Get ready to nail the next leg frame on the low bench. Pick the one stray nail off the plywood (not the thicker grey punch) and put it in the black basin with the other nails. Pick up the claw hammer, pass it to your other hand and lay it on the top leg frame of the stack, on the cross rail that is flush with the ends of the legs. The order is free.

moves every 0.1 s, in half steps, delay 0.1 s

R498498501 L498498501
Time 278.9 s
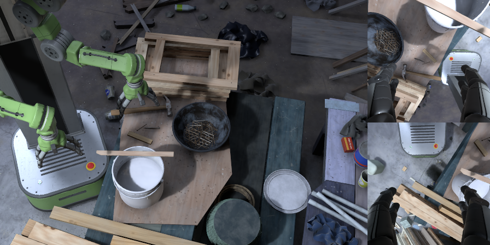C558 R388881451500600500594500534126t518426647i518574647m482574647r482426647e324839489 L455890511500600500406500466126t518574647i518426647m482426647r482574647e384833540

E490496
E466487
E432474
E400462
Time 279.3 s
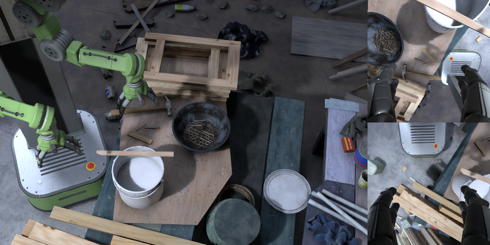C558 R388881451500600500594500534126t518426647i518574647m482574647r482426647e324839489 L455890511500600500406500466126t518574647i518426647m482426647r482574647e384833540

E380454
E377453
E392459
E423471
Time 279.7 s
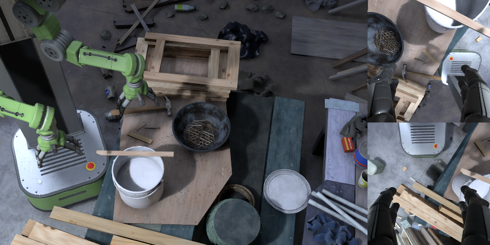C558 R388881451500600500594500534126t518426647i518574647m482574647r482426647e324839489 L455890511500600500406500466126t518574647i518426647m482426647r482574647e384833540

hold
hold
hold
hold
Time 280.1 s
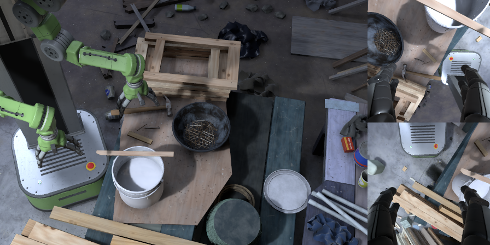C558 R388881451500600500594500534126t518426647i518574647m482574647r482426647e324839489 L455890511500600500406500466126t518574647i518426647m482426647r482574647e384833540

R498500501
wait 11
R500498500496496500500t500505500i500495500m500495500r500505500 L498500501t500494500i500506500m500506500r500494500
R501498497491490500500t500511500i500489500m500489500r500511500 L498500501499496498500t500489500i500511500m500511500r500489500
R502500492482480500500t500511500i500489500m500489500r500511500 L499502503499494498500t500489500i500512500m500512500r500488500
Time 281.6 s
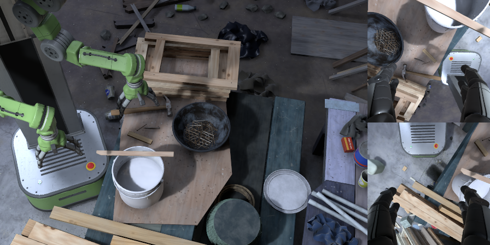C558 R388881450500600499594500535126t518428647i518572647m482572647r482428647e324839489 L455890511500600500406500466126t518572647i518428647m482428647r482572647e384833540

R505500488473472501500t500509499i500489499m500489499r500511499 L498502505499492498500t500491500i500511500m500511500r500489500
R506500486467468502500t500506500i500489500m500489500r500511500 L497504506499490498500t500494500i500511500m500511500r500489500
R507500483462464502500t500505500i500489500m500489500r500511500 L497504506499486498500t500495500i500511500m500511500r500489500
R507502483461462503500t500506500i500488500m500488500r500512500 L498506508499484498500t500495500i500511500m500511500r500489500
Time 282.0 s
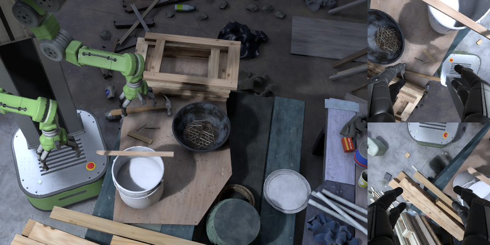C558 R389881447501598481586509551100t518441647i518557647m482557647r482443647e322840492 L455891512501600500408501460100t518559647i518443647m482443647r482557647e383833540

R508500482459462504500t500507500i500489500m500489500r500511500 L498508508498482496500t500493500i500511497m500511497r500489497
R508502482460462506500t500508500i500489500m500489500r500511500 L498508508500478496500t500492500i500511493m500511493r500489493
R507502480458462507500t500508500i500488500m500488500r500512500 L497508511500476496500t500491500i500512487m500512487r500488487
R507502478458464507500t500509500i500488500m500488500r500512500 L497510511498476496500t500491497i500512487m500512487r500488487
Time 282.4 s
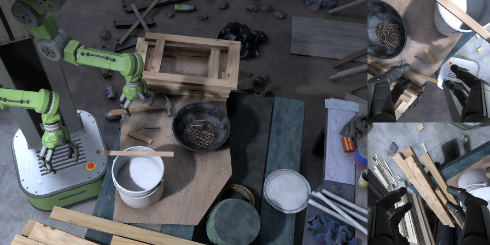C558 R391881442506589455568529567078t518449647i518543647m482543647r482457647e317842497 L455892513503600499415502448076t518551647i518458644m482458644r482542644e381833541

R507502478458464507500t500509500i500488500m500488500r500512500 L498510510498476496500t500491493i500511491m500511491r500489491
R506502481459464508500t500509500i500495500m500495500r500505500 L498510510500476496500t500491490i500510496m500510496r500490496
R506502481460464510500t500511500i500496500m500496500r500504500 L497510511500476496500t500489487i500510499m500510499r500490499
R507502480460464510500i500499500m500499500r500501500 L497510511498476496500t500490491i500512500m500512500r500488500
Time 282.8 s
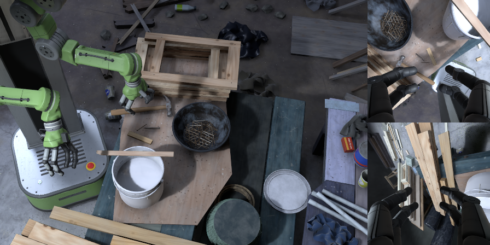C558 R394881437517572433546554570053t518461647i518530647m482530647r482470647e309844500 L455895515506600499425504433049t518538640i518473631m482473631r482527631e379833541

R505502479459466508500t500506499i500487497m500487497r500513497 L498510510498476496500t500492495i500505500m500505500r500495500
R507500478461464507500t500502500i500499500m500499500r500501500 L498510508497476495500t500494499i500505500m500505500r500495500
R507500478462462509500t500504499i500497499m500497499r500503499 L498510510499476494500t500495500
R507500478461462512500t500502500i500505501m500505501r500495501 L498510510500474496500t500494500
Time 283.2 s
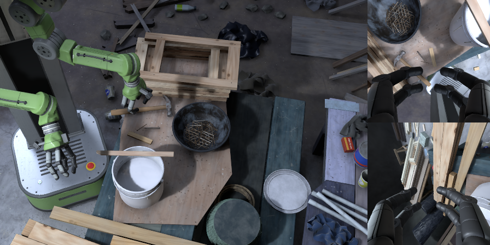C558 R396881432532553421524576560038t518470646i518523646m482523646r482477646e302845502 L455897517509600499439505421029t518527631i518482631m482482631r482518631e376833542

R504498478463462511500t500502500 L497510511498474496500t500493500
R504498478464462510500 L497510511498476496500t500493500
R505494479465460512500 L498510510500476496500t500499499i500501499m500501499r500499499
R503494480469460514500 L498510510500476496500t500498498i500504498m500504498r500496498
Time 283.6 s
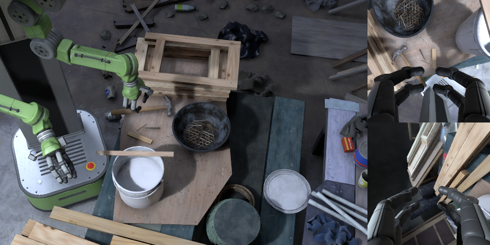C558 R398880427551534421502591541039t518472646i518528647m482528647r482472647e296845504 L455900519512599500455505411018t518518631i518484631m482484631r482516631e374832542

R504494482474462514500 L498510508498478496500t500498500i500501500m500501500r500499500
R502494487481472510500 L498508505498484496500t500498499i500502499m500502499r500498499
R501494493489482506500 L500504504499490498500t500499501i500498501m500498501r500502501
R500494496494488506500 L499502503499492498500
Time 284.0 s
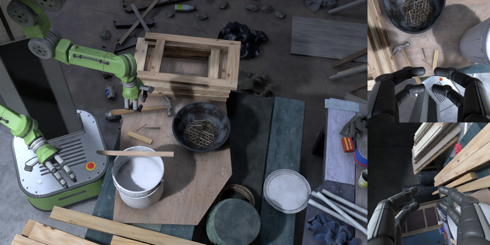C558 R400879424567526431484596521040t518472646i518528647m482528647r482472647e294844507 L454902521514599501469506405014t518516630i518486630m482486630r482514630e372832542

R501496497497490506500 L499502503499494498500
R501496497497490506500 L499502503500494500500
R502500499494488506500 L499502503500494500500
R504502500494488506500 L499502503499494498500
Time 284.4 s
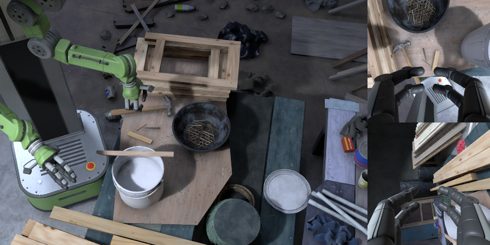C558 R400878423572527436478596516040t518472646i518528647m482528647r482472647e295842508 L454902522514599502475505403015t518516631i518485631m482485631r482515631e372832542

R502494495497490506500 L499502503499494498500
R500492491495492507500 L499502503501494497500
R499494494496490509500 L500502504502494499500
R497494499498488510500e549364460 L497506504500494500500e494530501
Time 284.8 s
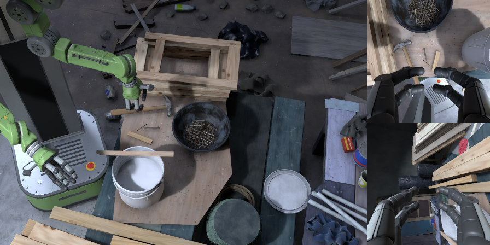C558 R401877422574527439473596510040t518472646i518528647m482528647r482472647e298834506 L455903522516599502479506402015t518516631i518485631m482485631r482515631e372829542

R497492499498488510500 L499504503499494498500
R499488503499486512500 L499498503499494498500
R503484501498488510500e515454485 L497498504500492500500
R502492499498490508500 L497504504500492500500
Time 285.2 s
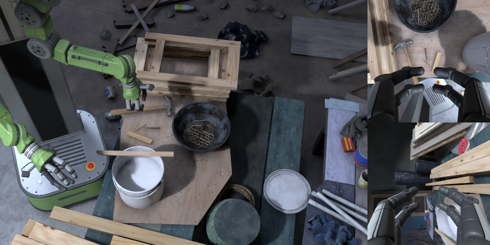C558 R401876422577532444465594506040t518472646i518528647m482528647r482472647e305813500 L455903523516599503483506402015t518516631i518484631m482484631r482515631e371833543

R504492498497490511500e500496500 L497502504499494498500
R504492498496490514500e496504505 L497502504499492498500
R501492497497490515500e496506505 L497504504499490498500
R501490497497488515500e496502502 L500504504499492498500
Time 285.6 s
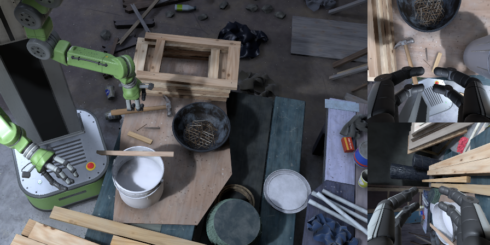C558 R402875422578537450457590501040t518472646i518528647m482528647r482472647e306812500 L454904523517599503489505401015t518516631i518484631m482484631r482515631e370834543

R499494498498488517500e498502501 L500504504500492500500
R502490499495486521500e502500499 L500504504499488498500
R504486498494480531500e504496495 L499506507498482496500
R502484499491472539500e510496488 L498510510498478496500
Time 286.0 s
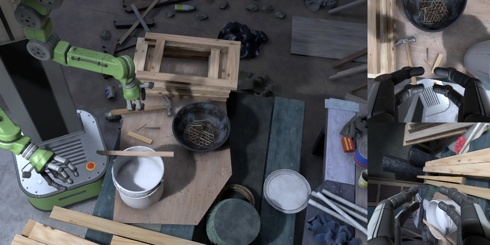C558 R402874422577546456446584494040t518472646i518528647m482528647r482472647e305812500 L455905524517598504497505400015t518516631i518484631m482484631r482515631e370835543

R501480497490468541500e516496483 L498510510500476496500
R502480499491466543500e520498478 L498510508500476496500
R503478501491466543500e525500475 L498510510498476496500
R502480504491466543500 L498510510498476496500
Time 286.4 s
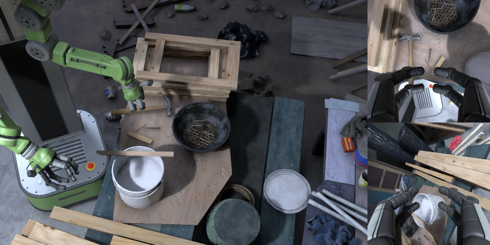C558 R402871422569565468428564474040t518472646i518528647m482528647r482472647e308812497 L454908526519598507514504401015t518516631i518484631m482484631r482515631e369837543

R501480506490464541500 L498510510498476496500
R501478506490462541500 L498510510498476496500
R501480506492462540500 L498510510501478497500
R504480507493464542500 L499510507501480497500
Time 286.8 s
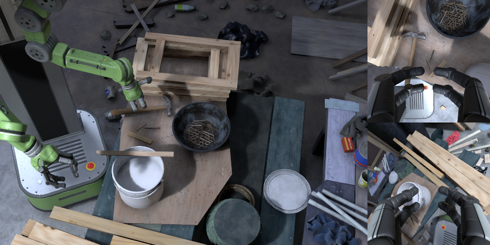C558 R402867423553582479422538450040t518472646i518528647m482528647r482472647e315809491 L454910528520598509532502405015t518516631i518484631m482484631r482515631e368838543

R502480508493464542500 L498508505498484496500
R502480508494464540500 L498506505498486496500
R501482506495466537500 L498504505499490498500
R501486506495472530500 L498502505500492500500
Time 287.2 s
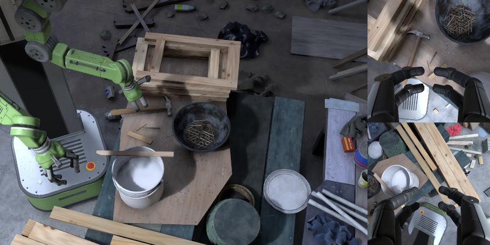C558 R402863425531594485431512429040t518472646i518528647m482528647r482472647e324804484 L454912529521597511544501410015t518516631i518484631m482484631r482515631e368838543

R501490506498480522500 L499502503500494500500
R498494505500488513500 L499500503499496498500
hold
hold
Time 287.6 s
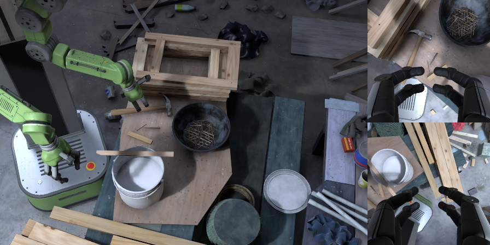C558 R402861425516598487442499418040t518472646i518528647m482528647r482472647e331800480 L454912530521597512548500412015t518516631i518484631m482484631r482515631e368838543

R498498501
hold
hold
L496498502
Re502550499 Le507470501
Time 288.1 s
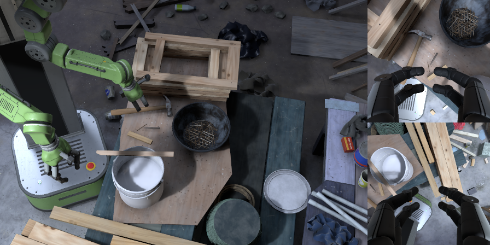C558 R402861425516598488442499418040t518472646i518528647m482528647r482472647e331800480 L454912530521597512548500412015t518516631i518484631m482484631r482515631e368838543

Le509468500
R496500502498500501500
hold
L498502501
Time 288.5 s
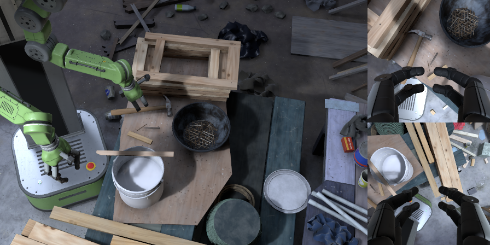C558 R402861425516598487442499418040t518472646i518528647m482528647r482472647e331807480 L454912530521597512548500412015t518516631i518484631m482484631r482515631e367838543

R498508501e500510500 L498510501e503510501
R498522501e500524500 L498522501e503524501
R498536501e500536500 L498536501e502538499
R498546501e498544501 L498546501e502544499
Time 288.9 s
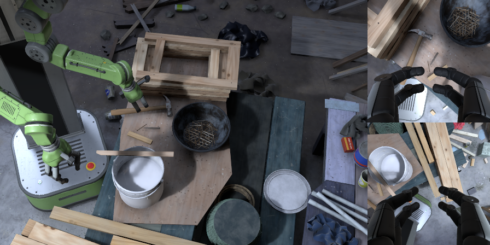C558 R402864425516598487442499418040t518472646i518528647m482528647r482472647e331809480 L454915530521597512548500412015t518516631i518484631m482484631r482515631e368840543

R498552501e498548501 L498552501e503546501
R498550501e498548501 L500550500e503546501
R498544501e500544500 L500544500e502544499
R499538503e500542500 L499538503e500542500
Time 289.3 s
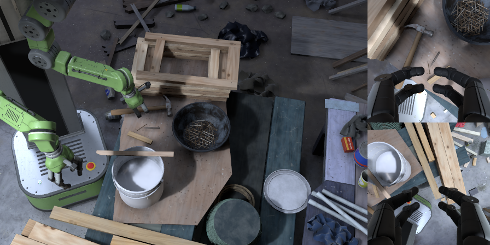C558 R402874425516598487442498418040t518472646i518528647m482528647r482472647e331819480 L454926530521597512548500412015t518516631i518484631m482484631r482515631e368849543

R499540503e500542500 L499540503e500542500
R498542501e500544500 L498542501e501544502
R498542501e500544500 L498540501e501544502
R498540501e500544500 L498540501e501544502
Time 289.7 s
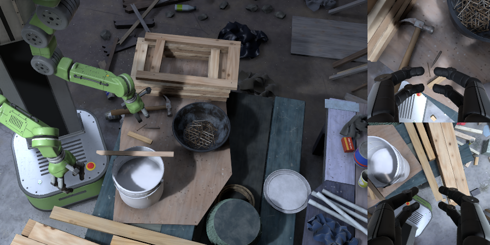C558 R402884425516598487442498418040t518472646i518528647m482528647r482472647e331828480 L454935530521597512548500412015t518516631i518484631m482484631r482515631e368859543

R498538501e500542500 L500540500e501544502
R498532501e500538500 L498532501e500542500
R498518501e500526500 L498518501e498528501
hold
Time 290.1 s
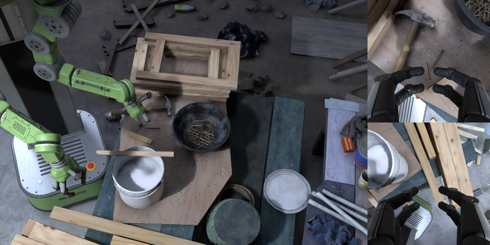C558 R402892425516598487442499418040t518472646i518528647m482528647r482472647e331837480 L454943530521597512548500412015t518516631i518484631m482484631r482515631e368868543

hold
hold
hold
hold
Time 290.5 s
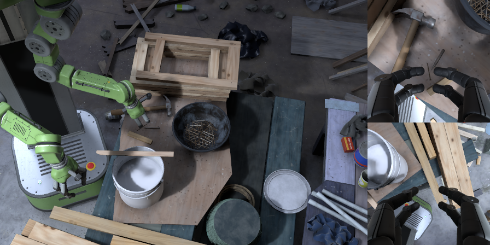C558 R402893425516598487442499418040t518472646i518528647m482528647r482472647e331838480 L454944530521597512548500412015t518516631i518484631m482484631r482515631e367869543

L501510502
L501522502500498500500
L503536501
L504546500500498500500
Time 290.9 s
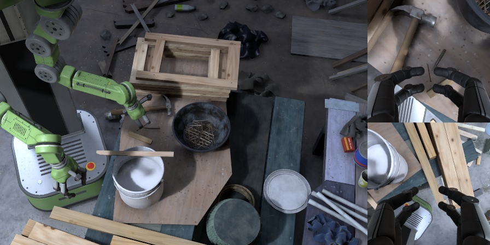C558 R402893425516598487442499418040t518472646i518528647m482528647r482472647e331838480 L454947530521597512549500413015t518516631i518484631m482484631r482515631e368870543

L503548501
L502542499500498500500
L500530500
L498516501
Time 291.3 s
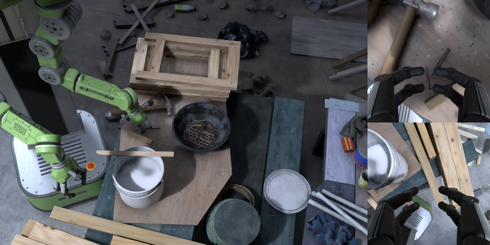C558 R402893425516598487442499418040t518472646i518528647m482528647r482472647e331838480 L455957530520597513550501413015t518516631i518484631m482484631r482515631e372872542

hold
hold
hold
L500502500
L500506500499500498500
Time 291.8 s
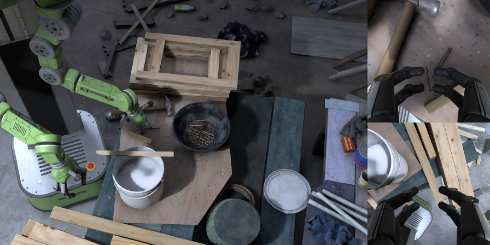C558 R402893425516598487442499418040t518472646i518528647m482528647r482472647e331838480 L455958530520597512550501413015t518516631i518484631m482484631r482515631e372872542

L498508501
L498508501
L500508500
L498508501
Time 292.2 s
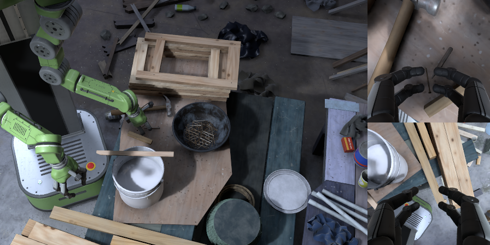C558 R402893425516598487442499418040t518472646i518528647m482528647r482472647e331838480 L455960530521597512550500413015t518516631i518484631m482484631r482515631e372872542

L498508501
L498508501
L498508501
L498498501
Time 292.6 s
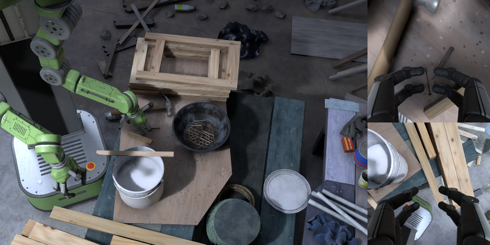C558 R402893425516598487442499418040t518472646i518528647m482528647r482472647e331838480 L455962530521597512550500413015t518516631i518484631m482485630r482515630e373872542

hold
hold
hold
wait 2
Lt500494499i500505500m500505500r500495500
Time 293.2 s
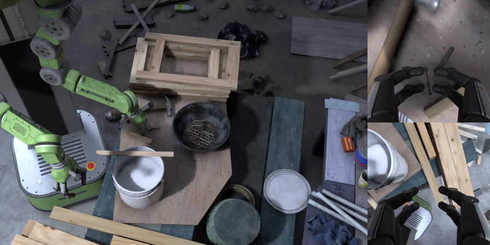C558 R402893425516598487442499418040t518472646i518528647m482528647r482472647e331838480 L455961530521597512550500413015t518516631i518484631m482484630r482515630e373872542

Lt500494500
Lt500495500i500505500m500505500r500495500
Lt500497500i500505500m500505500r500495500
Lt500497500i500505500m500505500r500495500
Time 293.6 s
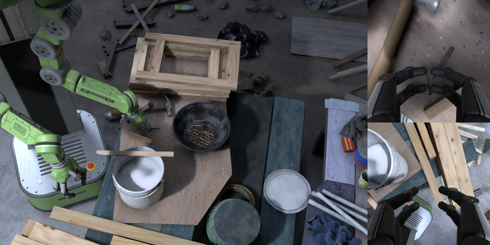C558 R402893425516598487442499418040t518472646i518528647m482528647r482472647e331838480 L455961530521597512550500413004t518510631i518489631m482489630r482510630e373872542

Lt500497500i500505500m500505500r500495500
Lt500496500i500504500m500504500r500496500
Lt500500499i500502499m500501499r500499499
Lt500500499i500503498m500503498r500497498
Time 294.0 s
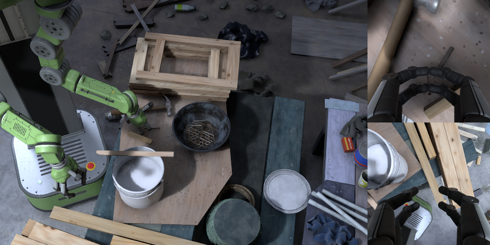C558 R402893425516598487442499418040t518472646i518528647m482528647r482472647e331838480 L455961530521597512550500413000t518507631i518494631m482493631r482507631e373872542

Lt500500498
Lt500498499i500504498m500504498r500496498
Li500503498
hold
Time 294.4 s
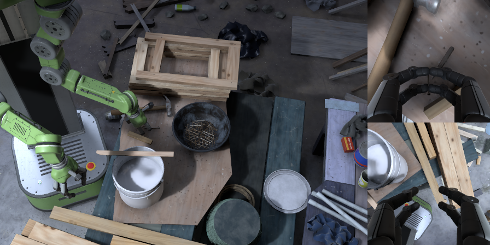C558 R402893425516598487442499418040t518472646i518528647m482528647r482472647e331838480 L455961530521597512550500413000t518508630i518495630m482493630r482507630e373872542

Lt500498499
L498496501
L498492501
L500488500
L500478500
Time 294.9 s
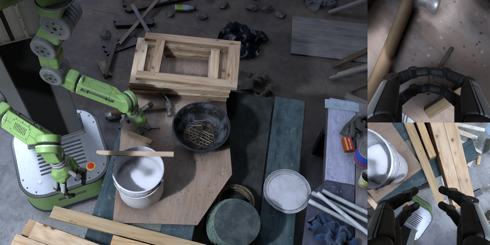C558 R402893425516598487442499418040t518472646i518528647m482528647r482472647e331838480 L455961530521597512550500413000t518507630i518495630m482493631r482507630e372872542

L498464501
L498450501
L498438501
L498432501
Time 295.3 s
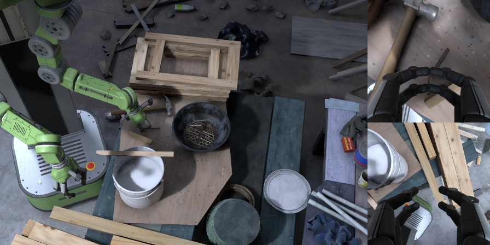C558 R402893425516598487442499418040t518472646i518528647m482528647r482472647e331838480 L455954530521597512550500413000t518507630i518495630m482493631r482507630e370871542

L500438500
L501450502
L501466502
L498482501
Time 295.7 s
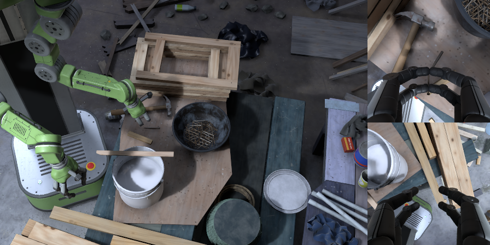C558 R402893425516598487442499418040t518472646i518528647m482528647r482472647e331838480 L455941530521597512550500413000t518507630i518495630m482493631r482507630e368869543

L498492501t500499499
hold
hold
Li500502498
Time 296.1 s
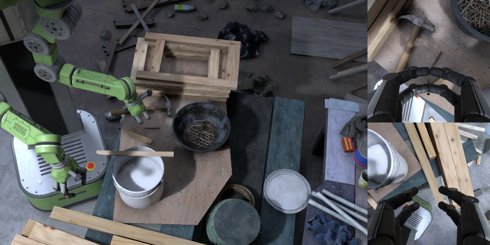C558 R402893425516598487442499418040t518472646i518528647m482528647r482472647e331838480 L455938530521597512550500413000t518508630i518495630m482493631r482507630e368869543

L504500500500502500500
L513498500500504500500i500502499
L530498497500510500500
L553498492499516498500
L571496489499520498500
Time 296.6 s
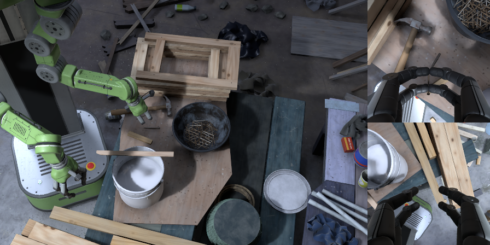C558 R402893425516598487442499418040t518472646i518528647m482528647r482472647e331838480 L458938530521597511547500412000t518508630i518494630m482493631r482507630e371870542

L586494488500526500500
L595494487500528500500
L599494486500530500500
L596492485500530500500
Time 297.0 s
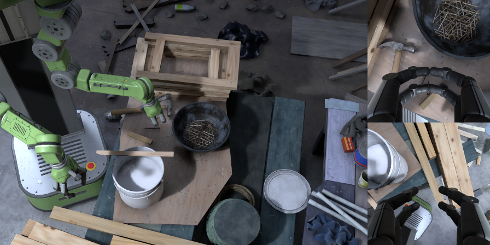C558 R402893425516598487442499418040t518472646i518528647m482528647r482472647e331838480 L476938527523597507530500405000t518508630i518494630m482493631r482507630e386873537

L596492485499528498500
L597492487499528498500
L597492487499530498500
L593496487499528498500
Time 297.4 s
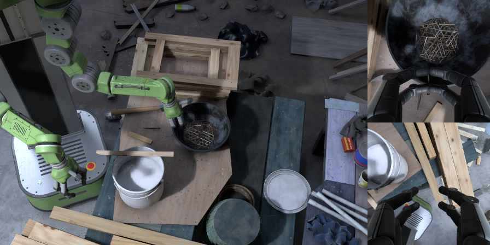C558 R402893425516598487442499418040t518472646i518528647m482528647r482472647e331838480 L498937523524597502509500400000t518508630i518494630m482493631r482507630e407873534

L584504487500524500500
L568514491500520500500
L548530492499516498500
L527546495501510497500t500498499
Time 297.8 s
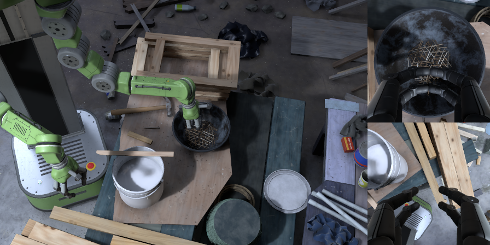C558 R402893425516598487442499418040t518472646i518528647m482528647r482472647e331838480 L516938520523597497490500400000t518508630i518494630m482493631r482507630e425870531

L509556500
L498556501499500498500
L496546500
L497530499
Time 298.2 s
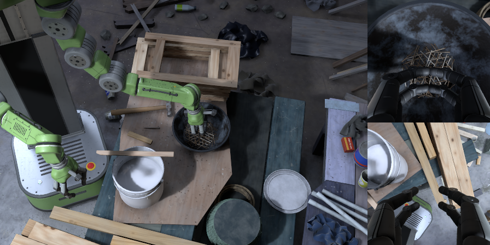C558 R402893425516598487442499418040t518472646i518528647m482528647r482472647e331838480 L520950520523597497486500401000t518507630i518494630m482493631r482507630e431869531

L498518501
L496508502
hold
hold
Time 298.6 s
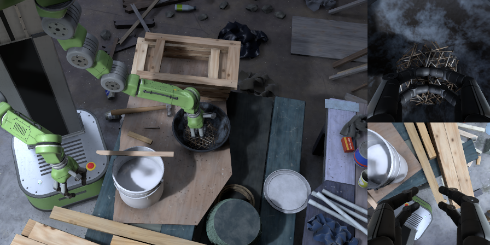C558 R402893425516598487442498418040t518472646i518528647m482528647r482472647e331838480 L520955520524597496486500401000t518507630i518494630m482493631r482507630e433868531

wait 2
Lt500499499
Lt500502500i500499499m500500499r500500499
Lt500508501i500491501m500493500r500507500
Lt500512502i500486501m500488500r500512500
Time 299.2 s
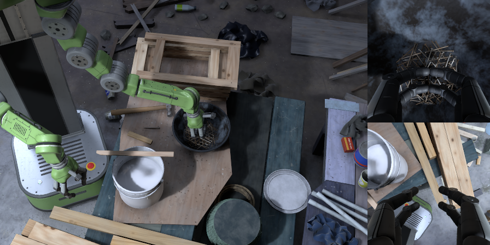C558 R402893425516598487442498418040t518472646i518528647m482528647r482472647e331838480 L520955520524597496486500401000t518509630i518494630m482493630r482507630e432869531

Lt500510501m500488501r500512501
Lt500505500i500493500
Lm500497500
hold
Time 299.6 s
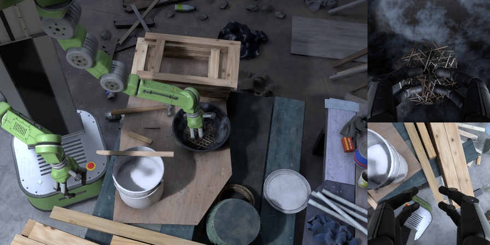C558 R402893425516598487442498418040t518472646i518528647m482528647r482472647e331838480 L520955520524597496486500401023t518520631i518481631m482481631r482519631e432869531

hold
hold
hold
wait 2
L500486500
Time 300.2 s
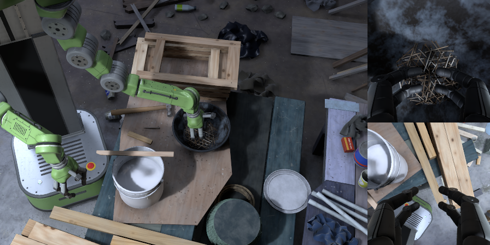C558 R402893425516598487442498418040t518472646i518528647m482528647r482472647e331838480 L520955520524597496486500401024t518520631i518480631m482480631r482520631e432869531

L500472500
L498450501
L498430501
L498418501
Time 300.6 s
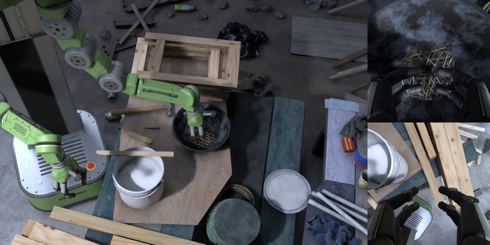C558 R402893425516598487442498418040t518472646i518528647m482528647r482472647e331838480 L520949520524597496486500401024t518520631i518480631m482480631r482520631e431869531

L497418499
L500436500
L500456500
L498478501501500502500
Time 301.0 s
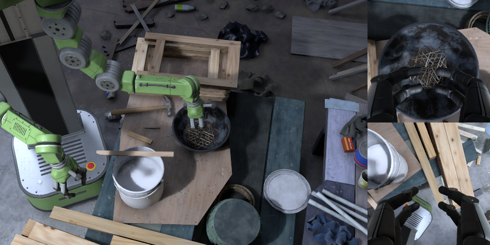C558 R402893425516598487442498418040t518472646i518528647m482528647r482472647e331838480 L520933520525597496486500401024t518520631i518480631m482480631r482520631e428868531

L498492501
hold
hold
hold
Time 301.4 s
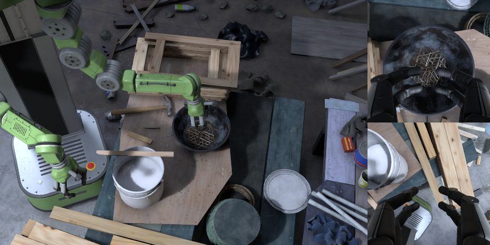C558 R402893425516598487442498418040t518472646i518528647m482528647r482472647e331838480 L520931520524597497486500401024t518520631i518480631m482480631r482520631e428868531

Lt500505505i500495505m500494505r500505505
Lt500517512i500479514m500479514r500521514
Lt500536516i500460516m500460516r500540516
Lt500541510i500456509m500456509r500544509
Lt500531503i500471502m500471502r500529502
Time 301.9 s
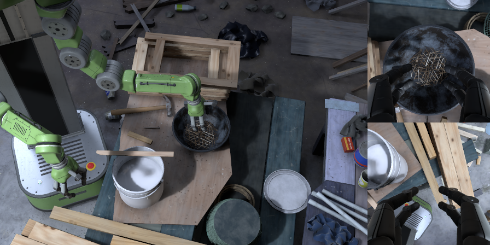C558 R402893425516598487442498418040t518472646i518528647m482528647r482472647e331838480 L520931520524597497486500401081t518548647i518450647m482450647r482550648e429868531

Lt500519498i500483498m500484498r500516498
Li500493499m500493499r500507499
hold
Lt500501500
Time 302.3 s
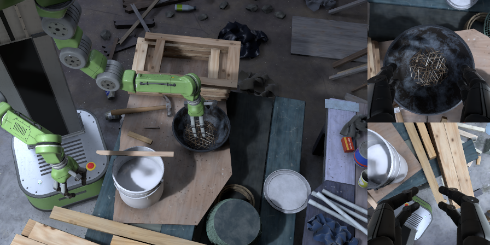C558 R402893425516598487442498418040t518472646i518528647m482528647r482472647e331838480 L520931520524597497486500401126t518574647i518426646m482427646r482573647e429868531

Rt500499500i500501500m500501500r500499500 L498496501t500496500i500503500m500503500r500498500
L504488503502502499500t500488500i500508500m500509500r500492500
L507478505502504499500t500488500i500512500m500512500r500489500e509500500
L515458508504508498500t500490500i500511500m500511500r500489500e516496500
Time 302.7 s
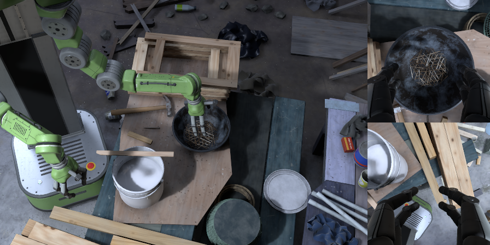C558 R402893425516598487442498418041t518472646i518529647m482529647r482471647e331838480 L521929520524597497485501401117t518566647i518432647m482433647r482568647e429867531

L525440509504512498500t500494500i500510500m500509500r500490500e525488500
L534422513505516497500t500495500i500504500m500504500r500497500e537478501
L539412518507518496500i500503500m500503500r500497500e541472501
L542408519507518496500t500503500i500505500m500505500r500495500e544468501
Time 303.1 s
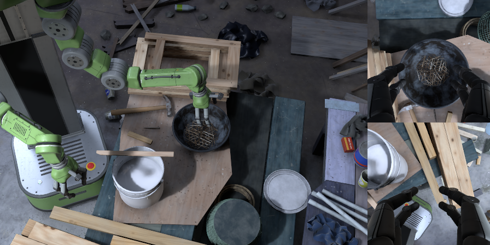C558 R402893425516598487442498418041t518471646i518529647m482529647r482471647e331839480 L527916522525597498475505403098t518556647i518443647m482443647r482558647e433865531

L541406517507520496500t500493501i500520500m500520500r500480500e548464501
R499498503 L541408517508520498500t500499500i500500499m500501500r500499500e549462503
R503498505 L541408517508518498500i500494500m500495500e553458501
R514498518500496500500 L541408517505518497500r500509499e554456503
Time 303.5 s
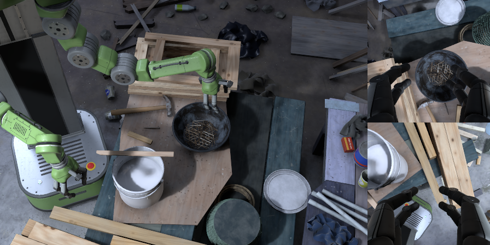C558 R403893426516598487442499418041t518471646i518529647m482529647r482471647e331838480 L536897526528596500462511408087t518554647i518451647m482451647r482549648e443858532

R527498533501492502500 L539406518505520497500i500496500
R543496552501488502500 L539406518507520496500
R558494566501486502500 L541406517507518496500
R567496575502484504500 L541408517508518498500
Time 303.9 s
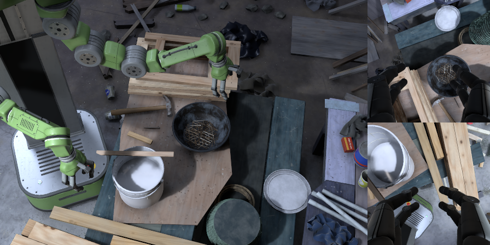C558 R410892434515598489448498415041t518471646i518529647m482529647r482471647e334838481 L545877529530595500449516415095t518556647i518445647m482445647r482556647e454848532

R570496576502484504500 L539408518507518496500
R569494579502482504500 L539406518507518496500
R568494580502482504500 L539406518507520496500
R562494582501482502500 L539406518507520496500
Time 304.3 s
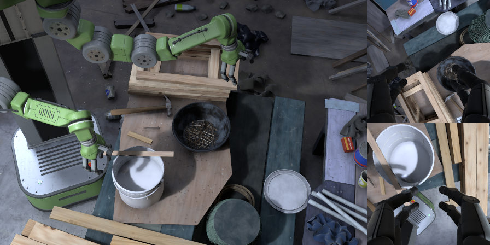C558 R426892450513599491459497409041t518471646i518529647m482529647r482471647e344834484 L555858533532595501439521424095t518556647i518444647m482445647r482556647e464834534

R558496587501482502500 L539406518507518496500
R553496590503482501500 L539406518507518496500
R547498593504484503500 L539406518507520496500
R542498595502484504500 L539406518507520496500
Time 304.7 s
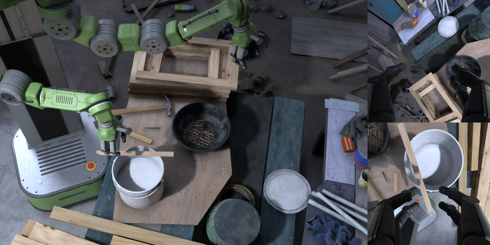C558 R438891469512599494472497404041t518471646i518529647m482529647r482471647e354831489 L564838536534594501429526435095t518556647i518444647m482445647r482556647e473817535

R541498598501482502500e527486520 L538408516506518494500e532410508
R541498598501482502500 L534416516506516494500
R540498596502484504500 L528426514506514494500
R534494597504484503500 L519442510504510495500
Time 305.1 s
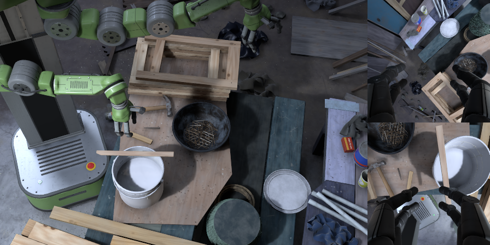C558 R448892490509599496484497401041t518471646i518529647m482529647r482471647e363827497 L573820540536593501422531446095t518556647i518444647m482445647r482556647e479797537

R522496600504484503500 L508464507503508496500
R509496602501484502500 L502482504
R499496605501486502500
R493498606501486502500 L496498500500500500500
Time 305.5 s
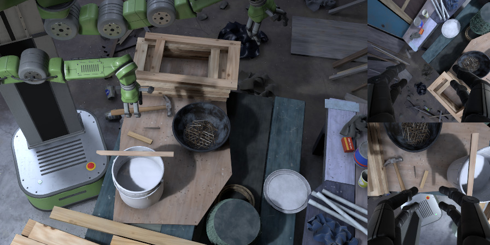C558 R452891512507600498496498400041t518471646i518529647m482529647r482471647e370822506 L576814541538593501420533451095t518556647i518444647m482445647r482556647e480785538

R490496605503486501500 L494498501
R489496606504488503500
R490496605502488504500
R492496595501488502500
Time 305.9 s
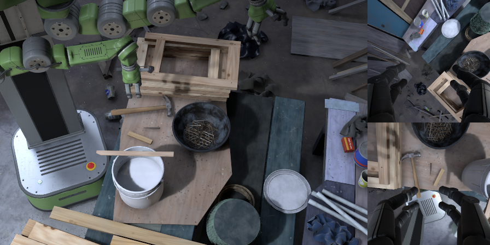C558 R451891534505600499505499400041t518471646i518529647m482529647r482471647e372819516 L576814541537593501419533451095t518556647i518444647m482445647r482556647e480784538

R491496584501488502500
R492496561501492502500
R493496538503496501500
R494498519502498499500
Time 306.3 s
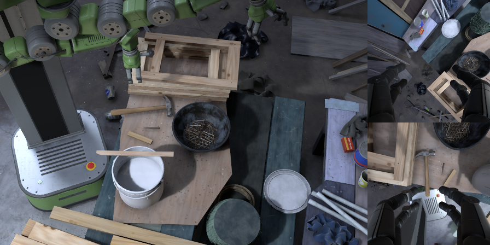C558 R450890550503600500512499401041t518471646i518529647m482529647r482471647e375815525 L576814541537593501419533451095t518556647i518444647m482445647r482556647e480784538

hold
hold
hold
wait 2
R495498498 L491498500
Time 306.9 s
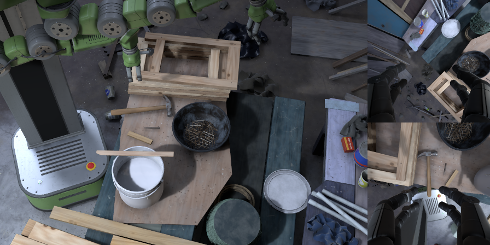C558 R450890552504600500513500401041t518471646i518529647m482529647r482471647e375815526 L576814541537593501419533451095t518556647i518444647m482445647r482556647e480784538

R493498499
L491498500
hold
hold
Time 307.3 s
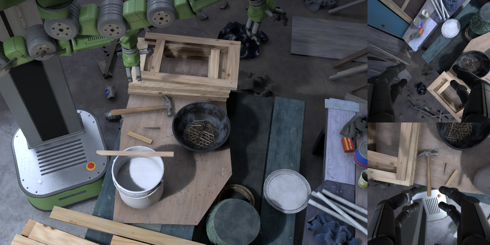C558 R449890552504600500513500401041t518471646i518529647m482529647r482471647e374815526 L575814541537593501419533451095t518556647i518444647m482445647r482556647e480785538

L494498501
L494500501
R496506500e505504502 L494506501e501504502
R496516500e505516502 L494516501e501514502
R496528500e505528502 L494526501e501526502
R497536499e505536502 L496536500e501536502
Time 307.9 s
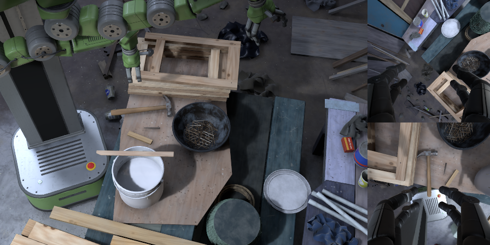C558 R449892552504600500513500401041t518471646i518529647m482529647r482471647e374817526 L575816541537593501419533451095t518556647i518444647m482445647r482556647e480787538

R497546499e505542502 L496546500e501544502
R496550500e505546502 L496550500e501550502
R496548500e505546502 L494548501e501548502
R496542500e505542502 L493542499e500542500
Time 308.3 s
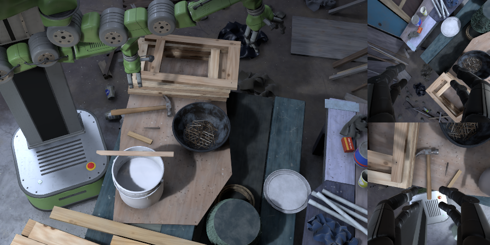C558 R449902552504600500513500401041t518471646i518529647m482529647r482471647e375826526 L575826541537593501419533451095t518556647i518444647m482445647r482556647e480797538

R496540500e504540500 L494540501e500540500
R496538500e504538500 L494536501e501536502
R496540500e505540502 L494538501e501538502
R496538500e504540500 L494538501e501538502
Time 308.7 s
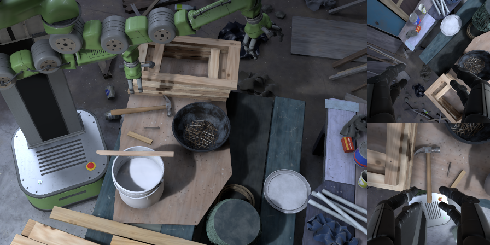C558 R449911552504600500513500401041t518471646i518529647m482529647r482471647e375835526 L575835541537593501420533451095t518556647i518444647m482445647r482556647e480807538

R496536500e504538500 L496536500e501536502
R497534499e504534500 L496534500e501532502
R495536498e505534502 L494536501e500534500
R496534500e504536500 L494536501e501534502
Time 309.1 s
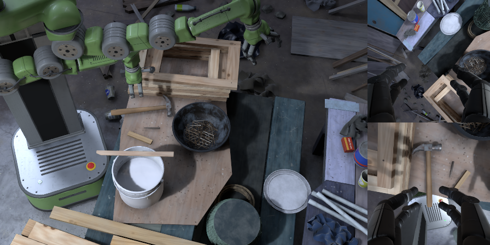C558 R449920552504600500513500401041t518471646i518529647m482529647r482471647e375843526 L575843541537593501420533451095t518556647i518444647m482445647r482556647e480815538

R497532499e505536502 L496532500e501532502
R497534499e505534502 L496532500e501532502
R496532500e505532502 L496532500e501532502
R496532500e504532503 L494532501e501532502
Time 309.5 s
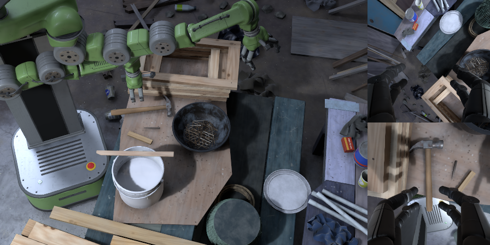C558 R449927552504600500513500401041t518471646i518529647m482529647r482471647e375851526 L575851541538593501420533451095t518556647i518444647m482445647r482556647e480823538

R496532500e505532502 L494530501e501532502
R496530500e504532500 L494530501e501530502
R497530499e505532502 L496532500e501530502
R497532499e505532502 L496532500e501530502
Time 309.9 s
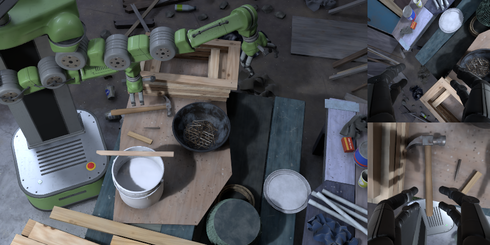C558 R449934552504600500513500401041t518471646i518529647m482529647r482471647e375858526 L575858541537593501419533451095t518556647i518444647m482445647r482556647e480830538

R496534500e505532502 L496532500e501532502
R496530500e505530502 L496528500e501528502
R496522500e505528502 L496522500e498520501
R497512499e505522502 L494512501e498510501
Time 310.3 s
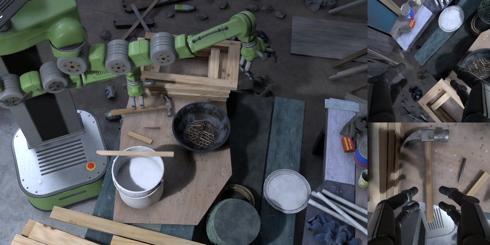C558 R449942552504600500513500401041t518471646i518529647m482529647r482471647e375865526 L575865541537593501419533451095t518556647i518444647m482445647r482556647e480837538

Le501504502
Re505502502 Le501500502
hold
hold
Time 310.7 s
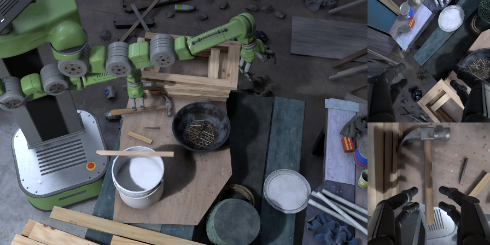C558 R449943552504600500513500401041t518471646i518529647m482529647r482471647e374868526 L575866541538593501420533451095t518556647i518444647m482445647r482556647e480838538

hold
R496506500i500498500m500498500r500502500
R496512500t500505499i500492498m500492498r500508498e503514501
R496524500t500501500i500498500m500498500r500502500
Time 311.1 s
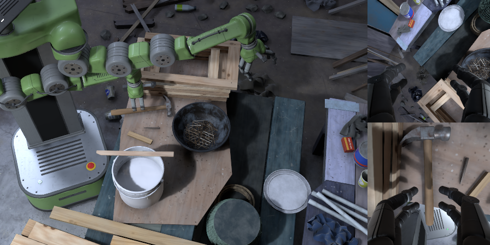C558 R449944552504600500513500401040t518472646i518528647m482528647r482472647e374868526 L575867541537593501419533451095t518556647i518444647m482445647r482556647e480838538

R498534501t500504500i500494499m500494499r500506499
R498540501500500500500t500500501i500502501m500502501r500498501
R496544500
R496536500
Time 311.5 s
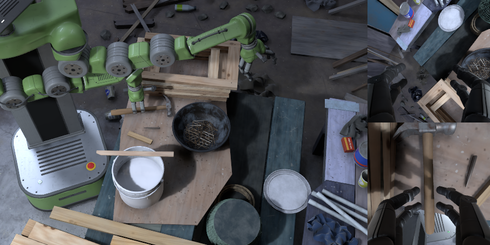C558 R449952552503600500513500401033t518475646i518524646m482524646r482476646e375872527 L575867541537593501419533451095t518556647i518444647m482445647r482556647e480838538

R496528500t500499500
R497516499 L496498500
R497508499
hold
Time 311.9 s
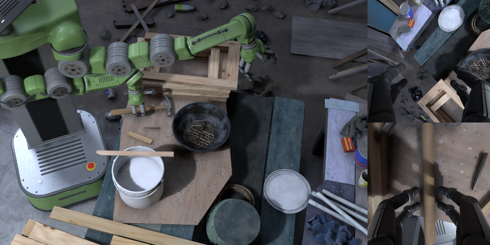C558 R449958552503600500513500401036t518474647i518526647m482526647r482474647e376874527 L575867541537593501419533451095t518556647i518444647m482445647r482556647e480838538

R496500500
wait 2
Rt500503500i500497500m500497500r500503500
Rt500505500i500495500m500495500r500505500
Rt500505500i500495500m500495500r500505500
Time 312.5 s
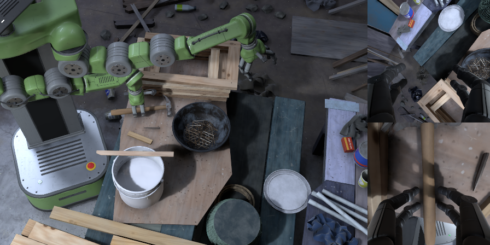C558 R449958552503600500513500401033t518475647i518525647m482525647r482475647e376875527 L575867541537593501419533451095t518556647i518444647m482445647r482556647e480838538

Rt500505500i500495500m500495500r500505500
Rt500505500i500495500m500495500r500505500
Rt500503499i500496499m500496499r500504499
Rt500509496i500486494m500485494r500514494
Rt500516493i500476489m500476489r500524489
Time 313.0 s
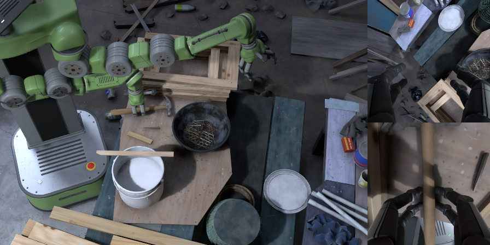C558 R449958552503600500513500401022t518481647i518520647m482520647r482480647e376875527 L575867541537593501419533451095t518556647i518444647m482445647r482556647e480838538

Rt500516493i500475489m500475489r500525489
Rt500518492i500473487m500473487r500527487
Ri500472487m500472487r500528487
Rt500518492i500473487
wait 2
Re498508496
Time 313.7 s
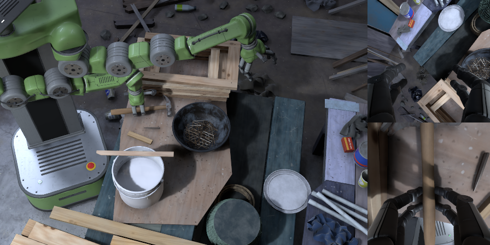C558 R449958552503600500513500401019t518483646i518517645m482518645r482482646e376875527 L575867541537593501419533451095t518556647i518444647m482445647r482556647e480838538

R487498498e489524497
R479498495e480534493
R471496493
R463498490
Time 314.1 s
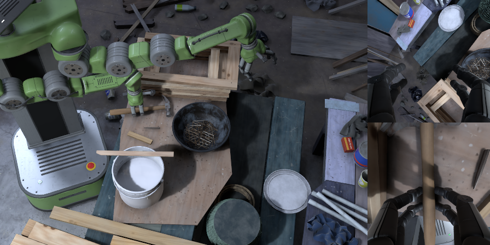C558 R447958551503600500513500401019t518483646i518517645m482518645r482482646e373879526 L575867541537593501419533451095t518556647i518444647m482445647r482556647e480838538

R459498488e461538487
R458498489
R460498489
R463498490
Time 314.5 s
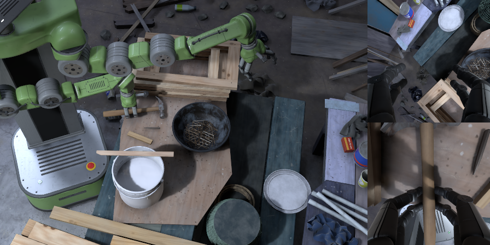C558 R439958549504600500513500401019t518483646i518517645m482518645r482482646e364888523 L575867541537593501419533451095t518556647i518444647m482445647r482556647e480838538

R473498492
R482498496
R490498498
hold
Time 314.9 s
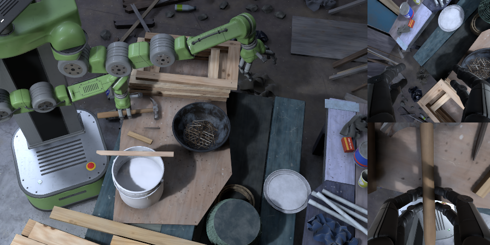C558 R434958547504600500513500401019t518483646i518517645m482518645r482482646e359891521 L575867541537593501419533451095t518556647i518444647m482445647r482556647e480838538

hold
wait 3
R500496500
hold
hold
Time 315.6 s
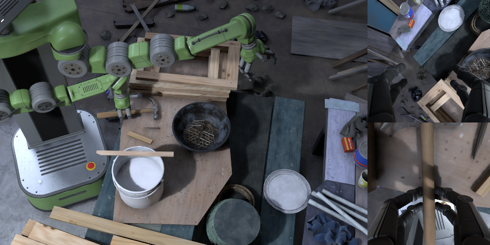C558 R434958547503600500513500401019t518483646i518517645m482518645r482482646e359891521 L575867541537593501419533451095t518556647i518444647m482445647r482556647e480838538

R498498501
hold
hold
hold
hold
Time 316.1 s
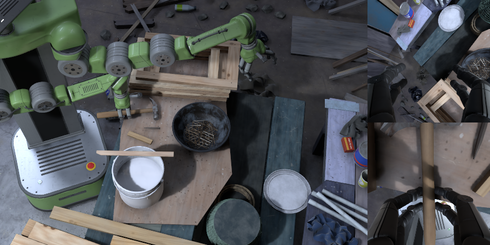C558 R434958547503600500513500401019t518483646i518517645m482518645r482482646e359891521 L575867541537593501419533451095t518556647i518444647m482445647r482556647e480838538

hold
hold
Rt500516493i500477490m500477490r500524490
Rt500507498i500490497m500490497r500510497
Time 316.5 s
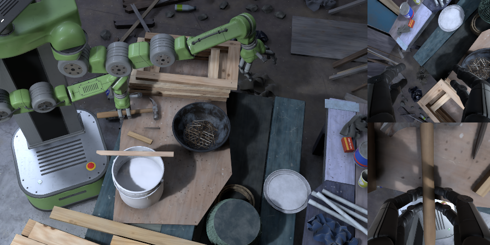C558 R434958547503600500513500401019t518483646i518517645m482518645r482482646e359891521 L575867541537593501419533451095t518556647i518444647m482445647r482556647e480838538

Rt500499500i500500501m500500501r500500501
Rt500499500i500501500m500501500r500499500
Rt500499499i500501499m500501499r500499499
Rt500498499i500502499m500501499r500499499
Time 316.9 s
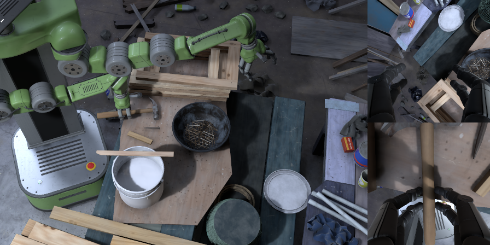C558 R434958547503600500513500401023t518480646i518519647m482520647r482480647e359891521 L575867541537593501419533451095t518556647i518444647m482445647r482556647e480838538

Rt500496500i500504500m500504500r500496500
Rt500495500i500506500m500506500r500494500
Rt500496501
Rm500503501
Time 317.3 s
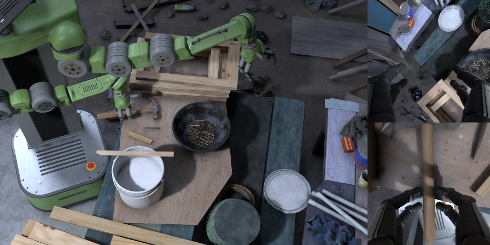C558 R434958547504600500513500401030t518477646i518523646m482523646r482477646e359891521 L575867541537593501419533451095t518556647i518444647m482445647r482556647e480838538

Ri500501501r500499501
Ri500501501
Rt500499500
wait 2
R507498501
R517498502
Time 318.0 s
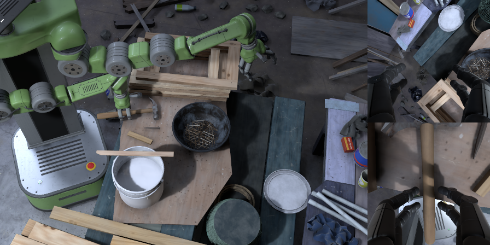C558 R434958547503600500513500401037t518473646i518527647m482527647r482474647e358891521 L575867541537593501419533451095t518556647i518444647m482445647r482556647e480838538

R532498505
R545500508
R551498507
R551498507
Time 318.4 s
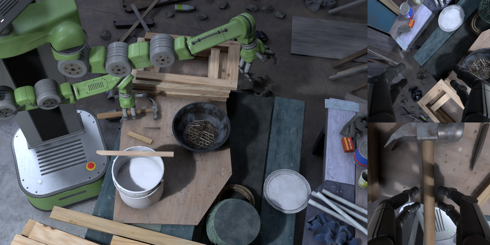C558 R440958548503600500513500401037t518473646i518527647m482527647r482474647e366886523 L575867541537593501420533451095t518556647i518444647m482445647r482556647e480838538

R539498504
R524498503e531480506 Le503498501
R513498502
R503498501
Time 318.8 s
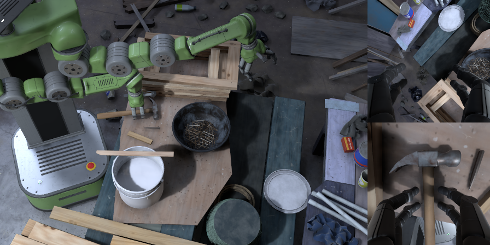C558 R449958549503600500513500401037t518473646i518527647m482527647r482474647e375878525 L575867541537593501419533451095t518556647i518444647m482445647r482556647e480839538

hold
hold
R497496499t500501501i500498500m500498500r500502500
Rt500504500i500494500m500494500r500506500
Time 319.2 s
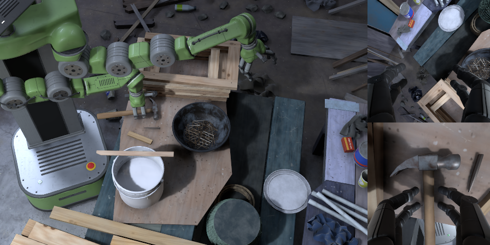C558 R450958550503600500513500401037t518473646i518527647m482527647r482474647e376878525 L575867541537593501419533451095t518556647i518444647m482445647r482556647e480838538

R497496499t500505500
Rt500506500i500494500m500494500r500506500
Rt500505500i500494500m500494500r500506500
Rt500505500i500494500m500494500r500506500
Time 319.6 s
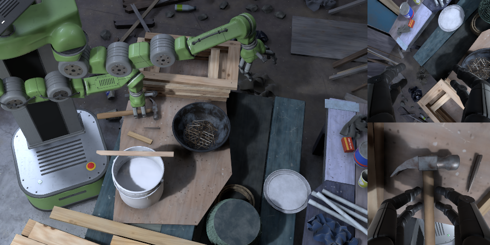C558 R450958549503600500513500401026t518479647i518521647m482521647r482479647e376878525 L575867541537593501419533451095t518556647i518444647m482445647r482556647e480838538

Rt500505500i500494500m500497500r500501500
Rt500501500i500498499m500497499r500503499
Rt500510496i500484493m500483493r500518493
Rt500520490i500471484m500469484r500531484
Rt500527486i500462478m500461478r500539477
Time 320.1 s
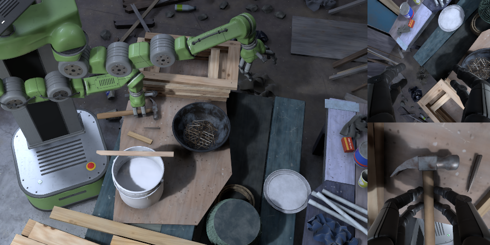C558 R450958549503600500513500401018t518483647i518517647m482517647r482482647e376878525 L575867541537593501419533451095t518556647i518444647m482445647r482556647e480838538

Ri500463479m500462478
Rt500525487
hold
hold
R495496498
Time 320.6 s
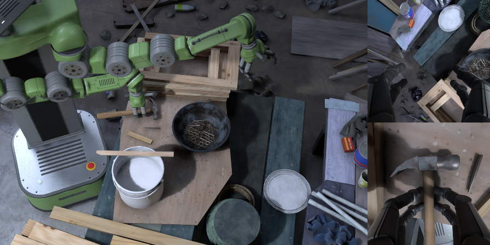C558 R450958549504600501513500401016t518484646i518516646m482516646r482483646e376878525 L575867541537593501419533451095t518556647i518444647m482445647r482556647e480838538

hold
hold
hold
R496492500e500494500 L496494500e501492502
R496482500e500484500 L496484500e501482502
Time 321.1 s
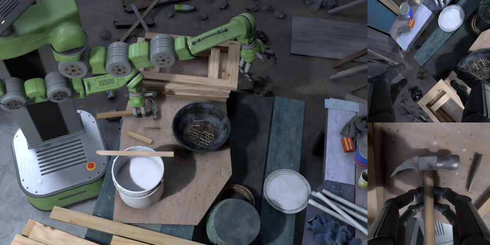C558 R450958549503600500513500401016t518484646i518516646m482516646r482483646e376879525 L575867541537593501419533451095t518556647i518444647m482445647r482556647e480838538

R498466501e500472500 L494468501e501466502
R498454501e500468500 L494458501e498456501
R498452501e500466500 L494458501e499456503
R497456499501500497500e500464500 L494464501e501464502
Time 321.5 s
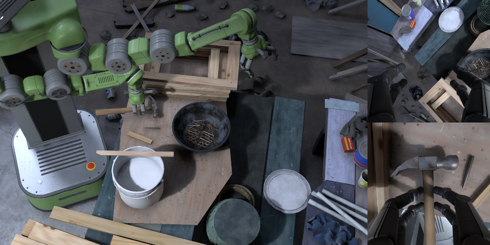C558 R450951549503600500513500401015t518484646i518516646m482516646r482484646e376875525 L575860541537593501420533451095t518556647i518444647m482445647r482556647e480832538

R498454501e500458500 L494462501e501462502
R498454501e501456502 L496460500e501460502
R498452501e501456502 L496456500e501456502
R497452499e501456502 L494456501e501456502
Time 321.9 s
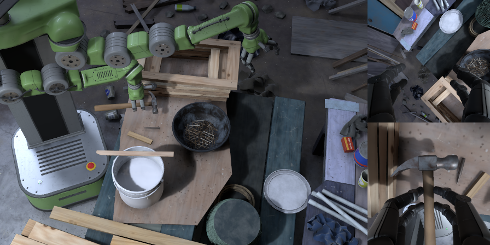C558 R450943549503600501513500401015t518484646i518516646m482516646r482484646e375866525 L575852541537593501419533451095t518556647i518444647m482445647r482556647e480824538

R497452499e501456502 L494454501e501456502
R496454500e503456501 L494458501e501458502
R498460501e504458503 L494462501e501466502
R498474501i500463478r500537479e504466503 L494476501e504480503
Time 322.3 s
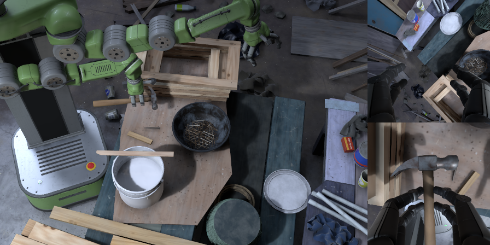C558 R450933549503600501513500401015t518484646i518516646m482516646r482484646e375857525 L575843541537593501419533451095t518556647i518444647m482445647r482556647e480815538

Re501484502 Le503492501
hold
hold
hold
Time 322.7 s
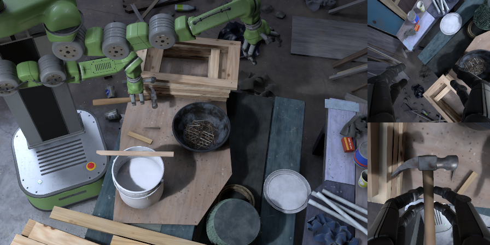C558 R450932549503600501513500401015t518484646i518516646m482516646r482484646e376853525 L575842541537593501419533451095t518556647i518444647m482445647r482556647e480813538

hold
hold
Le504506503
hold
Re501498502 Le507512501
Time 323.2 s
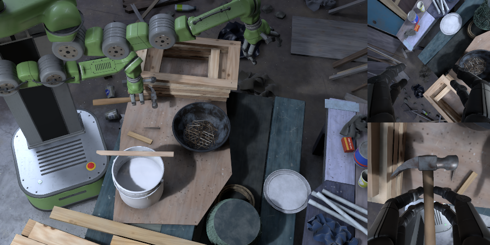C558 R450932549503600501513500401015t518484646i518516646m482516646r482484646e376853525 L575841541537593501419533451095t518556647i518444647m482445647r482556647e480813538

Lt500496500r500499500
R497490495500500496500 L492498493497500499500t500491500i500506500m500506500r500493500
R494484485 L491502482496500500500t500487500i500511500m500511500r500488500
R492474468503502496500 L488502461492502502500t500491500i500511500m500511500r500488500
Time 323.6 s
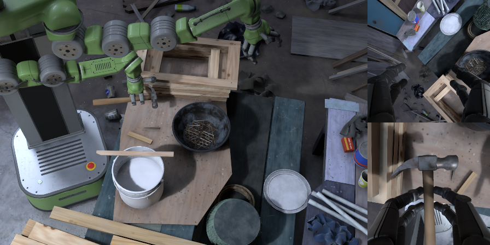C558 R450932549504600501513500401015t518484646i518516646m482516646r482484646e375853525 L575841540537593500420533450090t518551647i518446647m482446647r482554646e481816538

R492464452504502495500 L486504440486506503500i500511500m500511500r500488500
R488458436504502495500 L481506422481506503500t500498500i500512500m500511500r500488500
R486452428505502493500 L480508411479506502500t500496500i500512500m500512500r500488500
R481446422507502492500 L477510406477508503500t500494500i500512500m500512500r500489500e504532478
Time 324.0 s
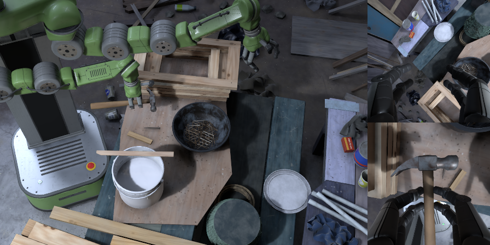C558 R449926539506600503512503401015t518484646i518516646m482516646r482484646e370858518 L573843528536593491417527450066t518542647i518460647m482460647r482539647e481818534

R475442423509502491500 L471508407478508505500t500490500i500505500m500505500r500495500
R468438424512504489500 L464506408479508507500t500489500i500505500m500505500r500496500
R460434426517506484500 L463506409477508508500t500495499i500509498m500510498r500491498
R455432424518506483500 L457504412477508508500t500499500i500501500m500501500r500499500
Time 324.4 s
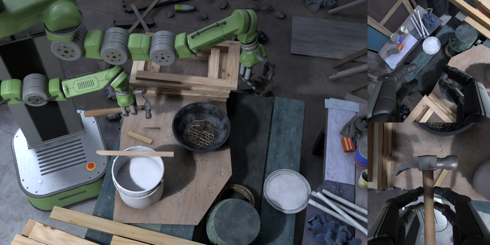C558 R444914523513599510510509401015t518484646i518516646m482516646r482484646e359862508 L568845507531591474414516451046t518532647i518470647m482470647r482529647e481825528

R453432425518506483500 L454504414478510510500t500498500i500499500m500499500
R456432422520506482500 L450504415478510510500i500498501r500503501
R459436420519506481500 L447504417479508511500m500499500
R465440417521506480500r500536480e459506461 L443502419479508511500
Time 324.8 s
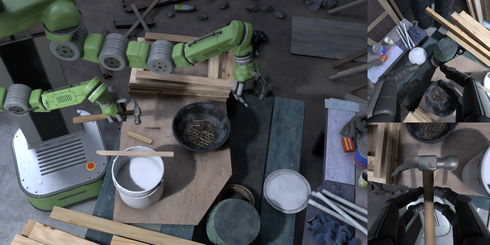C558 R435901507526594523508522403015t518484646i518516646m482516646r482484646e345865498 L559847487523588458411503455041t518529647i518472647m482473647r482528646e479832523

R467442413523506479500e465506460 L440502421480510513500
R468442411524508478500e469502460 L434502424480510513500
R468442411524508478500e476504459 L429500427480510513500
R469444412524508478500e482506458 L426502430481512515500
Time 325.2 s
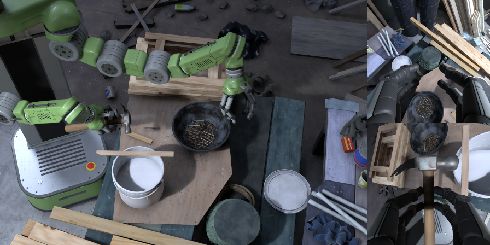C558 R429888489540584536507537407015t518484646i518516646m482516646r482484646e336866490 L547848469513582445408488462040t518528647i518472647m482472647r482528647e476840518

R471444411524506478500e485500458 L424502434482512517500
R473444412524508478500 L420500436482512517500
R476450413524508478500 L419502441482512517500
R483454414525508475500 L416502445483512518500
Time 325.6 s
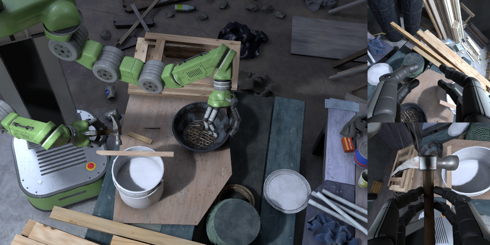C558 R423877470554569548509552415015t518484646i518516646m482516646r482484646e332866481 L530848454499575434408474472040t518528647i518472647m482472647r482528647e471847513

R492458413525508475500 L414500449485512519500
R501460413527508474500 L411500452485512519500
R504464414527510474500 L411498457485514519500
R507466415527510474500 L409498462485514519500
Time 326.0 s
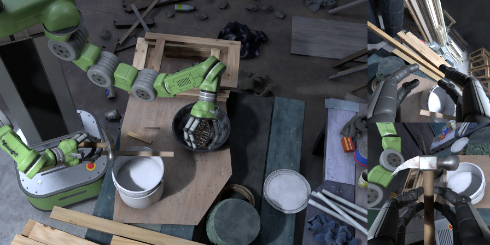C558 R422868452567548557515566427015t518484646i518516646m482516646r482484646e331863471 L512849442484566426410459483040t518528647i518472647m482472647r482528647e465855510

R508466417527510474500 L407498466485514519500
R508464417527510474500 L404498470486514521500
R508466417525510475500 L404496474487516523500
R509468423523510476500 L405496479489516522500
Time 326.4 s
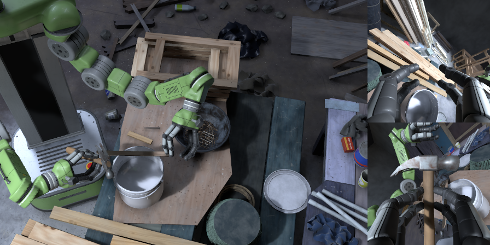C558 R424860433578522559523577441015t518485646i518516646m482516646r482484646e333861459 L492848434469555422416446496040t518528647i518472647m482472647r482528647e457863508

R507472433522508477500 L402496482489516522500
R506476452516506483500 L400494488489518522500
R504484469510506490500 L400492492489518522500
R502490487 L401492497492518523500
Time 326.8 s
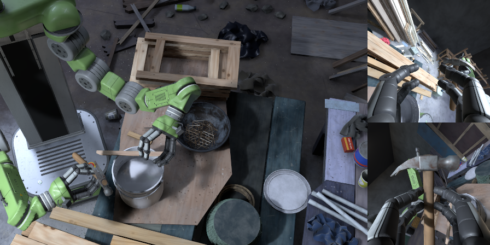C558 R426854418582500557532582452015t518485646i518516646m482516646r482484646e335857449 L471848430452542423426434510040t518528647i518472647m482472647r482528647e449870507

R499494498501502497500 L402490500492518523500
L410492496493516520500
L421498488494512514500
L437504479496508509500
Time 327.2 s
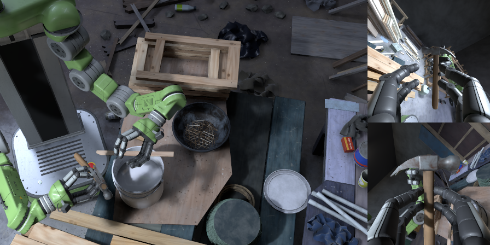C558 R427853415583497555533582454015t518485646i518516646m482516646r482484646e335857448 L450846429437529428439424522040t518528647i518472647m482472647r482528647e440877507

L452506474498506505500
L467506477
R497496504497500499500 L479502486
L488500495
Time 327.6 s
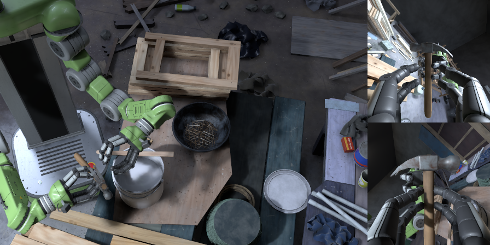C558 R427853415583497555533582454015t518485646i518516646m482516646r482484646e335857448 L440847424433525430444422526040t518528647i518472647m482472647r482528647e435880505

hold
Ri500462477r500536481 Le516528487
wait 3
L498498501
R498496505 L501498502
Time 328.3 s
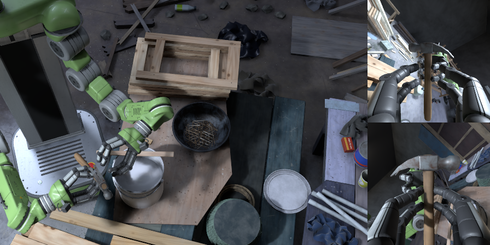C558 R427853416583498555533582454015t518485646i518516646m482516646r482483646e335857448 L439847423433525430444422526040t518528647i518472647m482472647r482528647e434880505

hold
hold
hold
L491500496
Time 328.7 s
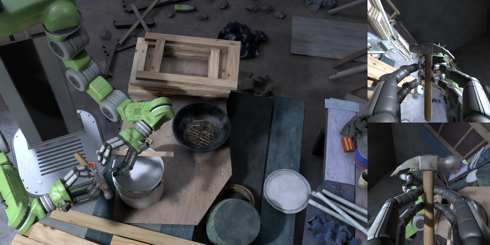C558 R427853416583498555533582454015t518485646i518516646m482516646r482483646e335857448 L439847423433525430444422526040t518528647i518472647m482472647r482528647e434880505

L482502487
L472506477498502501500
L466510471
L467510472
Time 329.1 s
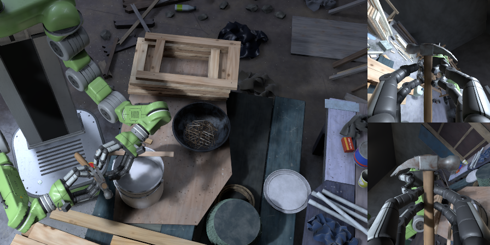C558 R427853416583498555533582454015t518485646i518516646m482516646r482483646e335857448 L435849419432524431444421527040t518528647i518472647m482472647r482528647e433880503

L475506479
L484502486
L490500494
hold
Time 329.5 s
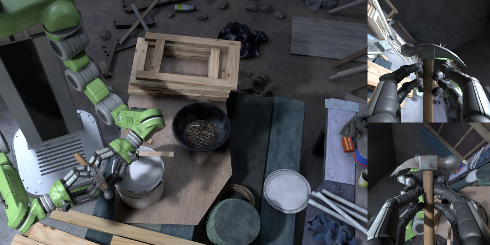C558 R427853416583498555533582454015t518485646i518516646m482516646r482483646e335857448 L431850414432524431444422527040t518528647i518472647m482472647r482528647e430882502

L496498502
L496498502
hold
Lt500497500i500504500m500503500r500497500
Lt500495500i500506500m500505500r500495500
Lt500495500i500506500m500505500r500495500
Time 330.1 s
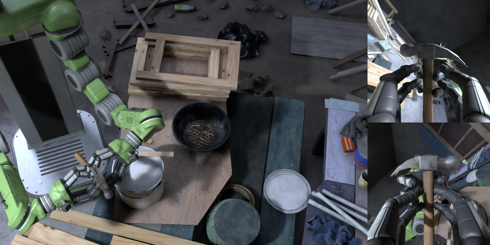C558 R427853416583498555533582454015t518485646i518516646m482516646r482483646e335857448 L431851414432524431444422527036t518526647i518474647m482474647r482526647e430882502

Lt500495500i500506500m500505500r500495500
Lt500495500i500506500m500505500r500495500
Lt500495500i500506500m500505500r500495500
Lt500495500i500501500m500505500r500495500
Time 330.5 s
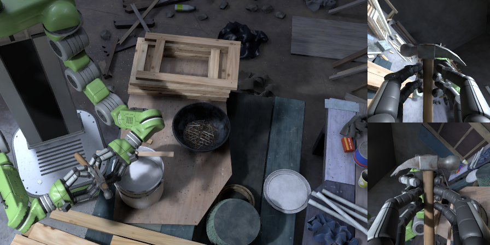C558 R427853416583498555533582454015t518485646i518516646m482516646r482483646e335857448 L431851414432524431444422527023t518520647i518481647m482480647r482520647e430882502

Lt500495500m500505500r500495500
Lt500495500i500500499m500501500r500495500
Lt500499499i500504498m500503499r500498499
Lt500490496i500519493m500518493r500485494
Lt500481490i500532485m500532484r500472485
Lt500474486i500539478m500539477r500463478
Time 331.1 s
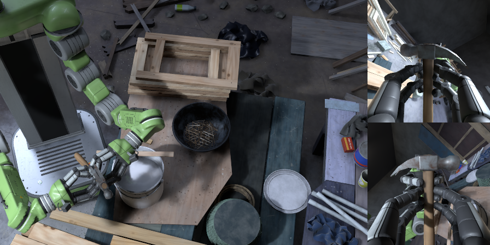C558 R427853416583498555533582454015t518485646i518516646m482516646r482483646e335857448 L431851414432524431444422527016t518515646i518482646m482482647r482516647e430882502

Li500537479m500537478
hold
Lr500465479
hold
Lt500481491i500529486m500529486r500472486
Lt500493497i500511496m500511496r500490496
Rt500524488i500462476 Lt500501500i500499500m500499500r500501500
Lt500501500
Lt500502500i500499500m500499500r500501500
Lt500502500i500499500m500499500r500502500
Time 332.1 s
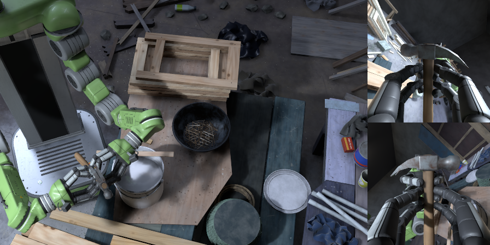C558 R427853416583498555533582453015t519485646i518516646m482516646r482483646e335857448 L431851414432524431444422527019t518516646i518481647m482481647r482517646e430882502

Lt500503500i500498500m500497500r500503500
Li500498499m500498499
hold
Lm500500499
Lt500502500m500500501r500501500
Li500500501m500500501
Lr500501500
Lt500501500r500501500
L499498503
L500498504499502498500
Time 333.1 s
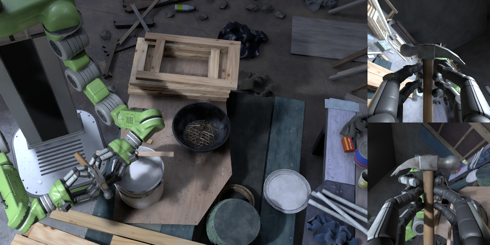C558 R427853416583498555533582454015t519485646i518516646m482516646r482483646e335857448 L431850414432524431444422527026t518521646i518479647m482479647r482521647e430882502

L501496506
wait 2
L496498502
hold
Lt500498500i500503500m500503500r500497500
Lt500496500i500506500m500505500r500495500
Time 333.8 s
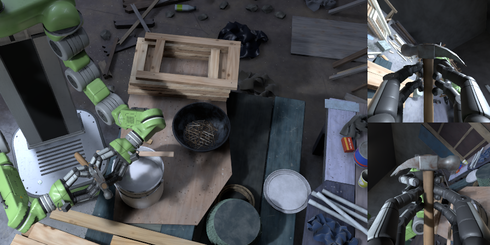C558 R427853416583498555533582454015t519485646i518516646m482516646r482483646e335857448 L431850415432524431444422528026t518521646i518479647m482479647r482521647e430881502

L496500502503498501500t500496500m500505500
Lt500496500i500501500m500506500r500495500
L496498500500500500500t500496501m500500499r500500499
Lt500496499i500509497m500509497r500492498
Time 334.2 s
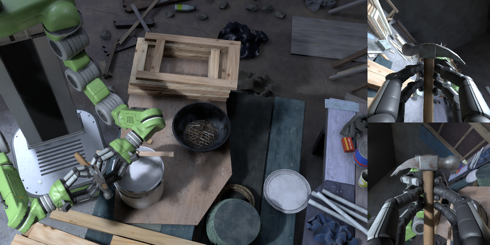C558 R427853416583498555533582454015t519485646i518516646m482516646r482483646e335857448 L431851415432525431444421526019t518517647i518482647m482482648r482518647e430881502

Lt500487493i500525489m500523489r500478490
L496498502t500478488i500536480m500536481r500466482
Lt500475486i500538478m500537478r500463478
Li500536479m500536479
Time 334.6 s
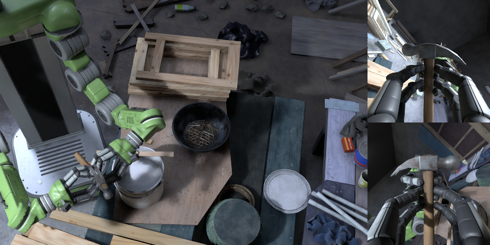C558 R427853416583498555533582454015t519485646i518516646m482516646r482483646e335857448 L431851414432525431444421527015t518515646i518485646m482485646r482517646e430881502

Lt500476487
hold
Lr500464479
Lt500482492i500529486m500528486r500471486
Lt500494497i500510496m500510496r500490496
Lt500501500i500499500m500499500r500501500
Lt500501500i500499500m500499500r500501500
Lt500501500i500499500m500499500r500501500
Lt500501500
hold
L496498500
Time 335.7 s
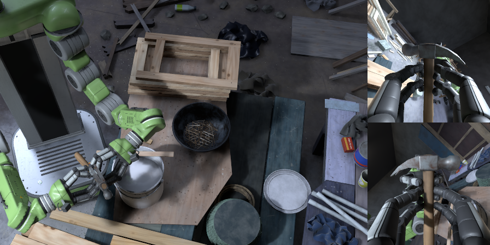C558 R427853416583498555533582454015t519485646i518516646m482516646r482483646e335857448 L431851414432525431444421527020t518518646i518482647m482482646r482519646e430881502

Lt500499500
L496498500
L496498500
Li500500499
Lm500500499
Lt500502500m500499500r500498500
L496498500497500499500t500502501i500499501r500496501
L493500499i500498501m500499501
Lt500495499i500507498m500507498r500493497
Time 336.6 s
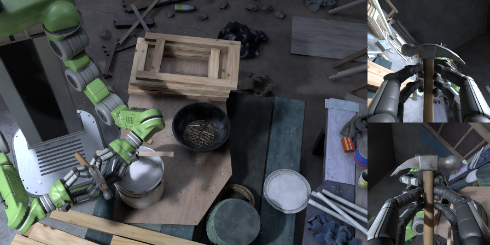C558 R427853416583498555533582454015t519485646i518516646m482516646r482483646e335857448 L431851414432524431444422527022t518519646i518481646m482481646r482518647e430882502

Lt500484494i500522491m500522491r500479490
Lt500476488i500534482m500534482r500468481
L499496503t500478488i500534481m500534481r500465479
Lr500466480
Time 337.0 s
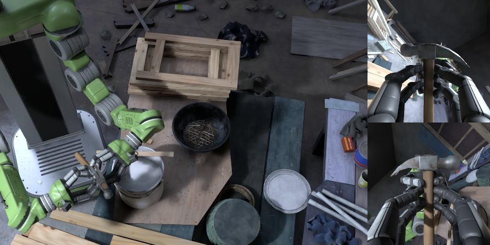C558 R427853416583498555533582453015t519485646i518516646m482516646r482483646e335857448 L430851414432524431444422527014t518514645i518484645m482485645r482515646e429882502

Li500532482
Lr500467481
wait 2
Lt500489495i500517492m500518492r500482492
Lt500499500i500501500m500501500r500499500
Lt500501500i500499500m500499500r500501500
Lt500501500i500499500m500499500r500501500
Lt500501499i500499499m500499499r500501499
Lt500502499i500499499m500499499r500501499
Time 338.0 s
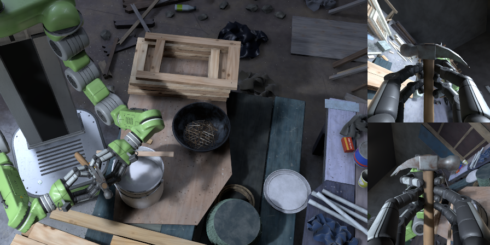C558 R427853416583498555533582453015t519485646i518516646m482516646r482483646e335857448 L430851414432524431444422527019t518516645i518482645m482482646r482518646e430882502

Li500499500m500499500
Lt500501500m500499500r500501500
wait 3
L497498504
Lt500501500r500502500
L499498503t500502501i500499501m500499501r500502501
L499498503
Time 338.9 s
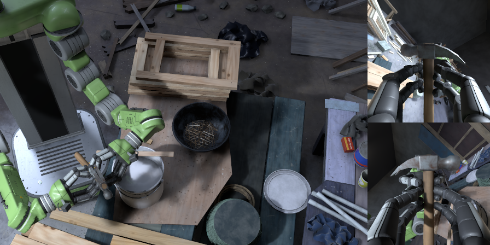C558 R427853416583498555533582454015t519485646i518516646m482516646r482483646e335857448 L431851414432524431444422528022t518518645i518480645m482480645r482519645e430882502

Lt500502502i500499501m500498501r500502501
Lt500502501i500499500
Li500499500
Lt500502500i500499500m500499500r500501500
Lt500501500
Li500499500
Lt500495500i500504500m500505500r500495500
hold
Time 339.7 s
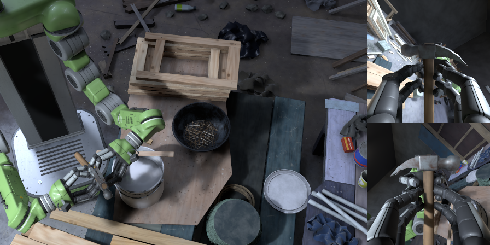C558 R427853416583498555533582454015t519485646i518516646m482516646r482483646e335857448 L431851414432524431444422528028t518522646i518478646m482478646r482522647e430882502

Rt500523488i501461475m501463478 Lt500495500i500504500r500495500
Lt500495500i500504500m500505500r500495500
Lt500495500i500505500m500500501r500500499
Lt500495498i500508497m500508497r500492497
Lt500486493i500522490m500523489r500477490
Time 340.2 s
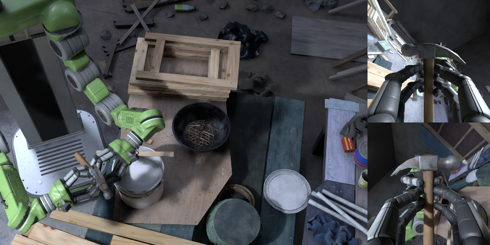C558 R427853416583498555533582454015t519485646i518516646m482516646r482483646e335857448 L431851414432524431444422528018t518516647i518482647m482482647r482518647e430882502

Lt500477487i500534481m500535480r500465481
Lt500475486i500536479m500536479r500463479
Lt500476487i500535480
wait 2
R496498500t500512495i500478490m500480491r500520492
Rt500499500i500499500m500499500r500501500
R496496500500500500500i500501500m500501500r500499500
Rt500499500i500501500m500501500r500499500
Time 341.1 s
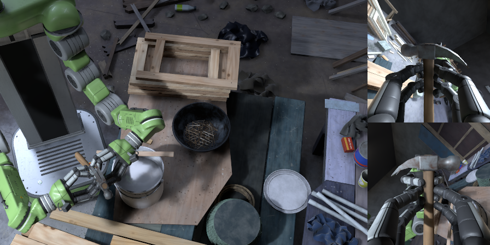C558 R427853416583498555533582453019t519483646i518518647m482518647r482482647e335857448 L431851414432524431444422527014t518514645i518484646m482484646r482515646e430882502

Rt500498500i500500499m500501500r500499500
Rt500497500i500501500m500501500r500498500
Rt500491500i500508499m500508499r500492499
R497500504t500486501i500515500m500515499r500487500
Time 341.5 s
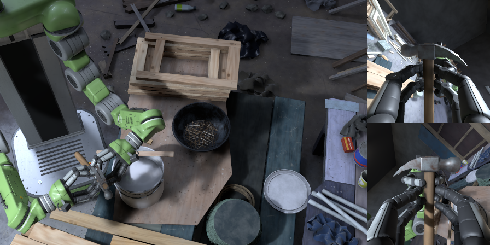C558 R427853416583498555533582453024t519480646i518521647m482521647r482480647e335857448 L431851414432524431444422527014t518514645i518484646m482484646r482515646e430882502

Ri500513500m500513500
Ri500507500m500507500
Rt500498500i500501500m500501500
hold
R496498502
hold
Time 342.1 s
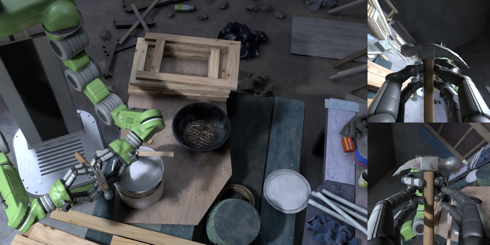C558 R427853416583498555533582453050t519467647i518533647m482533647r482468647e335857448 L431851414432524431444422527014t518513645i518484646m482484646r482515646e430882502

R489498497
R479498491
R462498480 L499494503499500498500
R447496469 L502494504
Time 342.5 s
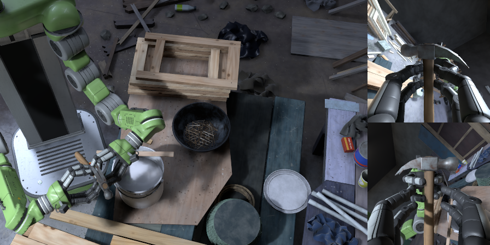C558 R424853414583498555533582453050t519467647i518533647m482533647r482468647e334857447 L431851414432524431444422527014t518513645i518484646m482484646r482515646e430882502

R440494464 L515496503499498494500
R440490464 L536496503498494488500
R450488470 L563494507498488483500
R466488482 L587494510495484478500
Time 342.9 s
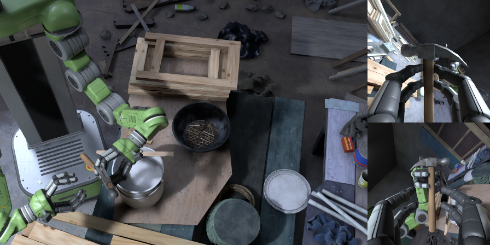C558 R412852406583498555533582454050t519467647i518533647m482533647r482468647e330855443 L437851414436528429439425526014t518514645i518484646m482484646r482515646e432881501

R480492493 L601496514496482475500
L605496519498482471500
L605496523500484470500t500478488i500536479m500536479r500466480
L604496528501484472500
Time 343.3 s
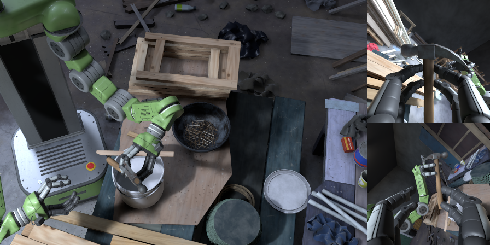C558 R409851404583498555533582453050t519467647i518533647m482533647r482468647e328854441 L459851417451537421423439518014t518513645i518484646m482484646r482515646e440876503

L603498536501484472500
L601498541503484471500
L600500546505486472500
R496498502 L598502552505488472500
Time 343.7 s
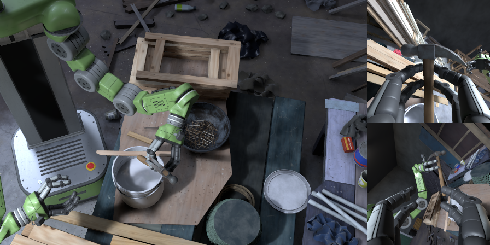C558 R409851404583498555533582453050t519467647i518533647m482533647r482468647e328854441 L482852424468547418411455508014t518514645i518484646m482484646r482515645e448871505

L595504558508488473500
L592506562508488473500
L587506565509490475500
L585508570512490476500
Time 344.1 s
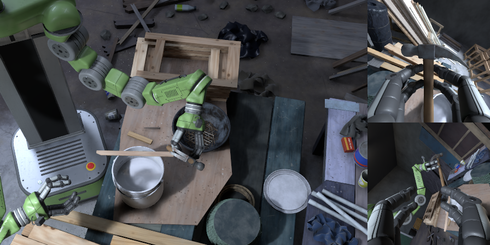C558 R409851404583498555533582453050t519467647i518533647m482533647r482468647e328854441 L504855436485556419404472499014t518514645i518484646m482484646r482515645e455866510

L581510575512490476500
L576512578512492476500
L572516579513494477500
L568516581514494479500
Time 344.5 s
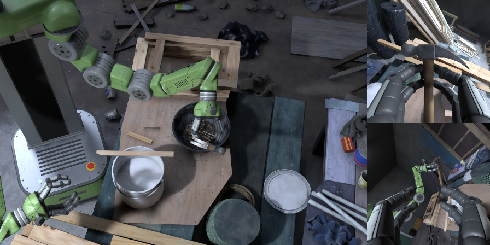C558 R409851404583498555533582453050t519467647i518533647m482533647r482468647e328854441 L522859452499565424401489491014t518514645i518484646m482484646r482515645e461862516

L564518586515494481500
L561520588515494481500
L557520590516494483500
L552522593517496484500
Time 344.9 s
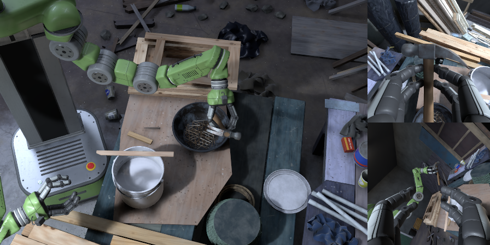C558 R409851404583498555533582453050t519467647i518533647m482533647r482468647e328854441 L537865471511572432401504487014t518514645i518484646m482484646r482515645e465860523

L548524594517498484500
L544528595517498484500
L540526596518498486500
L534528597518498488500
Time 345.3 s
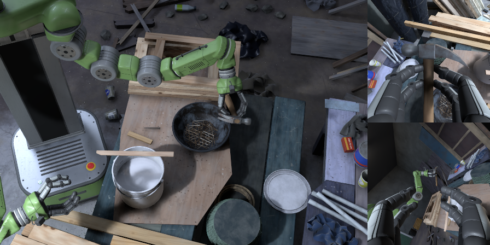C558 R409851404583498555533582453050t519467647i518533647m482533647r482468647e328854441 L548872491520579442402516487014t518514645i518484646m482484646r482515645e468859530

L531528599518498488500
L527530601518498488500r500466482
L525530602519498490500
L519532603519500492500
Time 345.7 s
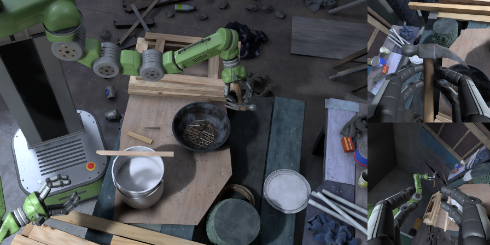C558 R409851404583498555533582453050t519467647i518533647m482533647r482468647e328854441 L556880513527584454404525489014t518514645i518484646m482484646r482515645e469859538

L515534605519500492500
L513534604519500492500
L508534604520502494500
L504536605520502496500
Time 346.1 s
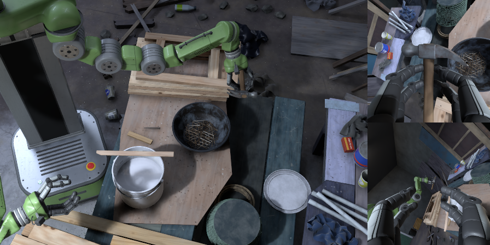C558 R409851404583498555533582453050t519467647i518533647m482533647r482468647e328854441 L560888535531589466405531494014t518514645i518484646m482484646r482515646e469860545

L499534605520502496500
L497534604519502497500
L491534602519502497500
L489534601520502499500
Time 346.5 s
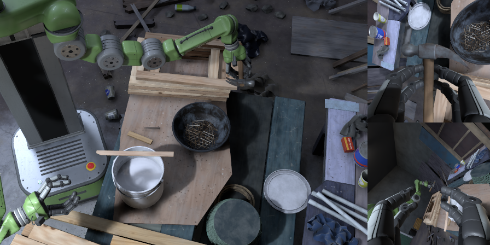C558 R409851404583498555533582453050t519467647i518533647m482533647r482468647e328854441 L561898558532592479405533500014t518514645i518484646m482484646r482515646e468860552

L485534603518504500500
L482534602519504501500
L480538595517502502500
L482540577514502501500
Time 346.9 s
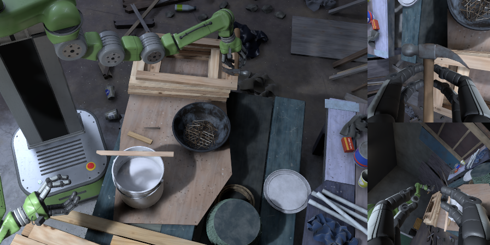C558 R409851404583498555533582453050t519467647i518533647m482533647r482468647e328854441 L558907580530595491405531508014t518514645i518484646m482484646r482515646e467860560

L486548555509502500500
L492552532506500499500
L494556514
L497552504
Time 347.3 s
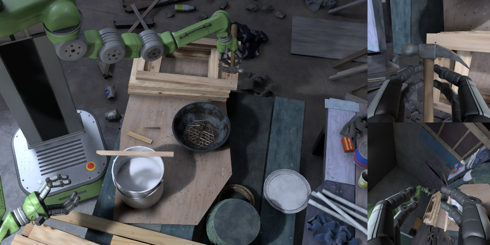C558 R409851404583498555533582453050t519467647i518533647m482533647r482468647e328854441 L556919591529596497405529511014t518514645i518484646m482484646r482515646e466860564

L497540499
L496524497
L496510497
hold
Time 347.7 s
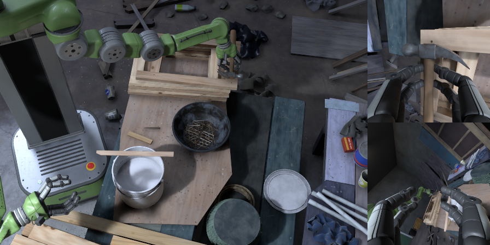C558 R409851404583498555533582453050t519467647i518533647m482533647r482468647e328854441 L556928591529596497405530511014t518514645i518484646m482484646r482515646e466861564

L497494499
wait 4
L497488499
hold
hold
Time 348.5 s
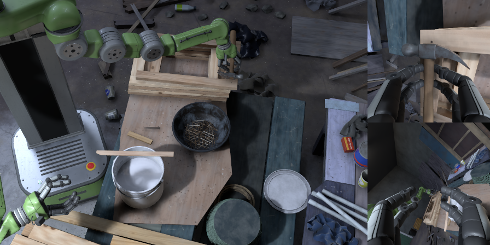C558 R409851404583498555533582453050t519467647i518533647m482533647r482468647e328854441 L556928591530595497405530510014t518514645i518484646m482484646r482515646e466861564

hold
hold
L496498500499502498500
L496502500
L496504500498502501500
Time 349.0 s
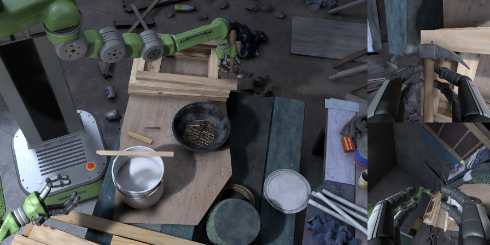C558 R409851404583498555533582453050t519467647i518533647m482533647r482468647e328854441 L556928591530595497405530511014t518514645i518484646m482484646r482515646e465861563

L497502499498504501500
L497502499
L496502500499502498500
L496502500
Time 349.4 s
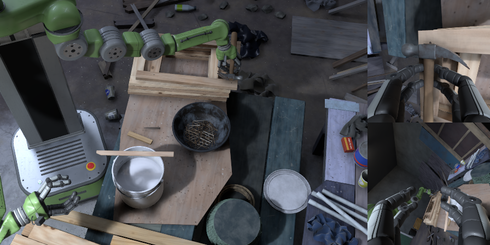C558 R409851404583498555533582453050t519467647i518533647m482533647r482468647e328854441 L556930591529596496405529513014t518514645i518484646m482484646r482515646e466860564

L496502500
L496502500
L498502501
L496504500
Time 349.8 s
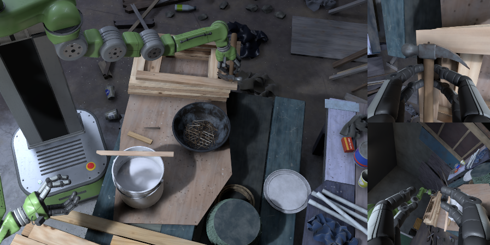C558 R409851404583498555533582453050t519467647i518533647m482533647r482468647e328854441 L556932591530595496406530513014t518514645i518484646m482484646r482515646e466860564

L496506500t500478489i500536478m500536478r500467482
hold
hold
L496500500t500485494i500526488m500525488r500477490
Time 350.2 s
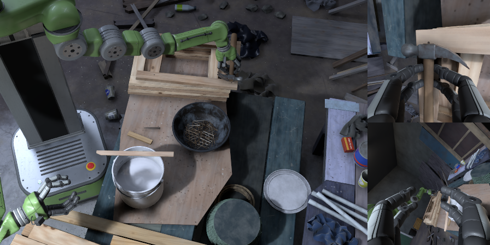C558 R409851404583498555533582453050t519467647i518533647m482533647r482468647e328854441 L556932591530595496406530513014t518514645i518484646m482484646r482515645e467858564

L495494498t500496499i500507498m500507498r500494499
L496492500t500501500i500499500m500499500r500501500
Lt500501500r500501500
Lt500502499i500499499m500500499r500502499
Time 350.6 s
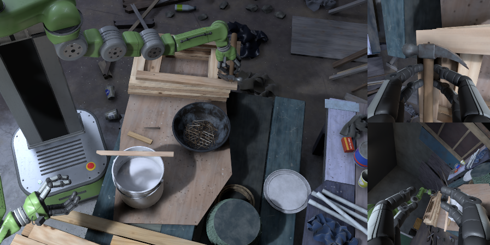C558 R409851404583498555533582453050t519467647i518533647m482533647r482468647e328854441 L556932591530595496405530513017t518515646i518482647m482482647r482516646e466860564

L497492499t500502499i500499499m500499499r500502499
L497488499t500507500i500494500m500493500r500507500
L496482500t500511501i500492501m500492501r500510501
L491468500t500509501m500493501r500508501
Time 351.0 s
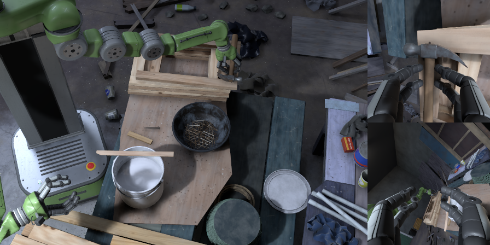C558 R409851404583498555533582453050t519467647i518533647m482533647r482468647e328854441 L556930591530595496406530513024t518519645i518480646m482480646r482520646e466860564

L487450500t500504500r500504500
L480430497t500500501i500498500
L472418495
L466410491
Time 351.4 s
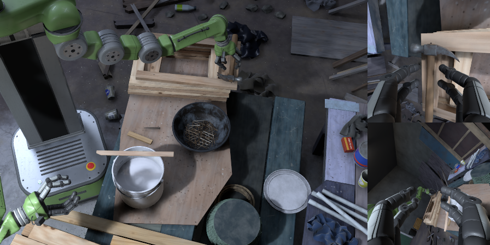C558 R409851404583498555533582453050t519467647i518533647m482533647r482468647e328854441 L554921590530595496406531513038t518528646i518473647m482473647r482528646e463864563

L465412489
L471430493
L479454495
L490478498
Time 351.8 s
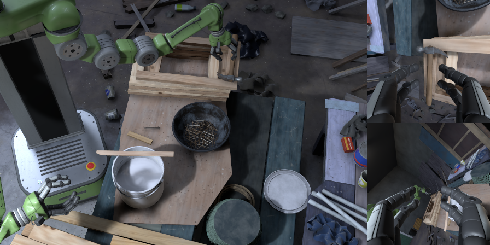C558 R409851404583498555533582453050t519467647i518533647m482533647r482468647e328854441 L547903588531595496406531513038t518527647i518473647m482473647r482528646e460867562

L497492499
L498498501
hold
hold
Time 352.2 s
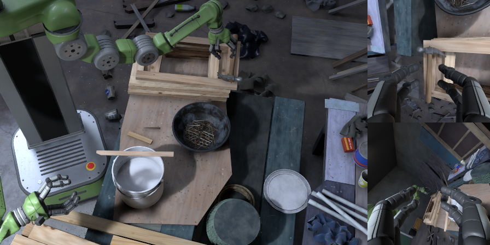C558 R409851404583498555533582453050t519467647i518533647m482533647r482468647e328854441 L546901588530595496406530513038t518527647i518473647m482473647r482528646e460866562

hold
L498500501
L498502501
L498502501
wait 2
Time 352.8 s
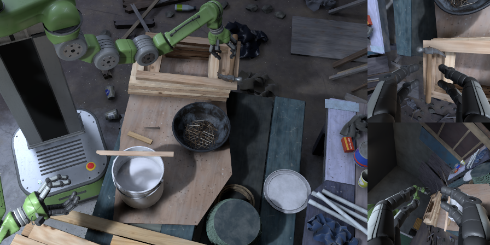C558 R409851404583498555533582453050t519467647i518533647m482533647r482468647e328854441 L546901588530595496406530513038t518527647i518473647m482473647r482528646e460866562

hold
hold
hold
hold
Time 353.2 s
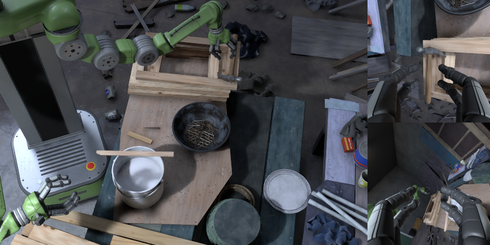C558 R409851404583498555533582453050t519467647i518533647m482533647r482468647e328854441 L546901588530595496406530513038t518527647i518473647m482473647r482528646e460866562

hold
hold
hold
hold
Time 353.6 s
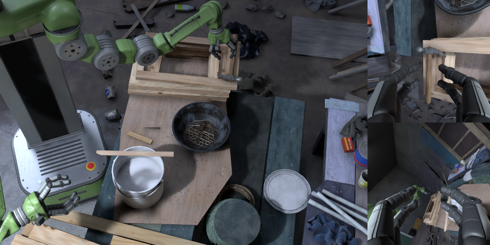C558 R409851404583498555533582453050t519467647i518533647m482533647r482468647e328854441 L546901588530595496406530513038t518527647i518473647m482473647r482528646e460866562

done
